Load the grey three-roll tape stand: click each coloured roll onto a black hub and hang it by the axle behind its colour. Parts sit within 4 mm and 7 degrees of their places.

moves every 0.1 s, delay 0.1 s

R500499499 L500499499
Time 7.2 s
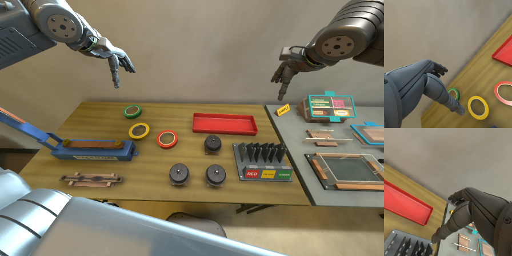C551 R570561338500600500524500597080t513490603i518589604m503590605r489590602l476588586e611518255 L444558352500600500477500403081t513510603i518411604m503410605r489410602l476412586e383531280

Lt500501500i500498500
Lt500507497i500492496m500495498r500498499
Lt500514493i500488493m500490494r500492496l500496497
Lt499517489i500483489m500483488r500486492l499491493
Lt499514489i500485489r500485490l498485486
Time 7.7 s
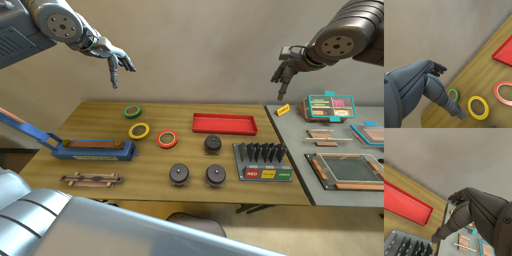C551 R570561338500600500524500597080t513490603i518589604m503590605r489590602l476588586e611518255 L444558352500600500477500403081t513520599i518404601m503404601r489405600l477411585e383531280

Lt500508493i500489491m500491493l498487488
Lt501504496m500494496r500494495
Li500497496r500495495
Ll499497497
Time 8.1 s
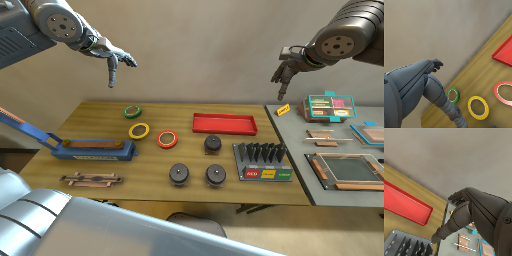C551 R569561338500600500524500597080t513490603i518589604m503590605r489590602l476588586e611518255 L444558352500600500477500403081t513531590i518391591m503391592r489392591l475399574e383531280

Rt500499500i500502500 Lt500500499r500498498l499497497
Rt500493497i500508496m500505498r500502499 Ll499497496
Rt500486493i500514492m500511494r500508496l500504497
Rt499484489i500518488m500516489r500512493l499510493
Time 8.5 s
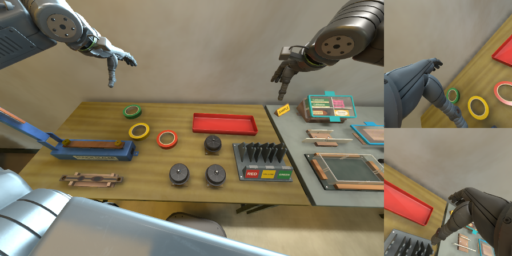C551 R570561338500600500524500597080t512486602i518592603m503592604r489591602l476588586e611518255 L444558352500600500477500403081t513531589i518390590m503389591r489389588l474396572e383531280

Rt500486489i500515489m500515488r500518488l498515486
Rt500492492i500511490m500511491r500513490l498513488 Ll500498497
Rr500508493
Rr500503497
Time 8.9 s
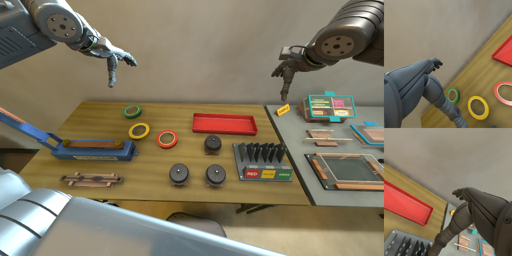C551 R570561338500600500524500597080t512470590i518608593m503609592r489609590l475601575e611518255 L444558352500600500477500403081t513531589i518390590m503389591r489389588l475397572e383531280

Ri500499500m500500501r500499500 Lt500500501m500501501l500500499
R497500497t500501501m501500500r500497502l500501499 L499500500t500498502m500501500r500503503l500501501
R492501496501499500500t500505504i500495503m500498501 L496501502500499500500t500494504i500503502m500503501
R478504496501497501500t500502502i500498501m500497502 L488508511500497499500t500498502m500503502l500499499e499510504
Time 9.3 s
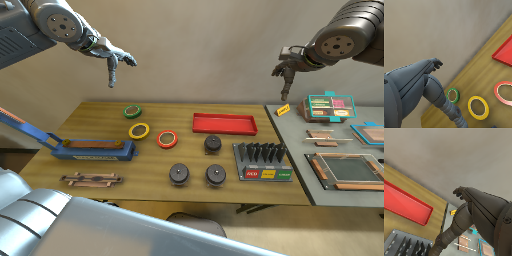C551 R569561338500600500524500597080t512470590i518608591m504610591r489608590l475603573e611518255 L443558352500600500477500403081t513530590i518390590m503390592r489390589l475398574e383531280

R461509497500494502500t500504503i500497502m500498501 L478517523500496498500t500497503m500501501e499512505
R446514498500493502500t500511507i500494504m500496502 L470527534500494497500t500490507i500505504m500503502r500501500e499515507
R436517499500492502500t500501500i500500501m500499500 L465535541500494497500t500500499i500499500m500500501e500515508
R432520499500492502500t500506504i500497502m500498502 L463541543500493497500t500494503i500503502m500503502e502518512
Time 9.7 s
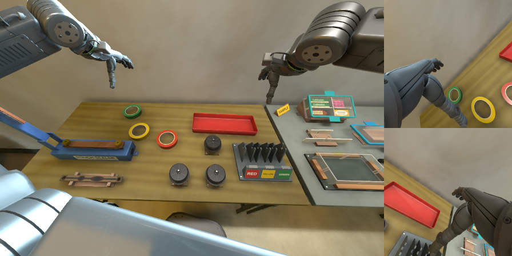C551 R557564338498600500518500598080t512478596i517603595m503606593r489607590l475603572e608517259 L437564360503600499481500402081t513523596i518395593m503393594r489393591l475397573e382534281

R431522498500492503500t500494496i500504497m500501500 L464546541501493497500t500506496i500499499m500499500
R432524498500492503500i500503498 L466549539501493497500
R432525498500492503500m500501500e461503536 L468552536501493497500
R433527498500492503500e459505535 L471555534501493498500i500499500
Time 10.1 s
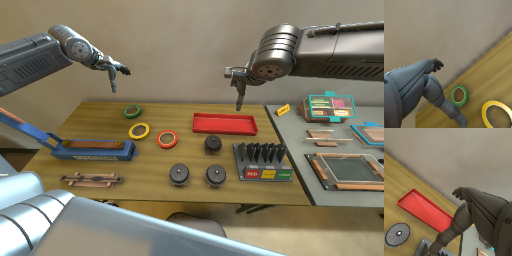C551 R535571338496600500509501600080t513474593i518606593m503607593r489607590l475603572e598516270 L426579374506600499488500401081t513527593i518394593m503393594r489393590l475397573e383539285

R434528498500492503500e456507534 L473559531501493498500e510515519
R435530498500492503500e455512532 L477562527501493497500e510517520
R435531498500492503500e454516531 L480565523501493497500e512518521
R436534498501492503500e453520529 L484567519501493497500e514518522
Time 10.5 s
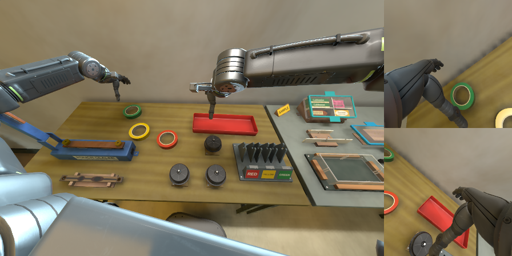C551 R513581338494600499500501600080t513472592i518607593m503607594r489607590l475603572e584517281 L418598384510600499496500400081t513528592i518393593m503393594r489393590l475397573e386543290

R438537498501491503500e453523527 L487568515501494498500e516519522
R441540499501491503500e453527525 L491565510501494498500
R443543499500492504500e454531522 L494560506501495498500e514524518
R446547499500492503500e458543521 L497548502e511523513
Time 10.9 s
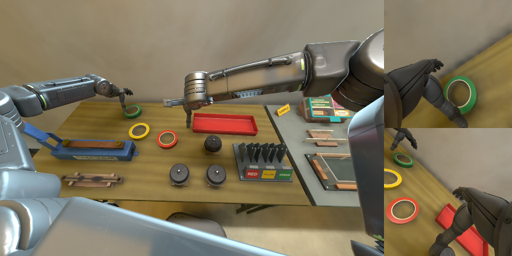C551 R493593339491600498491501600080t513472592i518607593m503607594r489607590l475603572e569524290 L414619389513599500503500400081t513528592i518393593m503393594r489393590l475397573e391549296

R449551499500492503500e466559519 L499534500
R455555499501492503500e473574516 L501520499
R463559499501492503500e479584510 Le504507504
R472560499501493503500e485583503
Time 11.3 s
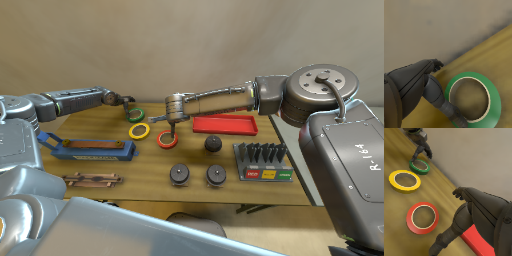C551 R476609339489599497482501598080t513472592i518607593m503607594r489607590l475603572e557540297 L413630390514599501505500400081t513528592i518393593m503393594r489393590l475397573e394555299

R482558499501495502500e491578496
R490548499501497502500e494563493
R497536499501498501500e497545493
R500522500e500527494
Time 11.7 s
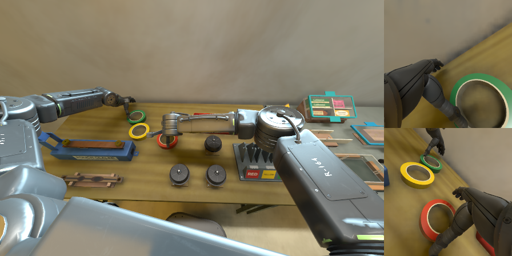C551 R470627339487599496476500597080t513472592i518607593m503607594r489607590l475603572e553564297 L413631390514599501505500400081t513528592i518393593m503393594r489393590l475397573e394556299

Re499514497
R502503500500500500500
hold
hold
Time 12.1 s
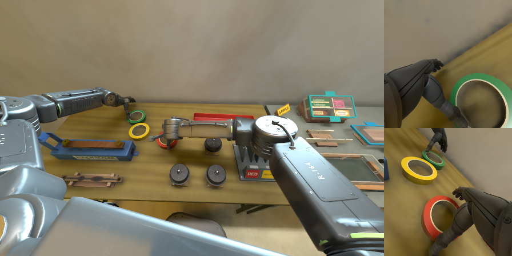C551 R469631339486599497475500597080t513472592i518607593m503607594r489607590l475603572e553571296 L413631390514599501505500400081t513528592i518393593m503393594r489393590l475397573e394556300

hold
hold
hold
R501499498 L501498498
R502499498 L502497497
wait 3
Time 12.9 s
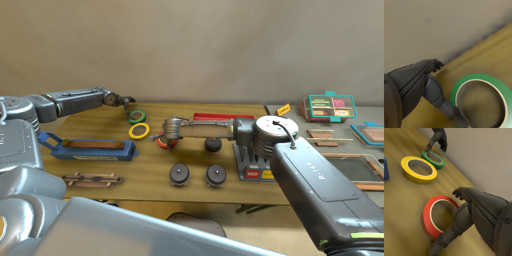C551 R470631339486599496475500597080t513472592i518607593m503607594r489607590l475603572e553571296 L413630390514599501505500400081t513528592i518393593m503393594r489393590l475397573e394555299

L501499498
hold
L501498498
L501494498500502500500
L502487497500506500500
L505477493499515500500
L510470487499525500500
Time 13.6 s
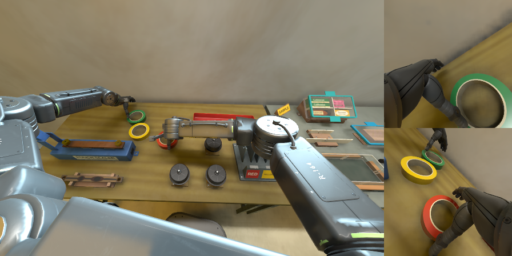C551 R470631339486599496475500597080t513472592i518607593m503607594r489607590l475603572e553571296 L413629389514599501503500400081t513528592i518393593m503393594r489393590l475397573e393555299

L517476476500532500500
L523490468500535499500
L523508468500536499500
L519520475500535499500
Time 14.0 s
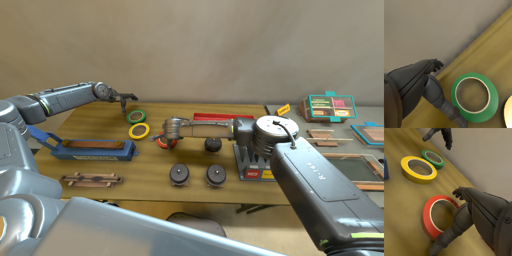C551 R470631339486599496475500597080t513472592i518607593m503607594r489607590l475603572e554571296 L418622384513599496473500404081t513528592i518393593m503393594r489393590l475397573e389555294

L513523485500526499500
L507520492500516499500
L503513495
hold
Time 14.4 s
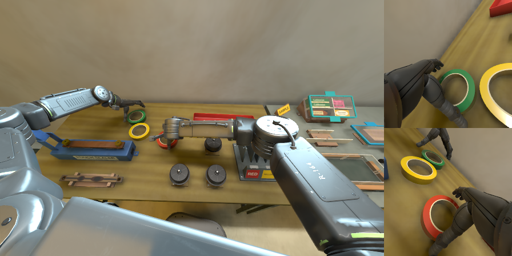C551 R470631339486599496475500597080t513472592i518607593m503607594r489607590l475603572e554571296 L422629378512599492445500417081t513528592i518393593m503393594r489393590l475397573e390559294

hold
hold
L501499499
hold
R500502498t500504503i500494504m500495504r500496504l502495505 L500502498500500501500t500495504i500505504m500506504r500504504l501505505e503497505
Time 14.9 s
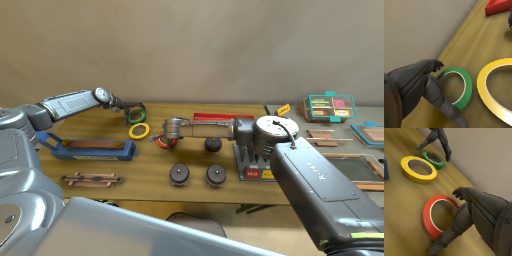C551 R470631339486599496475500597080t513472592i518607593m503607594r489607590l475603572e554571296 L422631377512599492443500418081t513528592i518393593m503393594r489393590l475397573e390560295

R500508496e499515496 L499508497e503501504
R500511496t500503503i500495504m500495504r500495504l501496504e499520494 L499511497i500506504m500505504r500505504l501504504
R501509496t500502502i500496504m500494504r500494504l500496503 L499509497t500498501i500506504m500505503r500506504l501504503
R501505498i500495503m500494503r500494504l500496503 L500504498i500506504m500505504r500506504l500504503
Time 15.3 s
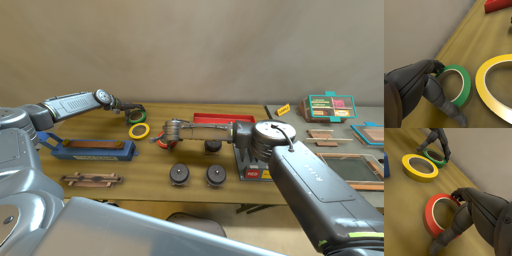C551 R470633338486599496475500597080t513476595i517601597m503602598r489603595l476598577e553574295 L422633377511599492443499418081t513524596i518399597m503398598r489397595l476402578e390560295

Rt500502502i500497502m500494504r500495503l500496504 Lt500498501i501500500m500505503r500506503l500504504
Rt500503502i500498500m500495503r500495503l500494505 Lt500497502i500499499m500505503r500506503l500506505
Rt500504503m500495503r500495503 Lt500496503i500498498m500505503r500505503
Rt500505503m500494503r500495503l500496503 Lt500496503m500505503l500504503
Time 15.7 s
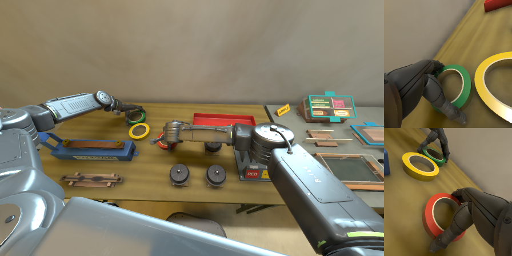C551 R470634338486599497475500597080t513479598i518598599m504595603r490596599l476592583e554576294 L422634377511599492443500418081t513521598i518400598m503404602r490405599l476408583e391561295

Rt500503502m500499500 Lt500496502m500500499r500504502l500504503
Rt500509503i500496502m500497500 Lt500493502i500504502m500503500r500501501l500501500
Rt500519505i500490504m500494500 Lt500482505i500510504m500507501
Rt501527506i500486505m500489502 Lt500474505i499514505m500511502l500498499
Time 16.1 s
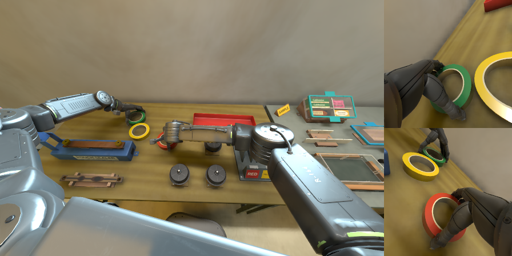C551 R470634338486599497475500597080t513483600i518597599m504594603r490592601l476590585e554576295 L422634377511599492443500418081t513516600i518402598m503405602r490408601l477413586e391561295

Lt500476505m500513502
Rt500526505i500484506m500485503r500496501l500498501 Lt500476504i500513505m500515503r500503501l500499499
Rt499525504i499484505 Li500514505r500507502
R501499499r500494502l500498501
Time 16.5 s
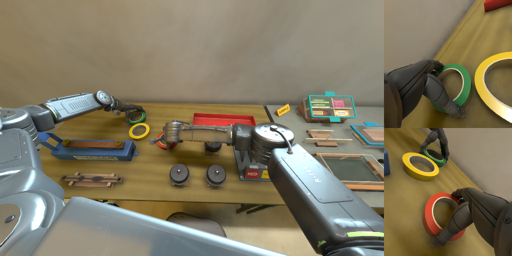C551 R470634338486599497475500597080t513486601i518596600m504594603r489591601l476588585e553576295 L422634377511599492443500418081t514513601i518403599m503405603r489408601l477412585e391561295

R501494499r500495501e500504499 L501495499t498477504m501516503
R502487499e503506498 L501489498
R512474503e512505498 L505475497
R525462508t497523503i500483505r501495501e524495500 L510460495
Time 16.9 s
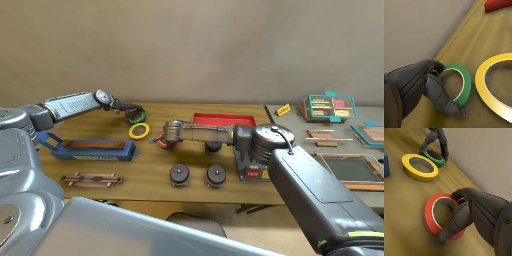C551 R470632338486599496475500597080t514487601i517597600m503595603r489591601l476587586e554577294 L422633376511599492443499418081t514513601i518404599m503405603r489409602l477412585e390560295

R542458514e537485501 L520450490t496477503r501505501
R554461519e545479500 L529446486
R563468522t496522503m501483502 L539449482
R567473524 L546454479
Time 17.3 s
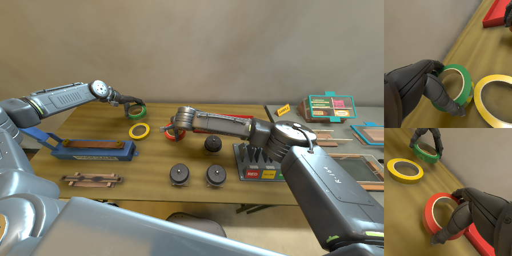C551 R483620343486599497475500597080t514487602i517597599m503595603r489592601l476587586e564574294 L428618374511599492443500418081t514513602i518403599m503404603r489408601l477412585e387555292

R569478525t495521503r502494502 L551461477
R569482525 L555466475
R570484525 L557470474t495479503m500517502
R571486525 L559474474
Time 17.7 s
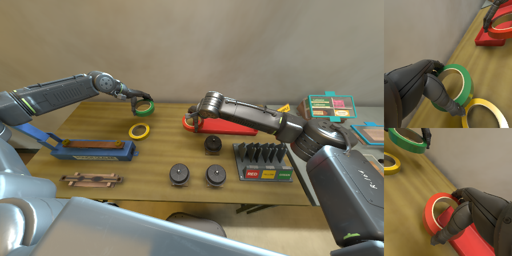C551 R505613351486599496475500597080t513486602i518597599m504595603r490592601l476587586e580569290 L444605367511599492443499418081t514513602i518403599m503404603r489408601l477412585e385551289

R571488526t496521503r501493502 L560477473e510488513
R570490525 L561479473
R560492521 L560482472
R547493516 L559485473
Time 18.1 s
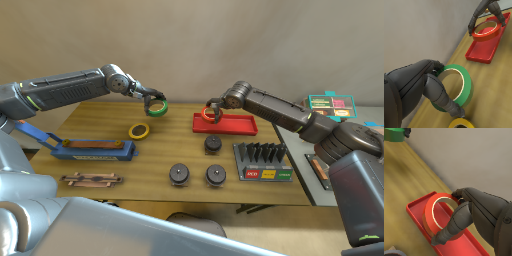C551 R527610359486599496475500597080t512486602i518597599m504595603r490592601l476587586e592567285 L462598358511599492443499418081t512513602i518403599m503404603r489408601l477412585e388547292

R529496510 L550488477t497480503i500515505m501517502r501506502
L538492482
L523495488
Rt497520503i499482505r501492502 Lr501507502
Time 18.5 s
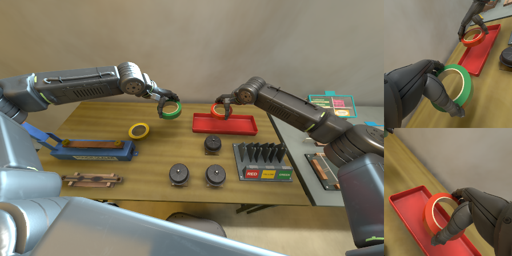C551 R536609362486599496475500597080t512486602i518597599m504595603r490592601l476587586e596566282 L477595351511599492443499418081t512513602i518403599m504404603r489408601l477412585e393544299

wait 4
Rt497519503r501492502 Lt498481503i499515505r501508502
R500499498 L500500499
hold
hold
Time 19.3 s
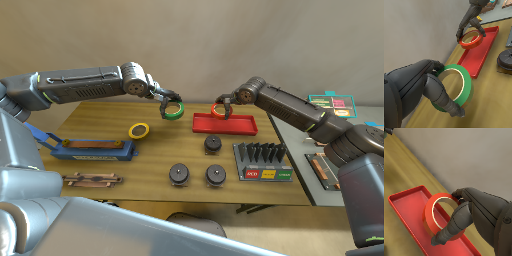C551 R536608362486599497475500597080t512486601i518596600m504595603r490592601l476587586e596566282 L479594350511599492443499418081t513513602i518403599m504405603r490409602l477412585e394544300

hold
L500499499
Lt497482503m500518503 B499494506
B496483517
Rt498518503m500483502r501491502 B493469530
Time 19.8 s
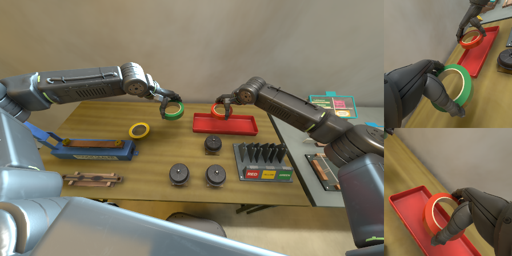C552 R537609362487599496475500597080t512486601i518596600m504595603r490592601l476587586e597566281 L479595350511599491443499418081t513513602i518403599m503405603r490409602l477412585e395544300

B490457542
B489447551
B488440558
B488437561
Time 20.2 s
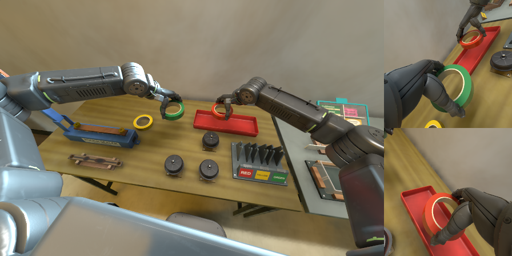C551 R537608362486599497476500597080t513486601i518596600m504595603r489591601l476587586e595566281 L480594350511599492443500418081t513514601i518404600m503405604r490409602l477412585e394544304

B488437561
B489440558
B489446553
B491456544
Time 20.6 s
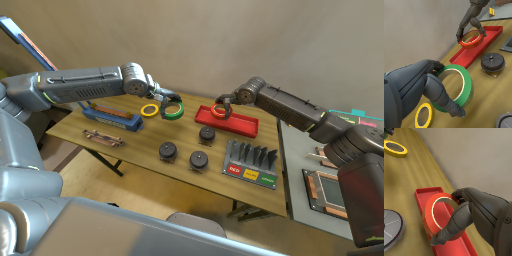C551 R536608362486599497475500597080t513486601i518596600m504595603r489591601l476587586e594566282 L479595351511599492443500418081t513514601i518404600m503405604r490409602l477412585e393544304

B493467533
Ri500482506 Lt498482503r501509502 B496480520
hold
hold
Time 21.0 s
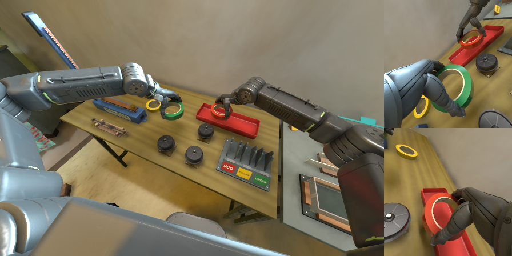C551 R536609363486599497475500597080t513486601i518596600m504595603r489591601l476587586e595566283 L479594351511599492443499418081t513514601i518404600m503405604r489409602l477412585e393544301

hold
hold
hold
hold
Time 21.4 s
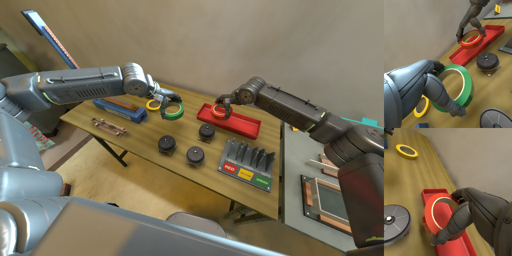C551 R537609362487599496475500597080t513486601i518597600m504595604r490591601l476587586e596566282 L479595350511599492443500418081t514514601i518404600m503405604r489409602l477412585e395544300

Rt496518503i499481505r501490503
hold
hold
hold
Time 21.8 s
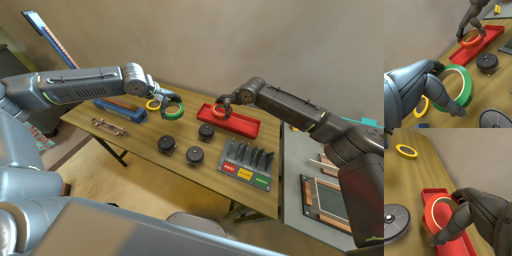C551 R536609362486599497475500597080t513485601i518596600m504594604r489590602l476587586e596566282 L479595350511599492443499418081t514514601i518404600m503405604r489409602l477412585e394544300

Lt496481503
Rm500484502r502490503
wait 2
L499499495
L498499489
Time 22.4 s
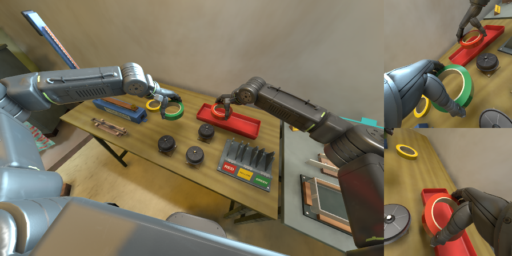C551 R536609362486599497475500597080t513485601i518595600m504594604r490590603l476587586e596566282 L479595350511599492443499418081t514514601i518404600m503405604r489409602l477412585e394544300

L493502475500501500500
L489507460
L485516449499502500500t495481503m501518502r502509503
L484526444
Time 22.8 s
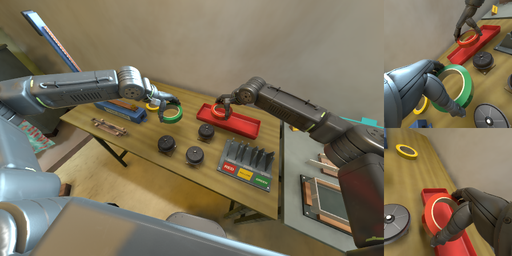C551 R536609362486599496475500597080t513485601i518595600m504594604r490590603l476587586e596566282 L477595344511599492442500418081t514514601i518404600m503405604r489409602l477412585e391545296

L486535451498502499500
L490540463
L495536478
L498528488
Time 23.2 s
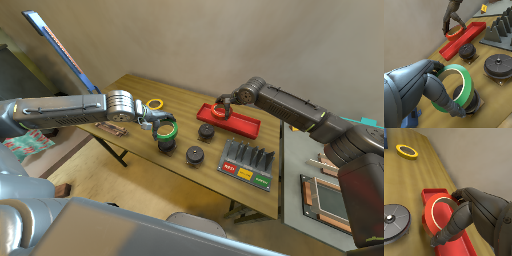C551 R537608362486599497475500597080t513484601i518595600m504594604r490590603l476587586e596566282 L472605329512599490441499419081t513514601i518404600m504405604r490409602l477412585e384551287

L499517495
hold
hold
hold
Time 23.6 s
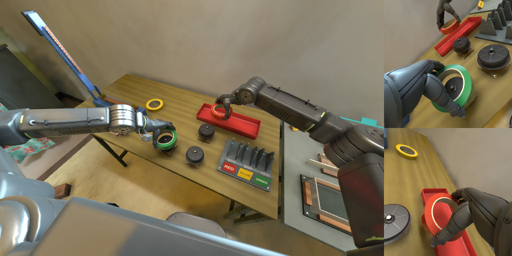C551 R536609362486599497475500597080t513484601i518595600m504594604r490590603l476587586e596566282 L471613327512599490441499420081t513514601i518404600m504405604r490409602l477412585e383553286

L501499499
hold
R500498497 L501500499
R497496493 L500503499501500501500
R492492486500501500500 L500507500502500502500
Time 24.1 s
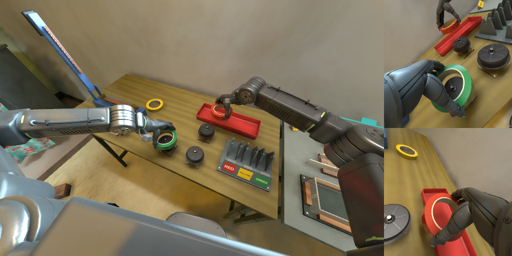C551 R536609362486599497475500597080t513484601i518595600m504594604r490590603l476587586e596566282 L471613327512599490441499420081t513514601i518404600m504405604r490409602l477412585e383553286

R484487473500503500500 L500510500
R475482459500504500500 L501513499e504501507
R468480449500504500500 L501515499e504502506
R465480442500504500500 L501516498e504503506
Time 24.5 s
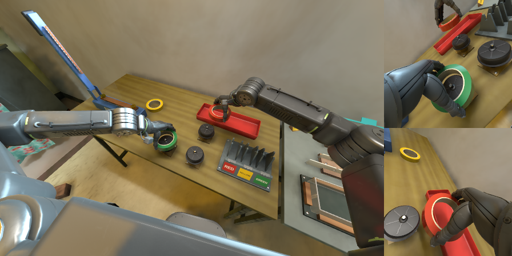C551 R532605355486599497478500598080t513484601i518595600m504594604r490590603l476587586e598565281 L471616327510599491441499420081t513514601i518404600m504405604r490409602l477412585e384554287

R463482440500505500500e500485503 L500517498e503503504
R462485438499505501500e495473507 L500517498
R461489437499505501500e490461511 L500516499
R461497437499504501500e483457514 L500515499
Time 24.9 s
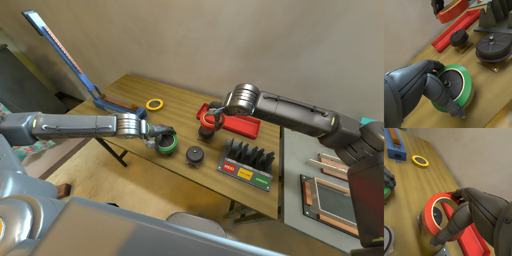C551 R520599338486599498483499599080t513484601i518595600m504594604r490590603l476587586e598561281 L471622327510599491441499420081t513514601i518404600m504405604r490409602l477412585e385555289

R463510439499504500500e474459517 L500515499
R467522446499504500500e468466518 L500516500t500472504i499513505m500511502r500505501
R475534460499504500500e468476517
R484538474499503500500e472486514 L500514500
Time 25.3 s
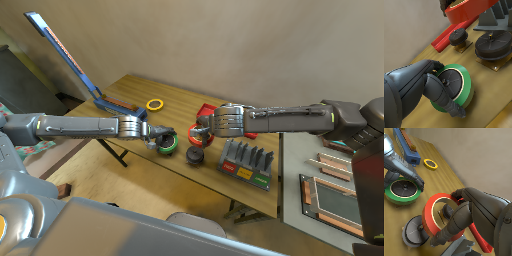C551 R507601320485599499488499599080t513484601i518595600m504594604r490590603l476587586e592548288 L471623328511599493441500420081t513514601i518403599m504405603r490409602l477412585e385555291

R492533487499502500500e479492510 L500509500
R498524495e486495506 L501505500
R500513499499501500500 L501502500
L501500500
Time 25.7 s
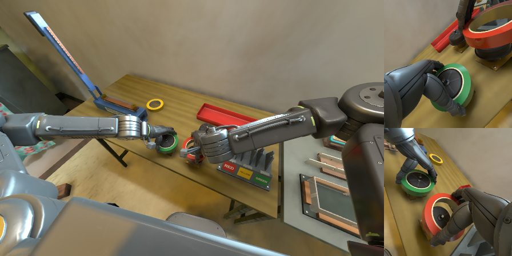C551 R503612313485599499491500600080t513484601i518595600m504594604r490590603l476587586e584545292 L471623328510599492440500420081t515513602i518402599m504404603r490408602l477412585e385555291

Ri500484505r501490502 L501500500
hold
hold
hold
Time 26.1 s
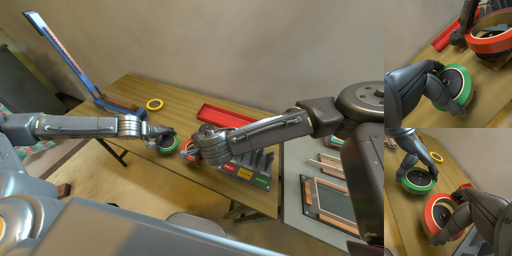C551 R503613312485599498492500600080t513484601i518595600m504594604r490590603l476587586e583544291 L471623327510599492440499420081t515513602i518402599m504404603r489408602l477412585e385555290

R501502500500500499500 Lt499483503i500510503m500508501r500504501
R501506501 L501500500t500496501i500502501m500502500r500501500
R501510501501500499500 Lt500501500i500499500m500499500r500499500l500499500
R501512500 L501499500t500502499i500499499m500499499r500499499l500498499
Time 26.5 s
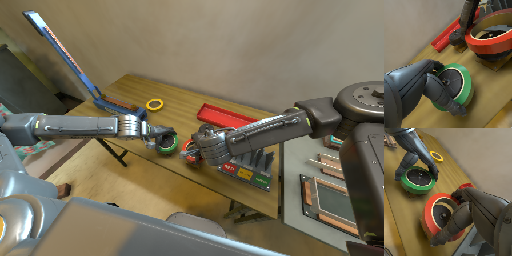C551 R503614312486599498492500600080t513484601i518596600m504594604r489590603l476587586e583545291 L471623327510599491441499420081t516513602i518401598m503403602r489407601l477412585e385555290

R501515499 L501494499t499502499i500499499m500499499r500498499l500498498
R501516499 L500488500t499501499i500498498m500498498r500497498l500497498
R501518498 L497477509500497500500t499506496i500494495m500493495r500492495l500492494
R501518498m500483503r502491502 L492471521500493500500t498511493i500491493m500491493r501490493l499490491
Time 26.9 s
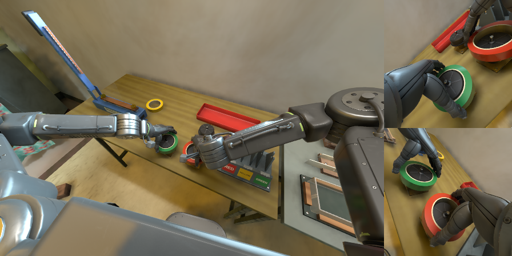C551 R503619312486599499491500600080t513484601i518596600m504594604r489590603l476587586e582548292 L471621327510599491441499419081t515516600i518398597m503401601r489405600l477410584e385555289

R501517499e497511502 L486475538500488500500t500510493i500494496m500493494l499492493
R500515499e496508502 L480484552500483500500t498506495i500499499r500493494
R500515499 L477493562500480500500i500502501l499497497
R501516499t500529504i499485504m500488501r500495501 L475499567501479500500t499501499l499496496
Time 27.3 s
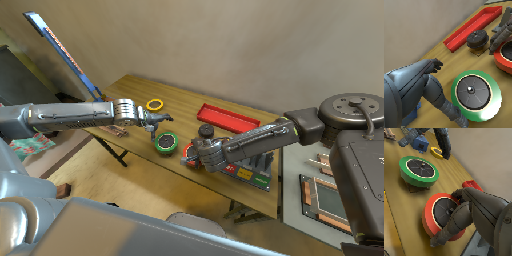C551 R503623313486599500492499600080t513484601i518596600m504594604r490590602l476587586e582552293 L467614340511599492452499412081t513527593i518392592m503393594r490394592l476400576e385552290

L475502569501478500500
L475505570501478500500
R500510500 L475507570501478500500e521499525
R500505500 L475509570501478500500e525499526
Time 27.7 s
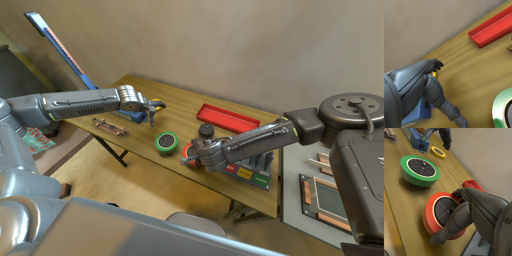C551 R503623313486599500491499600080t514487602i518598599m504596603r489592601l476587586e581552293 L459614363513599495474499403081t513528592i518394592m503393594r489393590l475397573e389552296

R500502501 L475511569501478500500
R500500501 L474514568501478501500
R500499500 L475516566502478501500
L476521563502478501500
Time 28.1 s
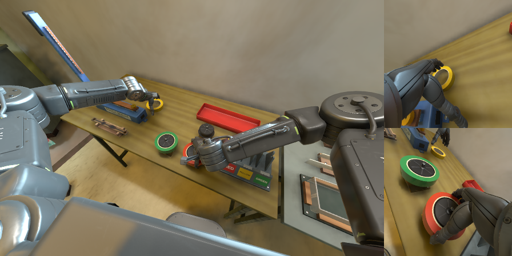C551 R503622312486599499491500600080t515487602i517597599m504595603r489592602l476587586e582551293 L451618384514599498498498400081t513528592i518394592m503393594r489393590l475397573e398552304

L480526554502479501500
L485530542501481501500
L491527526501487501500
L495522513e520510509
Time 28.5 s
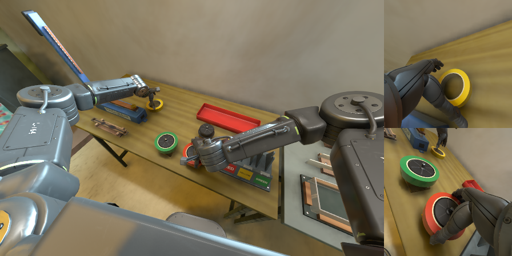C551 R503622312486599499491500600080t515487602i517597599m503595603r489592602l476587586e581550292 L445626401514599502520499402081t513528592i518394592m503393594r489393590l475397573e410557312

L498514504e511506505
hold
L501502499501499500500
L501500499
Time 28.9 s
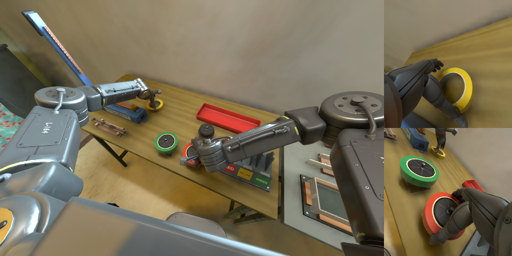C551 R503622312486599499491500600080t515487602i517597599m503595603r489592602l476587586e581551292 L444630403513599503524500403081t513528592i518394592m503393594r489393590l475397573e414560315

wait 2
Rt499513503i500492504m500493502r501497501
Rt500499500i500500501m500500501r500500501
Ri500501499m500501499r500501499l500501499
R501500500500500501500t500499499i500500499m500501499r500501499l500502499
R501500500500503507500t500500499i500501498m500502498r500502498l500503498
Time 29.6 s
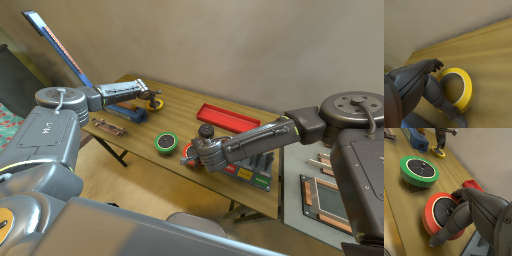C551 R503622312486599499492500600080t515483601i517599599m503597603r489593602l476587586e581551292 L444630403514599503525500403081t513528592i518394592m503393594r489393590l475397573e414560315

R503500499500505514500t499500499i500503498m500503498r500503498l500503498
R504500499500508519500t499492494i500509493m500509493r500512492l500508494
R504500498500509522500t498489491i500508494r501510493l499511491e528524484
R503500498500509523500t499491493i500504497r501509494l499509492
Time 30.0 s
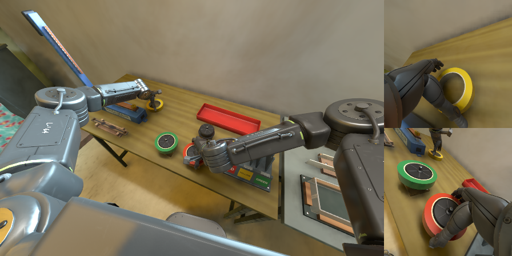C551 R503623312475597500496499600080t514481599i517603595m503601600r489597598l476592583e587555289 L445631403514599503524500403081t513528592i518394592m503393594r489393590l475397573e415560314

R503500498501509523500t499497497i500500501
R503500498501509523500i500498502m500500499l500502498
R503500498500509522500
R503500498500506516500t500501501
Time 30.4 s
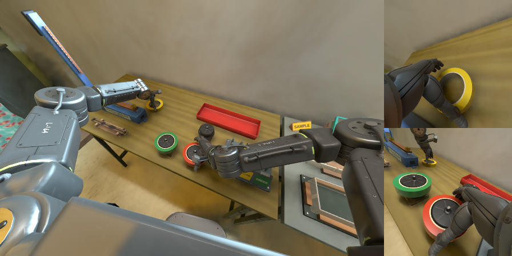C551 R503622312452588504506499600080t513473593i517606593m503606595r490606592l475600576e595563283 L444630403514599503524500403081t513528592i518394592m503393594r489393590l475397573e414560314

Rl500501499
R501500499
hold
hold
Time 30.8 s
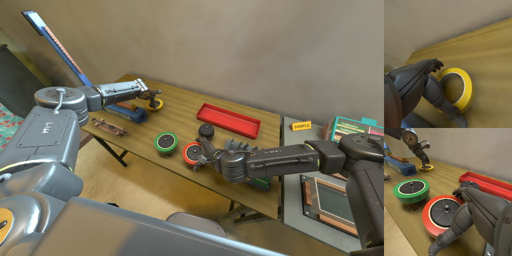C551 R503622312441580507512500599080t513474594i517606594m503606595r490606592l475602574e599569279 L444630403514599503524500403081t513528592i518394592m503393594r489393590l475397573e414560314

hold
R500500498500501501500t500504503i500495504m500495504r500493504l501495505 L500506497t500495504i500504504m500506504r500504504l501505505
L500512496
Rt500504503i500494504m500495504r500494504 L500512496i500505504m500506504r500505504l501504504
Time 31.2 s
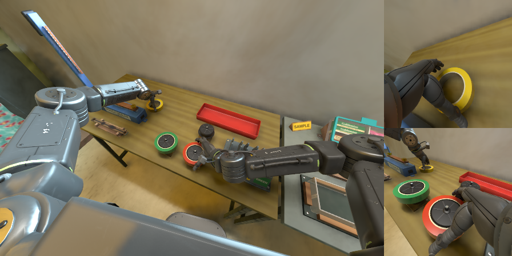C551 R503622312440580507512500599080t513476595i517603596m503603597r490603594l476599577e599569279 L444631403514599503525500403081t513526594i518395594m503396596r489394592l476400576e414560314

Ri500494504m500495503r500496503l500495504 Lt500498501i500507504m500505503r500506504l501504503
Ri500494504m500495504r500496503l500495504 Li500507504m500505503r500506504l500504504
Rt500502501i500499500m500495503r500495503 L501500498t500498501i500506504m500505503r500505503l500504504
R500500498t500503502i500501499m500495503r500495503l500495504 Lt500497502i500499499m500504503r500505503l500505504
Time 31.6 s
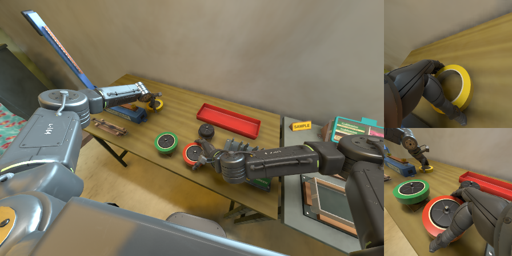C551 R503622312440580508513500599080t513479598i518598600m503597601r490597598l476593582e599570279 L444634403513599503524500403081t513523596i518402599m503402600r489401597l476405580e415562314

Rt500504502m500494503r500495503l500495503 Lt500496503m500504503r500505503
Rt500504502m500499500r500495502l500495503 Lt500499501m500504503r500505503l500506504
Rr500494501l500496502 Lt500502499m500505503r500505503l500505503
Rt500509503i500494502m500495501r500498501l500501500 Lt500491503i500504502m500503500r500502501l500501501
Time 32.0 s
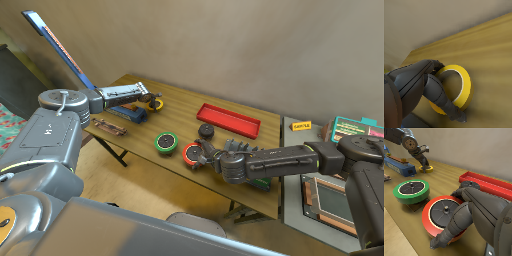C551 R503622312440580508513500599080t513482600i518599598m503596603r490592601l476587586e599570279 L444634403513599503524500403081t513520598i518401598m503406604r490407601l476411585e414562314

Rt500520505i500489504m500490502r500498501 Lt500479506i499510504m500505500
Rt501528505i500485505m500487503r500496501 Lt501469507i499514505m500508500
Rr500493502 Lt500474505m500510501r500505501
Rt501527505i499486505m501486503l500499501 Lt499475504i499515505m500514502r501509502l500501501
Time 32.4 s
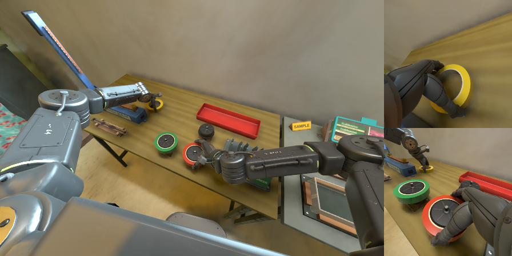C551 R503622312440580508513500599080t513486601i518596600m503595603r489592601l476589585e599570279 L444634403513599503524500403081t514513601i518404599m503405603r489407601l476411585e414562315

Rt500526504r501494502 Lt498477504
Rt499526504 Lr501507502
Rm501486502 Lt497477504m501514502
R499498499 L500497498
R499494499 L500492498
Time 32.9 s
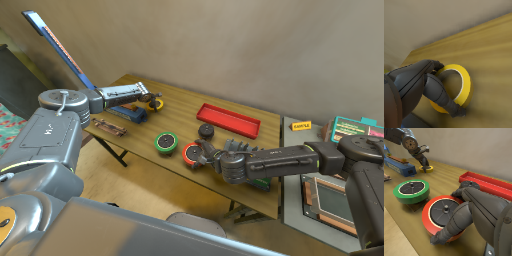C551 R503622312440580508513500599080t514487602i518597600m503595603r489592601l476588586e599570279 L444634403514599503524500403081t514514601i518404599m503405603r489409601l476412586e414562315

R500485499503497499500t498525503m501485502r501492502e503486502 L502479497500503500500
R502474499507492498500e505475501 L506463495500508500500t496477504i500515505r502508502
R504467500513485495500e511470497 L514451488500514500500
R507466501518479493500t497524503i499484505m502484503e515468492 L523446480500519500500
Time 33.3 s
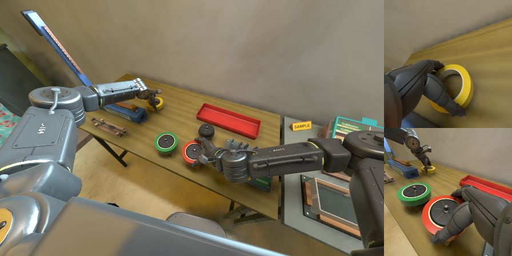C551 R503617311441580508508496600080t514487602i518597600m503596603r489593601l476588586e600567279 L445627402514599503520500402081t514514601i518404599m503405603r489408601l476412586e413559313

R511468501521475492500e519469486 L534450473500523500500
R514471501523473491500e523468482 L542456467500525500500t496477504
R516473502523473491500t496523503i498484505r502492502e522470479 L548465462500526500500
R518475502524473491500e521473477 L552472459500526500500
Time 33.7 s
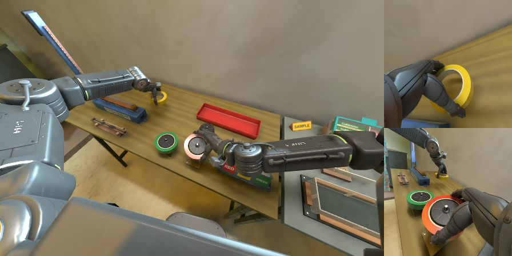C551 R506607312446584511480474594080t514487602i518597600m503596603r489593601l476588586e605556276 L455612394514599500496500400081t513514601i519404600m503405603r489408601l476412586e406552310

R520477503524473491500 L554479457500526500500
R521479503524472492500 L555484456499526500500e502493501
R522480503524472492500t495523503m502483503 L556488456499526500500t497478503i498514504m501514502r501509502e505492503
R523480504524472492500 L557491456499526500500e511492507
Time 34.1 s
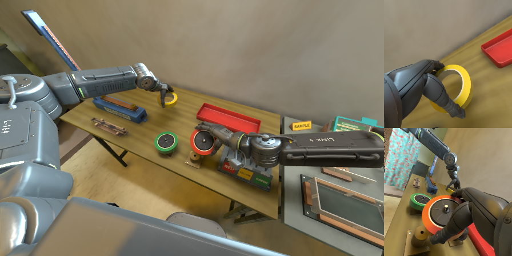C551 R512600314450585518450455574080t514487602i518597600m503596603r490593601l476588586e612548268 L472605380512599496468500405081t512515601i519404600m503405603r489408601l476412586e404549309

R524482504524473492500 L557496455500526499500
R525483504524473492500 L557499455500527499500
R525484504524473493500 L556501455500527499500
R526486504524473493500 L556503455499526500500
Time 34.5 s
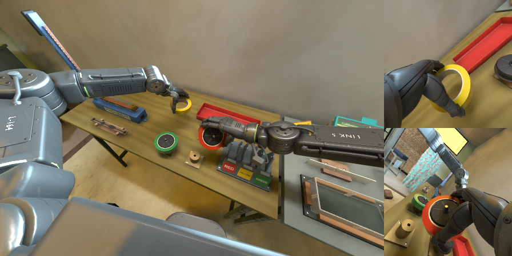C551 R520594316452584526427445541080t513487602i518597600m503596603r490593601l476588586e617545260 L490604366511599493442500418081t513513601i518404599m503405603r489408601l476412586e407547311

R527488504524473493500t496522503r502491502 L556507455499526500500t496481503i498516505m501516502r502510503e528503516
R528489504524473493500 L556510456499526500500e532505517
R529491505524473493500 L552513459500526499500e533506516
R529493505524472493500 L545516464500525499500r502512503
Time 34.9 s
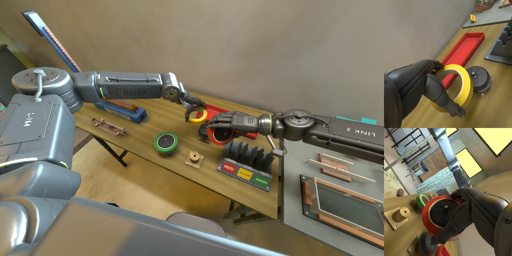C551 R529591318449580533416446502080t513487602i518597600m503596604r490592601l476588586e620549254 L507607352508599489421499438081t513514601i518404599m503405603r489408601l476412586e415548315

R528495506524472493500 L533517473500520499500
R528497506524472494500 L519516483500513499500
R527501506524473494500 L509511491
R527505506525473494500 L502506496
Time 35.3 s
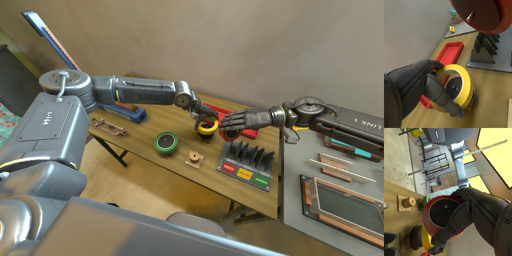C551 R538589320444574538418457462080t513487602i518597600m503596604r490592601l476588586e620552253 L517612344506599488410500456081t513514601i518404599m503405603r489408602l476412586e423551319

R524510505525473494500 L500502498500501500500t496482503r502512503
R521514504525472495500
R516518503524472495500t496521503i498484505m501483502
R512521503524472495500
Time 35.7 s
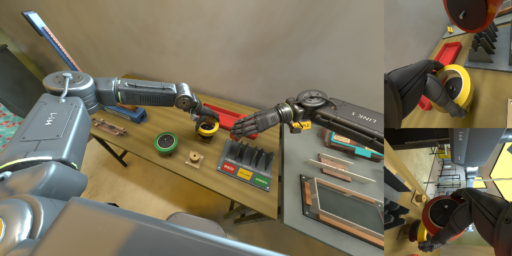C551 R546592321437567539432478430080t513487602i518597600m503596604r490592601l476588586e619554256 L518614343506599488409500458081t513514601i518404599m503405603r489409602l476412586e424552319

R508522502522475495500
R504520501519480496500
R501515499513486497500
hold
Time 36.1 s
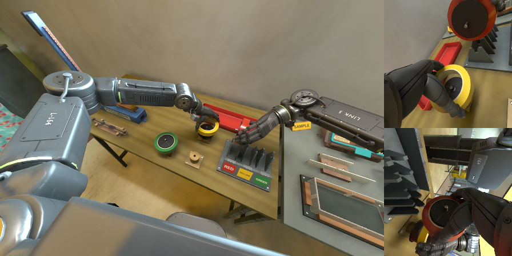C551 R549599322430561537453500412080t513487602i518597600m503595603r490592601l476588586e617557260 L518614343506599488409500458081t513515601i518404600m503405603r489409602l476412586e424552319

hold
R499500499
Rt496520503i497484505r501491502
Lm501515502r502513503
hold
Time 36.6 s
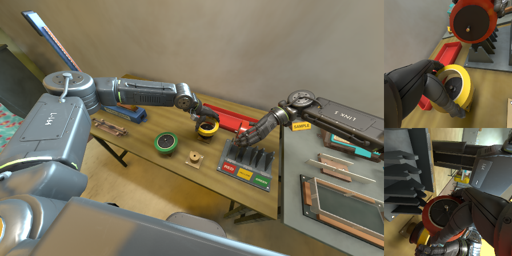C551 R549601322429561536457504410080t513487602i518597600m503595603r490592601l476588586e616557261 L518614343506599488409500458081t513515601i518404600m503405603r489409602l476412586e424552319

hold
L499499499
R499499499
hold
L499499499
R499499499
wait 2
R500501498501499500500 L499502499500500501500
R501504498t496519503m502482503r502490502 L499505499
R501510498 L500509499
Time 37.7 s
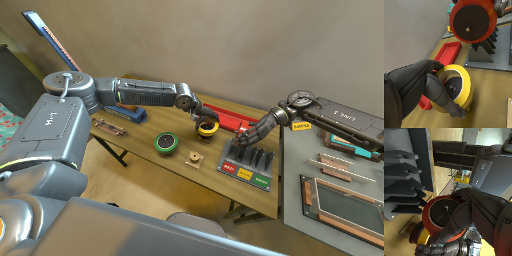C551 R549601322429561536457504410080t513486602i518596600m503595603r490592601l476588586e616557262 L517614343505599487409499458081t513515601i518404600m503406603r489409602l476412586e424552319

R500514498500499500500 L500512499
R499520499 L500514499
R499524499 L499516499m501516503r502514503
R500526499e496509504 L499518499
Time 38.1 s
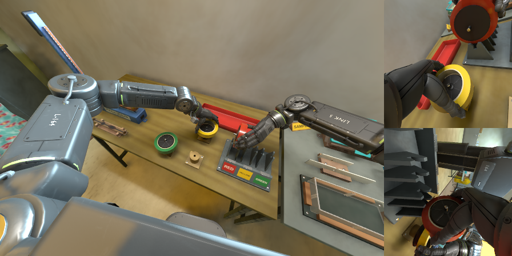C551 R549606322428560535458504409080t513486601i518596600m503595604r490592601l476588586e615559262 L518618343505599487409499458081t513515601i518404600m503406603r489409602l476412586e425554319

R500527499e495508506 L499518499
R500526499e495510505 L500516499
R499523499e495511505 L500515499
R500520499e496510503 L499514498
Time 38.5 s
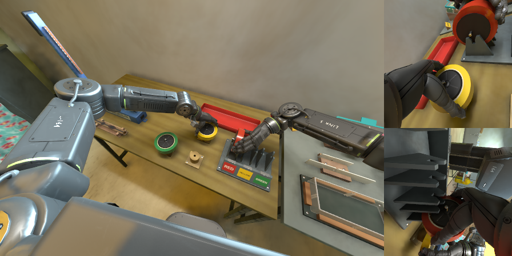C551 R549615322428560535459504409080t513486601i518596600m503595604r490592601l476588586e614562264 L518623344505599488409500458081t513515601i518404600m503406604r489409602l476412586e426557320

R500516500e496508504 L499516499t500472504i499513504m500511501r500505501
R501512501 L499516499
R500509500 L499515499
R500505500 L500510499
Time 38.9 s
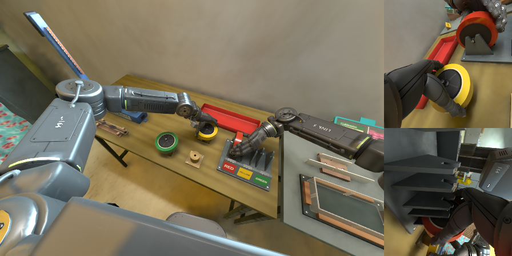C551 R549620323429560535459504409080t513486601i518596600m503595604r490591601l476588586e614565266 L518623345506599489409500458081t515514601i518403599m503405603r489408601l476412586e426558321

L500506499r501505501
L500502499
L500500499
Lr501504501
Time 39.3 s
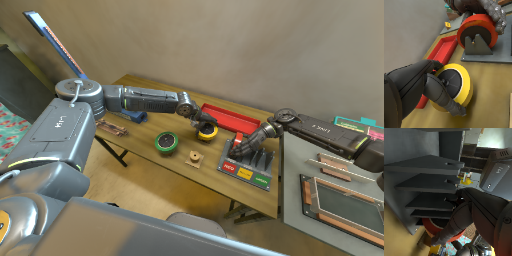C551 R549621322429560535459504409080t512486601i517596600m503595604r490592601l476588586e613566265 L518623344505599488409499458081t515513602i518403599m503404603r489407601l476412586e426557320

hold
hold
Rt499510503i499493503m501491502r501495501 Lt499487503i500508504m500507502r500502501
R500499500t499500500i500500501m500500501r500501500 L500500498t500501500i500501500m500501500r500501500
Rt500499499i500501499m500501499l500501499 Lt500501499i500500499m500499499r500499499l500499499
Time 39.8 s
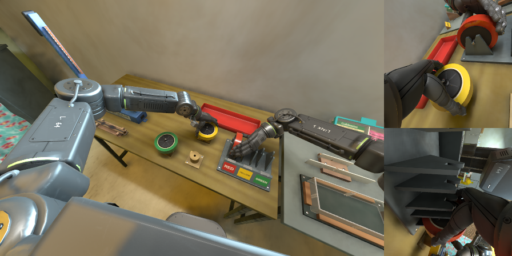C551 R549620322429560535459504409080t512485601i518597600m503595604r490592601l476588586e613566264 L517623344505599487409499458081t516513602i518401598m503403603r489407601l476412586e426557320

R500498500t500499499i500501499m500501499r500501499l500502499 L500499499t500501499i500500499m500499499r500499499l500498499e502496501
R499493499t500498499i500501498m500502498r500502498l500503498 L500494499t500501499i500498499m500498499r500498499l500497498
R499486499500501500500t499497498i499502498m500502498r500503498l500503498 L499486499t499502499i500497499m500498498r500497498l500497498
R498473499497504499500t502492495i499508493m500508493r500508495l500507494 L496472502t499510494i500490493m500492494r501490493l499489491
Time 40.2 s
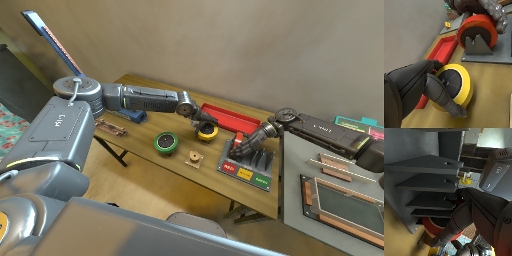C551 R549619322429560535458504409080t512483600i518599598m503598602r489594600l476590584e613565264 L517622343505599487409499458081t516515600i518399597m503401601r488405599l476409584e426556319

R497463499494508498500t501491495i500509494m501509493r500511493l499511490 L490459508t501512492m501491493
R494461501488514496500t498494496i500505497m501506495r500508495l499510491 L478456521t499509493i500494495m501493494r501492494
R491466503483520494500t500497497i501500500r500505496 L465460532t498504496i500500499r500495497l500496496
R487473505479524493500m500500499l499504496 L456468541i500503502m500500499r500497498l500497496
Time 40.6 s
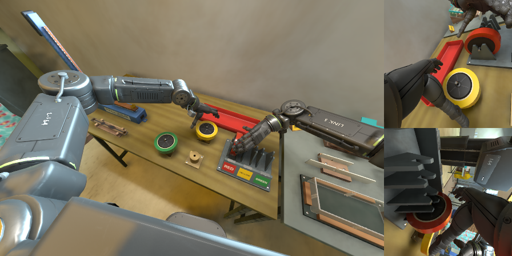C551 R548609323434565537449498414080t512474595i517607593m504606596r489605593l476598578e615561262 L514610347505599488409499458081t515527593i518391590m503393594r489395592l475400576e422551319

R485478507478526493500 L451475546500500500500e483498492
R483481509477527494500 L449482548e486501493
R482484510477527494500l500502498 L450486548e492503496
R480487511477527495500 L458490540e497505498
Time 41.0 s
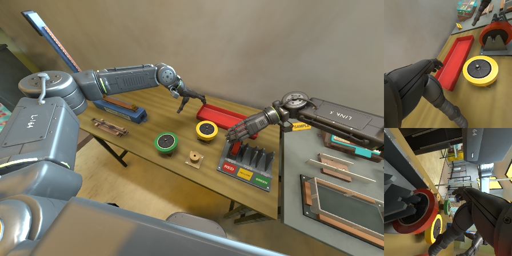C551 R544603325450579536426484434080t513473593i518605593m503606595r489606592l475600575e615555263 L499602363505599487409499458081t513528592i518394592m503393594r489393591l476399575e416550316

R479490512477527496500 L468493530e501504500
R479493513477527497500e487482516 L480497517
R479495513477527497500
R480496513477527498500
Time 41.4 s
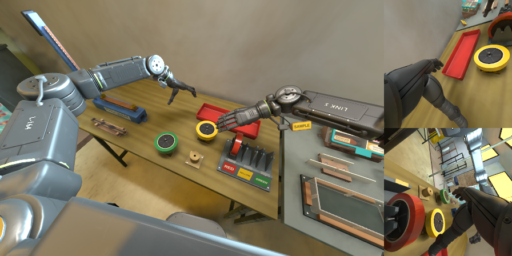C551 R538600329464589527410474465080t513473593i518605593m503606595r489606592l475602574e613549267 L489600372505599487409499458081t513528592i518394592m503393594r489393591l476399575e415551315

R480498513477527498500
R480500513477527499500
R480502514477527500500
R480504513477527501500
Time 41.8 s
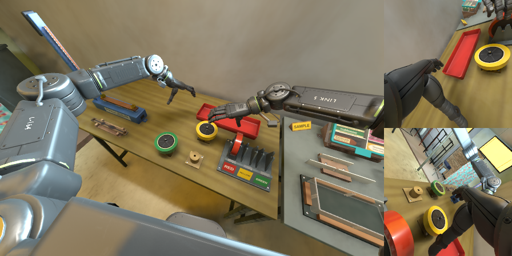C551 R532600334471595512404471500080t513473593i518605593m503606595r489606592l475602574e608543272 L488601373505599488409499458081t513528592i518394592m503393594r489393591l476399575e415551315

R481505513477527501500
R482507513477527502500
R483509513477527503500
R484512512477527503500
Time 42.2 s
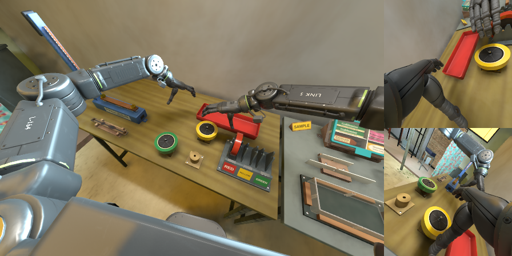C551 R526602338471596495410474536080t513473593i518605593m503606595r489606592l475602574e602539277 L488601373505599488409499458081t513528592i518394592m503393594r489393591l476399575e415551315

R485514511478527504500
R486516510478527505500
R488517509478527505500
R491520507478527506500
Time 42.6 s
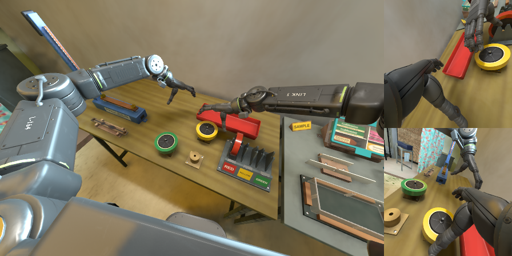C551 R521606341462591481427484566080t513473593i518605593m503606595r489606592l475602574e596538282 L489601373505599488409499458081t513528592i518394592m503393594r489393591l476399575e415551315

R493524506479526506500
R496531503482522506500
R498535502487516505500
R499531500493510503500
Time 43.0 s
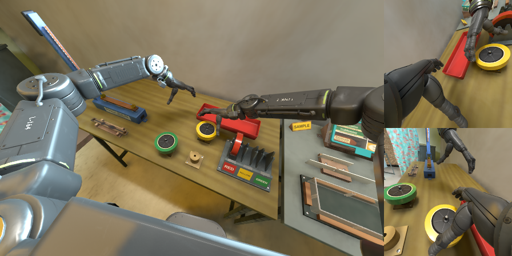C551 R518615343450582473449497586080t513473593i518605593m503606595r489606592l475602574e592540285 L489601373505599488409499458081t513528592i518394592m503393594r489393591l476399575e415551315

R500523499
R500513499499502500500
hold
hold
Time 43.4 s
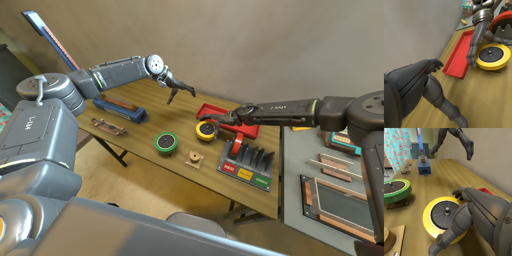C551 R518622343447580472454500589080t513473593i518605593m503606595r489606592l475602574e591546286 L488601373505599488409499458081t513528592i518394592m503393594r489393591l476399575e415551315

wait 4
R501499499 L501499499
hold
hold
hold
R502499497t500502502i500498502m500497502r500498502l501497503
R504500496t500504503i500496503m500495504r500495504l501495505
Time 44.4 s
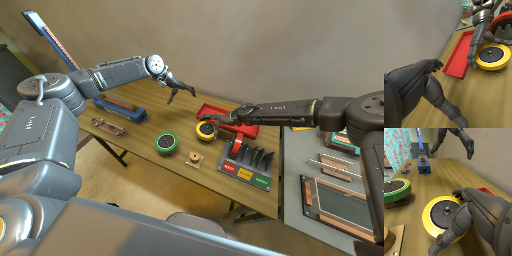C551 R518622343447580472454500589080t513473593i518605594m503606595r489606592l475602574e591546287 L489601373505599488409499458081t513528592i518394592m503393594r489393591l476399575e415551315

R504500496500500501500t500504503m500495504
Rt500503502i500495503m500495503r500494504l500496504
Rt500502501i500496503m500494503r500495504l500496504
Rt500502501i500496503m500495503r500495503l500495504
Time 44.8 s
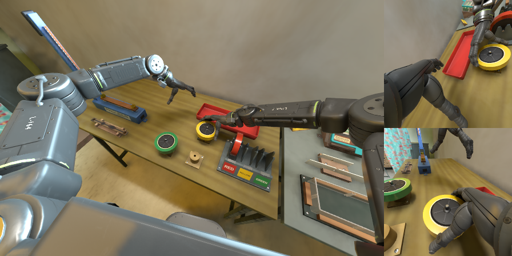C551 R519622343446580472454500589080t513478597i518600597m503600599r489600597l476596580e592547286 L489601373505599488409499458081t513528592i518394592m503393594r489393591l476399575e415551315

Rt500503502i500502499m500495503r500494503
Rt500503502m500501499r500494503l500496503
Rt500504502r500495503l500494504
Rt500504502m500501499r500501500
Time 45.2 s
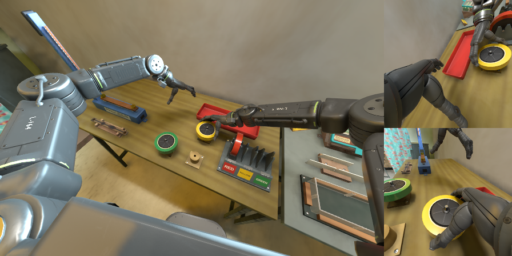C551 R519622343446580472454500589080t513481599i518601597m504598601r489594600l476591584e592547286 L489601373505599488409499458081t513528592i518394592m503393594r489393591l476399575e415551315

Rr500500499l500496503
Rt500503502
Rt500503502l500498501
Rt500503502r500501500l500496502
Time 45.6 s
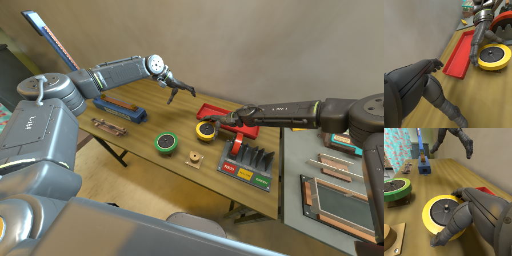C551 R519622343446580472454500589080t513485601i518602597m504599600r489595599l476585587e592547286 L489601373505599488409499458081t513528592i518394592m503393594r489393591l476399575e415551315

Rt500506502i499496502m500498501l500508495
Rt499518504i499491504m500495502r500498501
Rt499529504i499486505m500491502r500495501
Rt500529503i499486505m500490502r500495502
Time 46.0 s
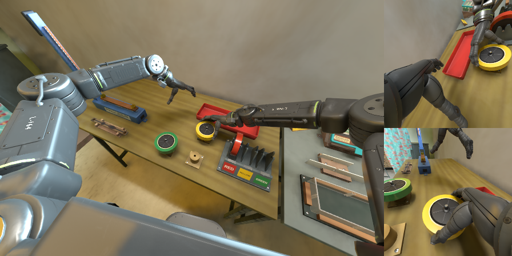C551 R519622343446580472454500589080t513489602i518600598m503599600r489595599l476591584e592547286 L489601373505599488409499458081t513528592i518394592m503393594r489393591l476399575e415551315

Ri499486505m500489502
hold
Rr501494502l500499500
Rr501495502
hold
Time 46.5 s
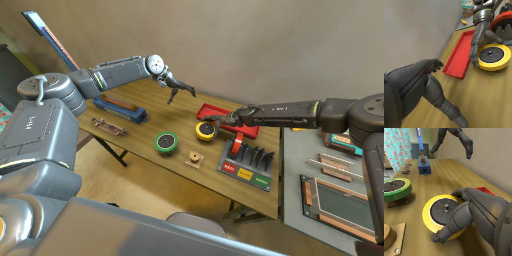C551 R519622343446580472454500589080t514490602i518599598m503598600r489595600l476592583e592547286 L489601373505599488409499458081t513528592i518394592m503393594r489393591l476399575e415551315

R500497499
R500493499r500497501
R501485498502497499500
R502473497506493497500
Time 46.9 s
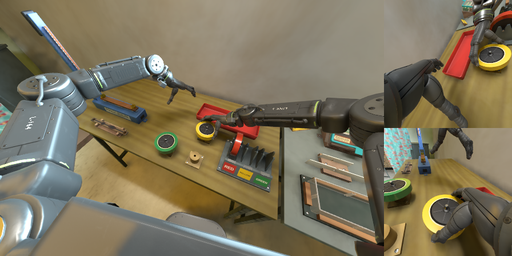C551 R519622343446580472454500589080t514490602i518599598m503598600r489595600l476591583e592546286 L489601373505599488409499458081t513528592i518394592m503393594r489393591l476399575e415551315

R504466495511486495500
R506463493516480493500
R510466492519475492500
R514469490521473492500
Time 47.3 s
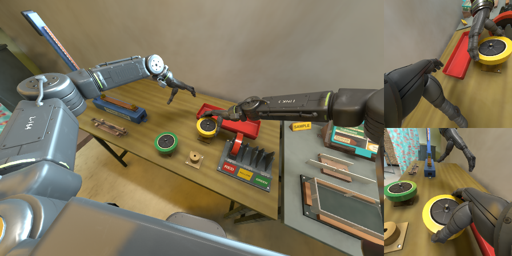C551 R520613342454585474443494582080t514490602i518599598m503598600r489595600l476591583e593539284 L489601373505599488409499458081t513528592i518394592m503393594r489393591l476399575e415551315

R517471488522472493500
R519473486523472493500
R520475484523472494500
R522478483523472494500
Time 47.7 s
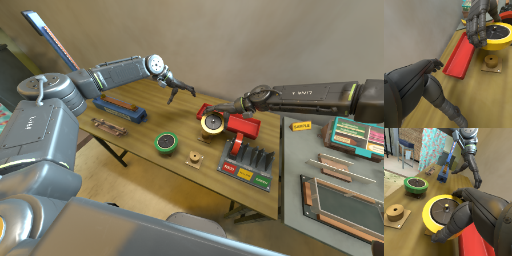C551 R525604339468593484421483558080t514490602i518599598m503598600r489595600l476591583e597535280 L489601373505599487409499458081t513528592i518394592m503393594r489393591l476399575e415551315

R523479482523472495500t499526503i500486505m502489502r501496501l500500501
R525481482523472496500
R525482482523472497500
R526484481524472497500
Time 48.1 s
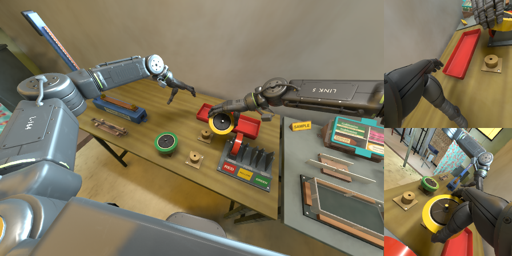C551 R533597334477597500406478526080t513490602i518599598m503598600r489595600l476592583e604534273 L489601373505599488409499458081t513528592i518394592m503393594r489393591l476399575e415551315

R527486481524472498500r500495502
R528488480524472498500
R529490480523472499500
R529491480523472500500i499487505r501497501
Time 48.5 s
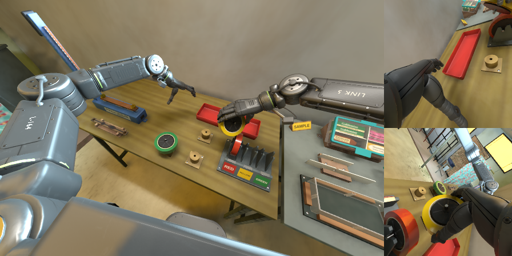C551 R541593329477595519403479490080t513489602i518599598m504598600r489594600l476591584e612536265 L489601373505599488409499458081t513528592i518394592m503393594r489393591l476399575e415551315

R530493481523472501500
R530496481523472502500
R530500481524472502500
R530504480523472503500
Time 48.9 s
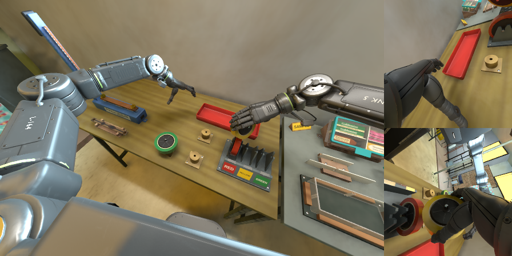C551 R550590323468588535411486456080t513489602i518599598m504598600r490595600l476591584e618541257 L489601373505599488409499458081t513528592i518394592m503393594r489393591l476399575e415551315

R529508481523472503500
R527513483523472504500
R522519487523472505500
R517523490523472506500
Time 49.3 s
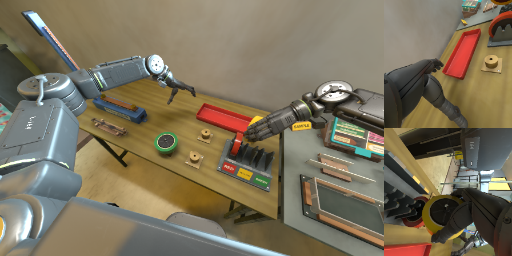C551 R559591318453576545430499429080t513489602i519599598m504598600r490595600l476591584e622546249 L489601373505599488409499458081t513528592i518394592m503393594r489393591l476399575e415551315

R512523493520475505500
R507521496516480504500
R504515497511487503500
R501508498
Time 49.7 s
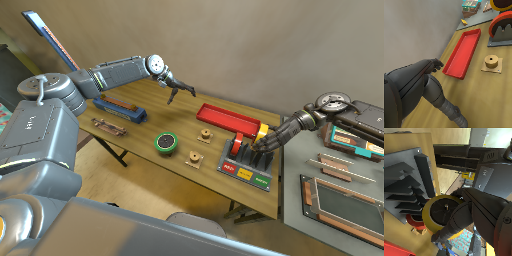C551 R563598315436562545452515413080t513489602i519599598m504598600r490595600l476591584e623551248 L489601373505599488409499458081t513528592i518394592m503393594r489393591l476399575e415551315

Rt501527503i498487504m500489502r500497501
hold
hold
hold
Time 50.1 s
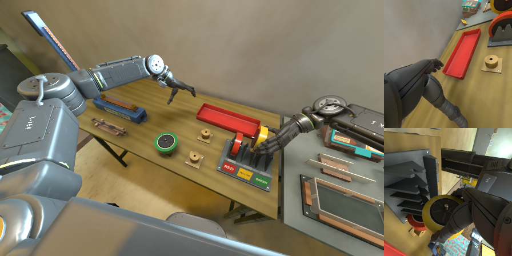C551 R563600315433559545457518411080t514489602i518599598m503598600r489595600l476591584e623553248 L489601373505599488409499458081t513528592i518394592m503393594r489393591l476399575e415551315

hold
hold
R499499499t498526503m501489503
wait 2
R499502500501498501500
R499504501501497502500
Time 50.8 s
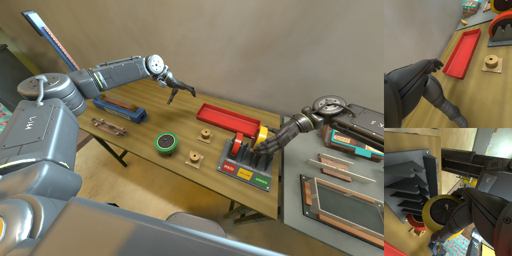C551 R563600315433559545457518411080t515489602i518599598m503598601r489595600l476591584e623553248 L489601373505599488409499458081t513528592i518394592m503393594r489393591l476399575e415551315

R499509501501497502500
R500513500
R500519499
R500524499t497526503i500488505
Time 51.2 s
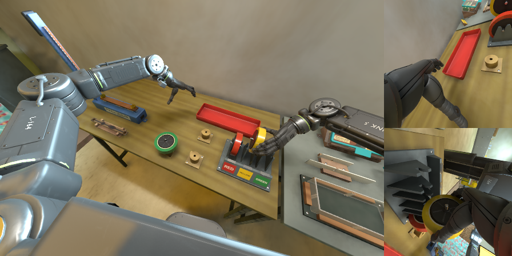C551 R563604316430557543460518410080t515489602i518599598m503598601r489595600l476591584e622554250 L489601373505599488409499458081t513528592i518394592m503393594r489393591l476399575e415551315

R500526499
R500527499
R500526499e496507508
R499524499
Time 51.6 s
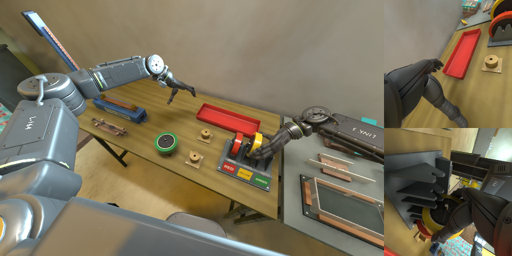C551 R563612316430557543460518410080t513490602i519599598m504598601r489595600l476591584e621557251 L489601373505599488409499458081t513528592i518394592m503393594r489393591l476399575e415551315

R499519499
R499515499
R499511499
R499507499
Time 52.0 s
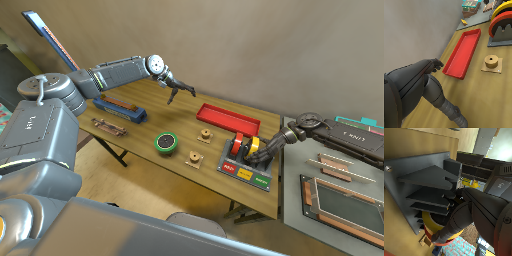C551 R563619316430557543460518410080t513489602i519599598m504598601r489595600l476591584e620559253 L489601373505599488409499458081t513528592i518394592m503393594r489393591l476399575e415551315

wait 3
Rt500513502i499494502m500494501r500498501
Rt501500500i501500500m501500500r501500500
R499499499t500499499i500501499m500501499r500501499l500501499
R500498499t500499500i500502499m500502499r500502499l500502498
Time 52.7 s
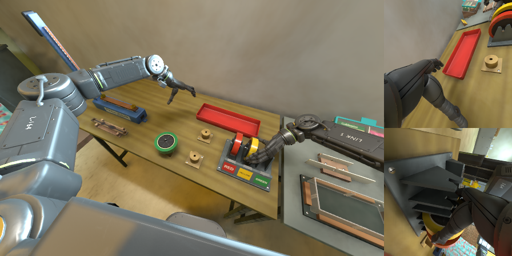C551 R563620316430557543460518410080t513488602i519600598m504599601r490595600l476591584e620560253 L489601373505599488409499458081t513528592i518394592m503393594r489393591l476399575e415551315

R500494499t499499499i500502498m500502498r500503498l500503498
R499486499t499498499i500503498m500503498r500503498
R496470499498502499500t501490495i500507494m500506495r500507495l499511491
R490456500494506497500t499489494i499505496m500505496r500507495
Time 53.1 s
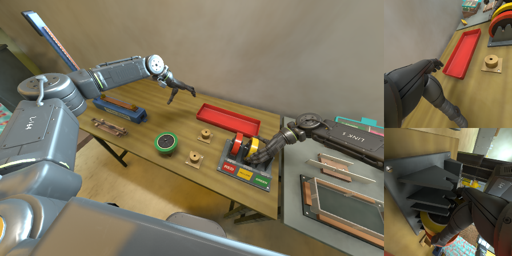C551 R563618316430557543460518410080t513486601i519603595m504602598r489598598l477594582e620560253 L489601373505599488409499458081t513528592i518394592m503393594r489393591l476399575e415551315

R479453501488513494500t499491495i499502499r500507495
R467459502483519492500t499495496i499498502
R456470503479523491500l499502498
R450479504477524491500e487477524
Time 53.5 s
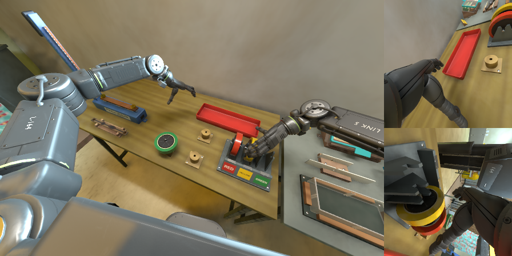C551 R557605317441567544448510415080t512474594i518606593m504606595r489606592l476600576e621553252 L489601373505599488409499458081t513528592i518394592m503393594r489393591l476399575e415551315

R447485504476525491500
R446490504475525491500
R446493504475525492500
R446496505475525493500
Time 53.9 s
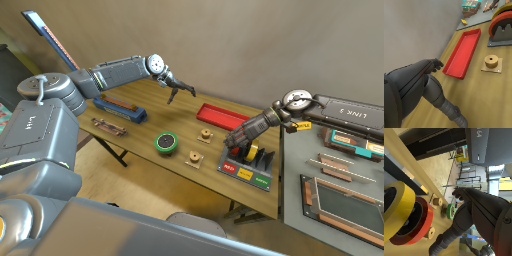C551 R541600319460584537427496432080t512474594i518605594m504606595r489606592l475602574e616546261 L489600373505599488409499458081t513528592i518394592m503393594r489393591l476399575e415551315

R446499505475526493500
R446501506475526494500
R446503506475526495500
R447504507475526495500
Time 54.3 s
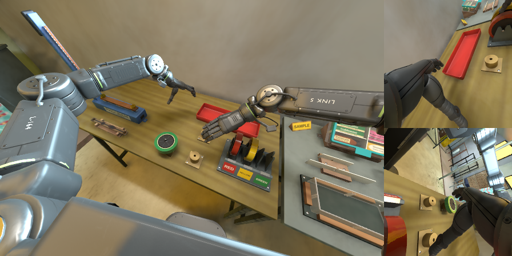C551 R524600320476595521410486458080t512474594i518605594m504606595r489606592l475602574e606539273 L489600373505599488409499458081t513528592i518394592m503393594r489393591l476399575e415551315

R447505507475525496500
R448507507475525497500
R448508507475525498500
R449510507474526498500
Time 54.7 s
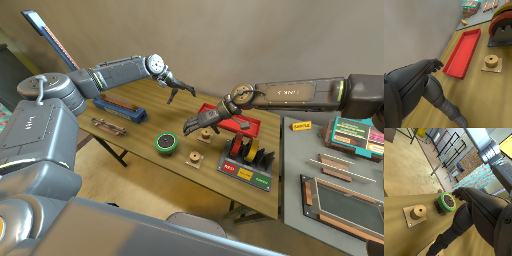C551 R508602322483599499402483489080t512474594i518605594m504606595r489606592l475602574e592534283 L489600373505599488409499458081t513528592i518394592m503393594r489393591l476399575e415551315

R449511507474526498500
R450512507474526499500
R450514506475526500500
R451516506475526501500
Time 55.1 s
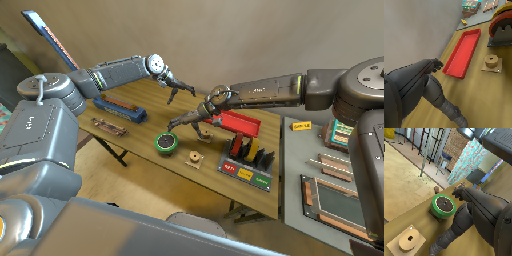C551 R492605325481595475403487522080t512474594i518605594m504606595r489606592l475602574e577534291 L489600373505599488409499458081t513528592i518394592m503393594r489393591l476399575e415551315

R453519506475526502500
R456523506476525502500
R465531504480521502500e471536510
R475536503486515502500e482543507
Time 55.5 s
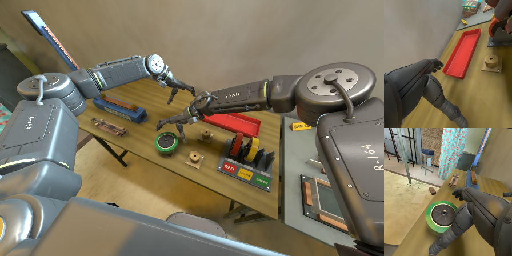C551 R476611326470585457414495550080t512474594i518605594m504606595r489606592l475602574e564539296 L489600373505599488409499458081t513528592i518394592m503393594r489393591l476399575e415551315

R486533501492509502500e492540504
R494525500e497531502
R499514499e498518501
Re500510500
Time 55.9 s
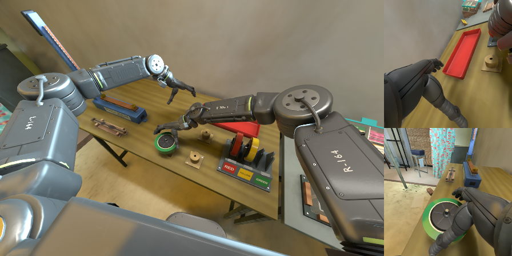C551 R471621327464580452419500559080t512474594i518605594m504606595r489606592l475602574e560551298 L489601373505599488409499458081t513528592i518394592m503393594r489393591l476399575e415551315

hold
hold
hold
R501500498500500500500
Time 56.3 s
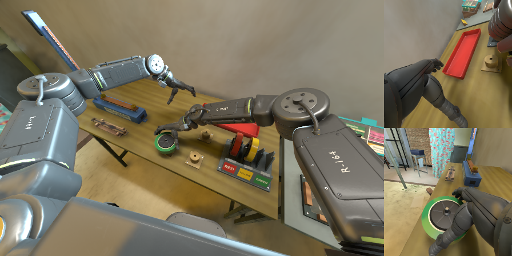C551 R471622327464580452420499560080t513474594i518605594m504606595r489606592l475602574e560553298 L489600373505599488409499458081t513528592i518394592m503393594r489393591l476399575e415551315

R502500498t500504504i500495504m500495504r500494504l501495505
R505499497t500504504
R506499497t500502501i500495504m500495504r500494504l501495504
R505499497500500500500t500497497i500494504m500495503r500494504l501495504
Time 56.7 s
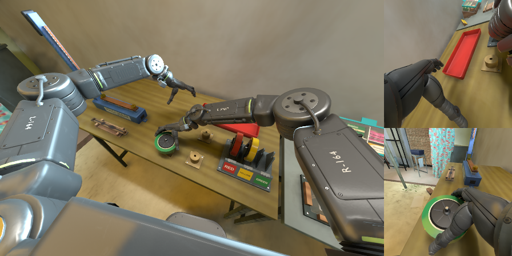C551 R472622327464580452420500560080t513477597i518601597m504602598r489601595l476597578e560552298 L489601373505599488409499458081t513528592i518394592m503393594r489393591l476399575e415551315

Ri500493504m500494504r500495503l500495504
Ri500498501m500495503r500495503l500495504
Rm500495503r500495503l500495504
R501500498t500508504i500491503m500497500r500495503
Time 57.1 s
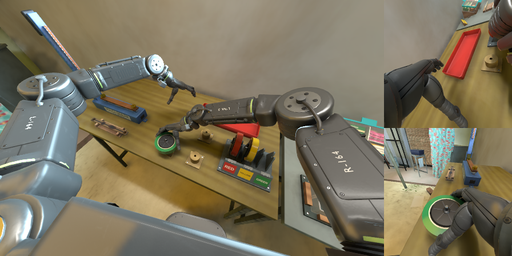C551 R473622326464580452420500560080t513473593i518599599m504597602r490595599l476591583e561552297 L489601373505599488409499458081t513528592i518394592m503393594r489393591l476399575e415551315

Rt500517508i499485505m500494500
Rt501525510i499481506m500491501r500495502
Rt501521507r500494502
Rt501521506i499480506m500490503r500494502l500498501
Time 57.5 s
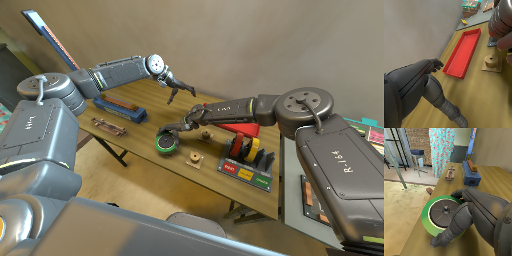C551 R473622327464580452420500560080t513485600i518595601m504595602r489592602l477589585e561552297 L489601373505599487409499458081t513528592i518394592m503393594r489393591l476399575e416551315

Rm500489503
Rt500518504i499479506r501493502
hold
Rt499519504r501494501
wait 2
R501497497
R502491496
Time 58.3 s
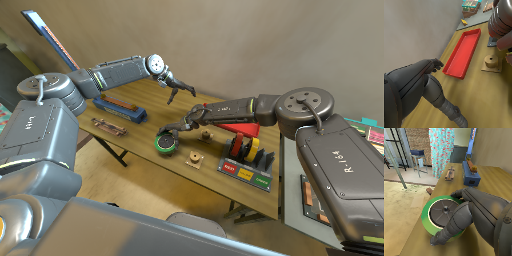C551 R473622327464580452420499560080t514486601i518596601m504595603r489591602l477587586e561552297 L489601373505599488409499458081t513528592i518394592m503393594r489393591l476399575e415551315

R504478496503497499500
R509464495506493498500t499518504i499478506
R521455494513486497500
R533452491519480497500
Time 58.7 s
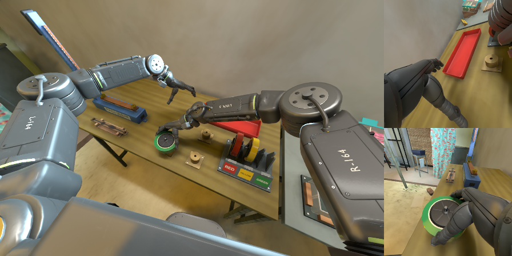C552 R474617326466581453418499558080t513485601i518595601m503595603r489591601l477587586e563547297 L489601372505599487409499458081t513528592i518394592m503393594r489393591l476399575e416551315

R544456490523476497500
R550461489525474497500
R556467488526473498500
R558471487526473498500
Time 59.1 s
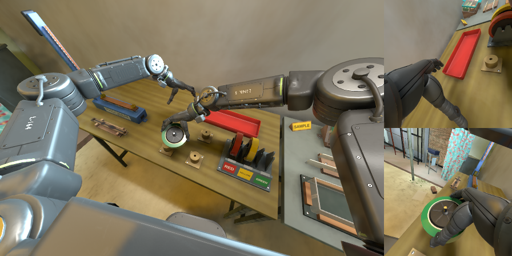C551 R486604324478592466407491536080t513484601i518594602m503594603r489590602l477587586e572535293 L489601373505599487409499458081t513528592i518394592m503393594r489393591l476399575e415551315

R561475486526472499500
R562479486526473499500
R563482486526473500500
R564484486526473501500t498520504i498481505m501491501r501494502
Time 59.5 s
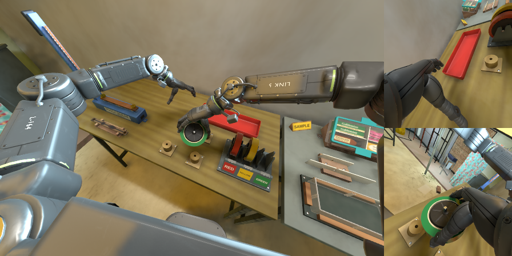C551 R504596321487599490401487504080t513483601i518594602m503594603r489590602l477587586e588529284 L489600373505599488409499458081t513528592i518394592m503393594r489393591l476399575e415551315

R565486486526472502500
R566489486526472502500
R566491486526473503500
R566494486526473504500
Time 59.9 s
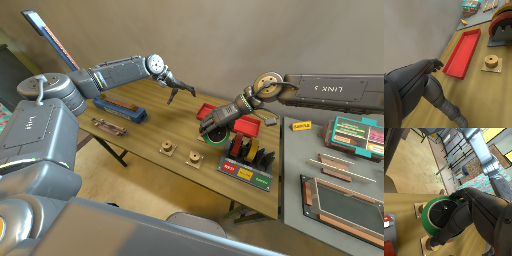C551 R524591317485598514405489471080t514484601i518595602m504594603r489590602l477587586e605532271 L489600373505599488409499458081t513528592i518394592m503393594r489393591l476399575e415551315

R567496486526473504500t496518504i499479506
R567499486526473505500
R568501487526473505500
R568505487526473506500
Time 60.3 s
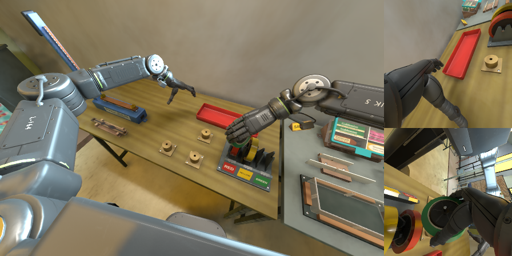C551 R545589313473589536418498442080t513484601i519595602m504594603r489591602l477587586e618539255 L489600373505599488409499458081t513528592i518394592m503393594r489393591l476399575e415551315

R567510488525473507500
R564516488525473508500
R557523490524474508500
R547528492522476508500
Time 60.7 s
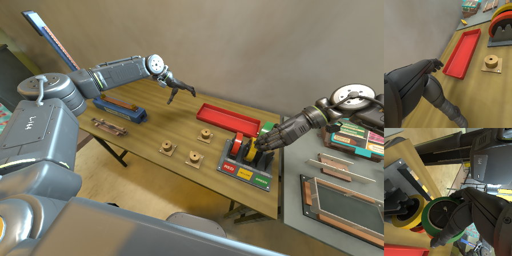C551 R565591310454574548438512422080t512483601i519594602m504594603r489590602l477587586e625547240 L489600373505599488409499458081t513528592i518394592m503393594r489393591l476399575e415551315

R531527494517481506500
R517522496512487504500
R507513498
Rt498518504i497480505r502493502
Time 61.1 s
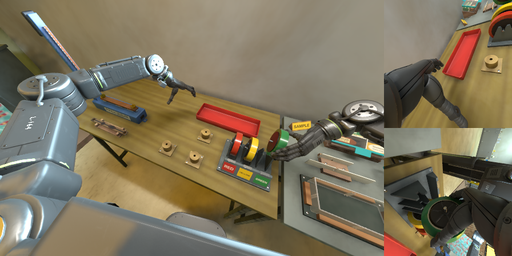C551 R577599308437559550456526414080t512483601i519594602m504594603r489590602l477587586e626552235 L489600373505599488409499458081t513528592i518394592m503393594r489393591l476399575e415551315

hold
R500500499
hold
hold
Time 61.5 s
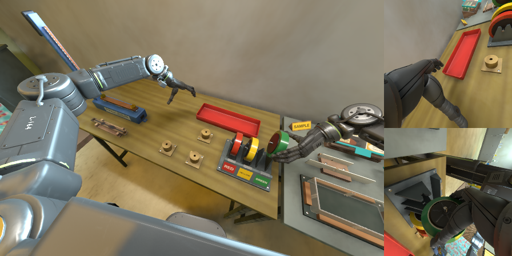C551 R578601308435558550458528414080t513484601i518594602m504594603r490590603l477587586e626553235 L489600373505599488409499458081t513528592i518394592m503393594r489393591l476399575e415551315

R499501499499500497500
R499504499498499495500
R499509499498499495500
R499514499
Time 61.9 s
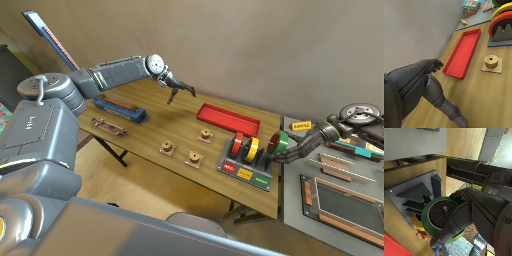C551 R578602308437560549459528413080t513484601i518594602m504594603r490590603l477587586e626553236 L489600373505599488409499458081t513528592i518394592m503393594r489393591l476399575e415551315

R499519499e499502507
R499523499e498503508
R499526499
R499527499
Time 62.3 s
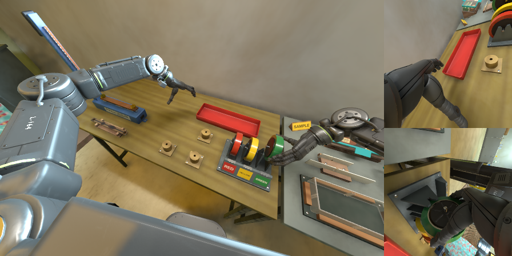C551 R578608308438562548460528413080t513484601i518594602m504594603r490590603l477587586e626553237 L489601373505599488409499458081t513528592i518394592m503393594r489393591l476399575e415552315

R500526499
R500524499
R500520499
R499515498
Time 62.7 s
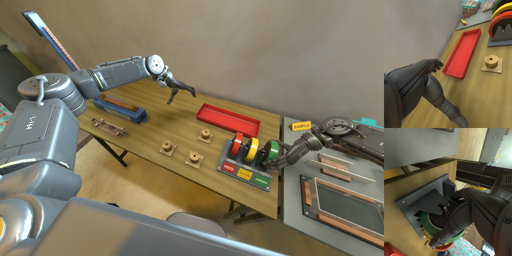C551 R578617308438562548460528413080t513484601i518594602m504594603r490590603l477587586e625556239 L489601373505599488409499458081t513528592i518394592m503393594r489393591l476399575e415552315

R499510499
R500507499
hold
Rt498517504
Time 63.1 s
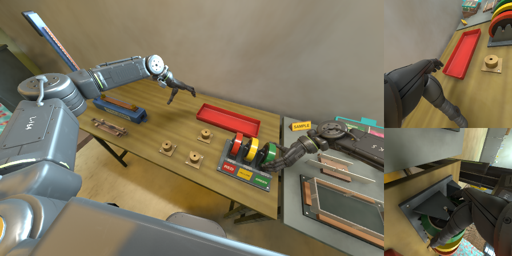C551 R578621308438562548460528413080t512484601i518594602m504594603r489590603l477587586e625557240 L489601373505599488409499458081t513528592i518394592m503393594r489393591l476399575e415552315

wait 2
R499500499t502509503i499490503m500495501r501496501
Rt501500500i501500500m501500500r501500500
Rt500499499i500501499m500501499r500501499l500501499
R500499499t499499499i500501499m500502499r500502499l500502499
R500495499t500499499i500502499m500502499r500502499l500503498
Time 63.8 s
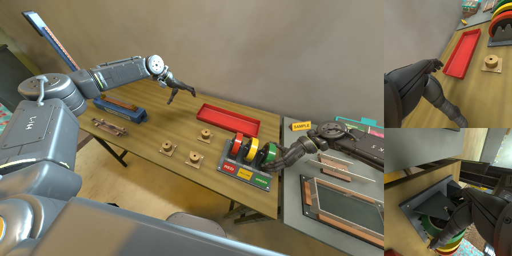C551 R578621308438562548460528413080t512481599i518596601m503595602r489592602l477587586e625557240 L489601373505599488409499458081t513528592i518394592m503393594r489393591l476399575e415552315

R500489499t500498498i500503498m500503498r500503499l500503498
R499476499t500494496i500508494m500508494r500509494l500508494
R499463498t499491493i499510492m500510492r501511492l499512490
R497452493t499493495i500508494m500508494
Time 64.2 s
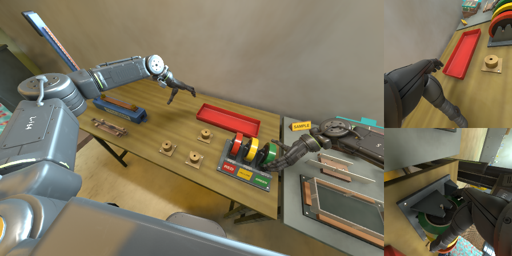C551 R578617308438562548460528413080t512477597i518601597m503601598r489598598l476594581e625557240 L489601373505599488409499458081t513528592i518394592m503393594r489393591l476399575e415552315

R495447489t501496496i500503497r500507494l499506494
R493456485t501499499l499503497
R492468485r500503498
R494483489
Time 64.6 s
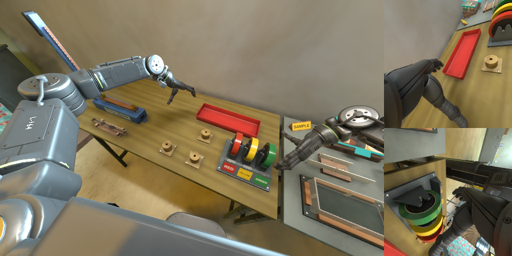C551 R576601305438562548460528413080t513472592i518606592m503607594r489606591l475602573e626553234 L489601373505599488409499458081t513528592i518394592m503393594r489393591l476399575e415552315

hold
hold
hold
hold
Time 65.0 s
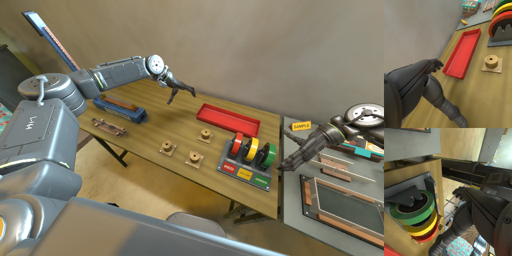C551 R575599303438562548460528413080t513472592i518606592m503607594r490607591l475603573e627552232 L489601373505599488409499458081t513528592i518394592m503393594r489393591l476399575e415552315

hold
hold
hold
hold
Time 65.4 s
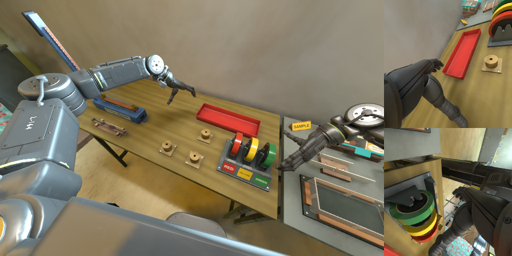C551 R575599303438562548460528413080t513472592i518606592m503607594r490607591l475603573e627552232 L489601373505599488409499458081t513528592i518394592m503393594r489393591l476399575e415552315

hold
hold
hold
hold
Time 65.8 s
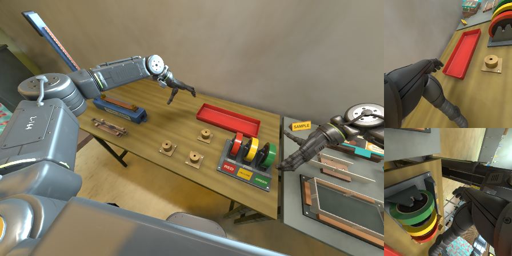C551 R575599303438562548460528413080t513472592i518606592m503607594r490607591l475603573e627552232 L489601373505599488409499458081t513528592i518394592m503393594r489393591l476399575e415552315

done
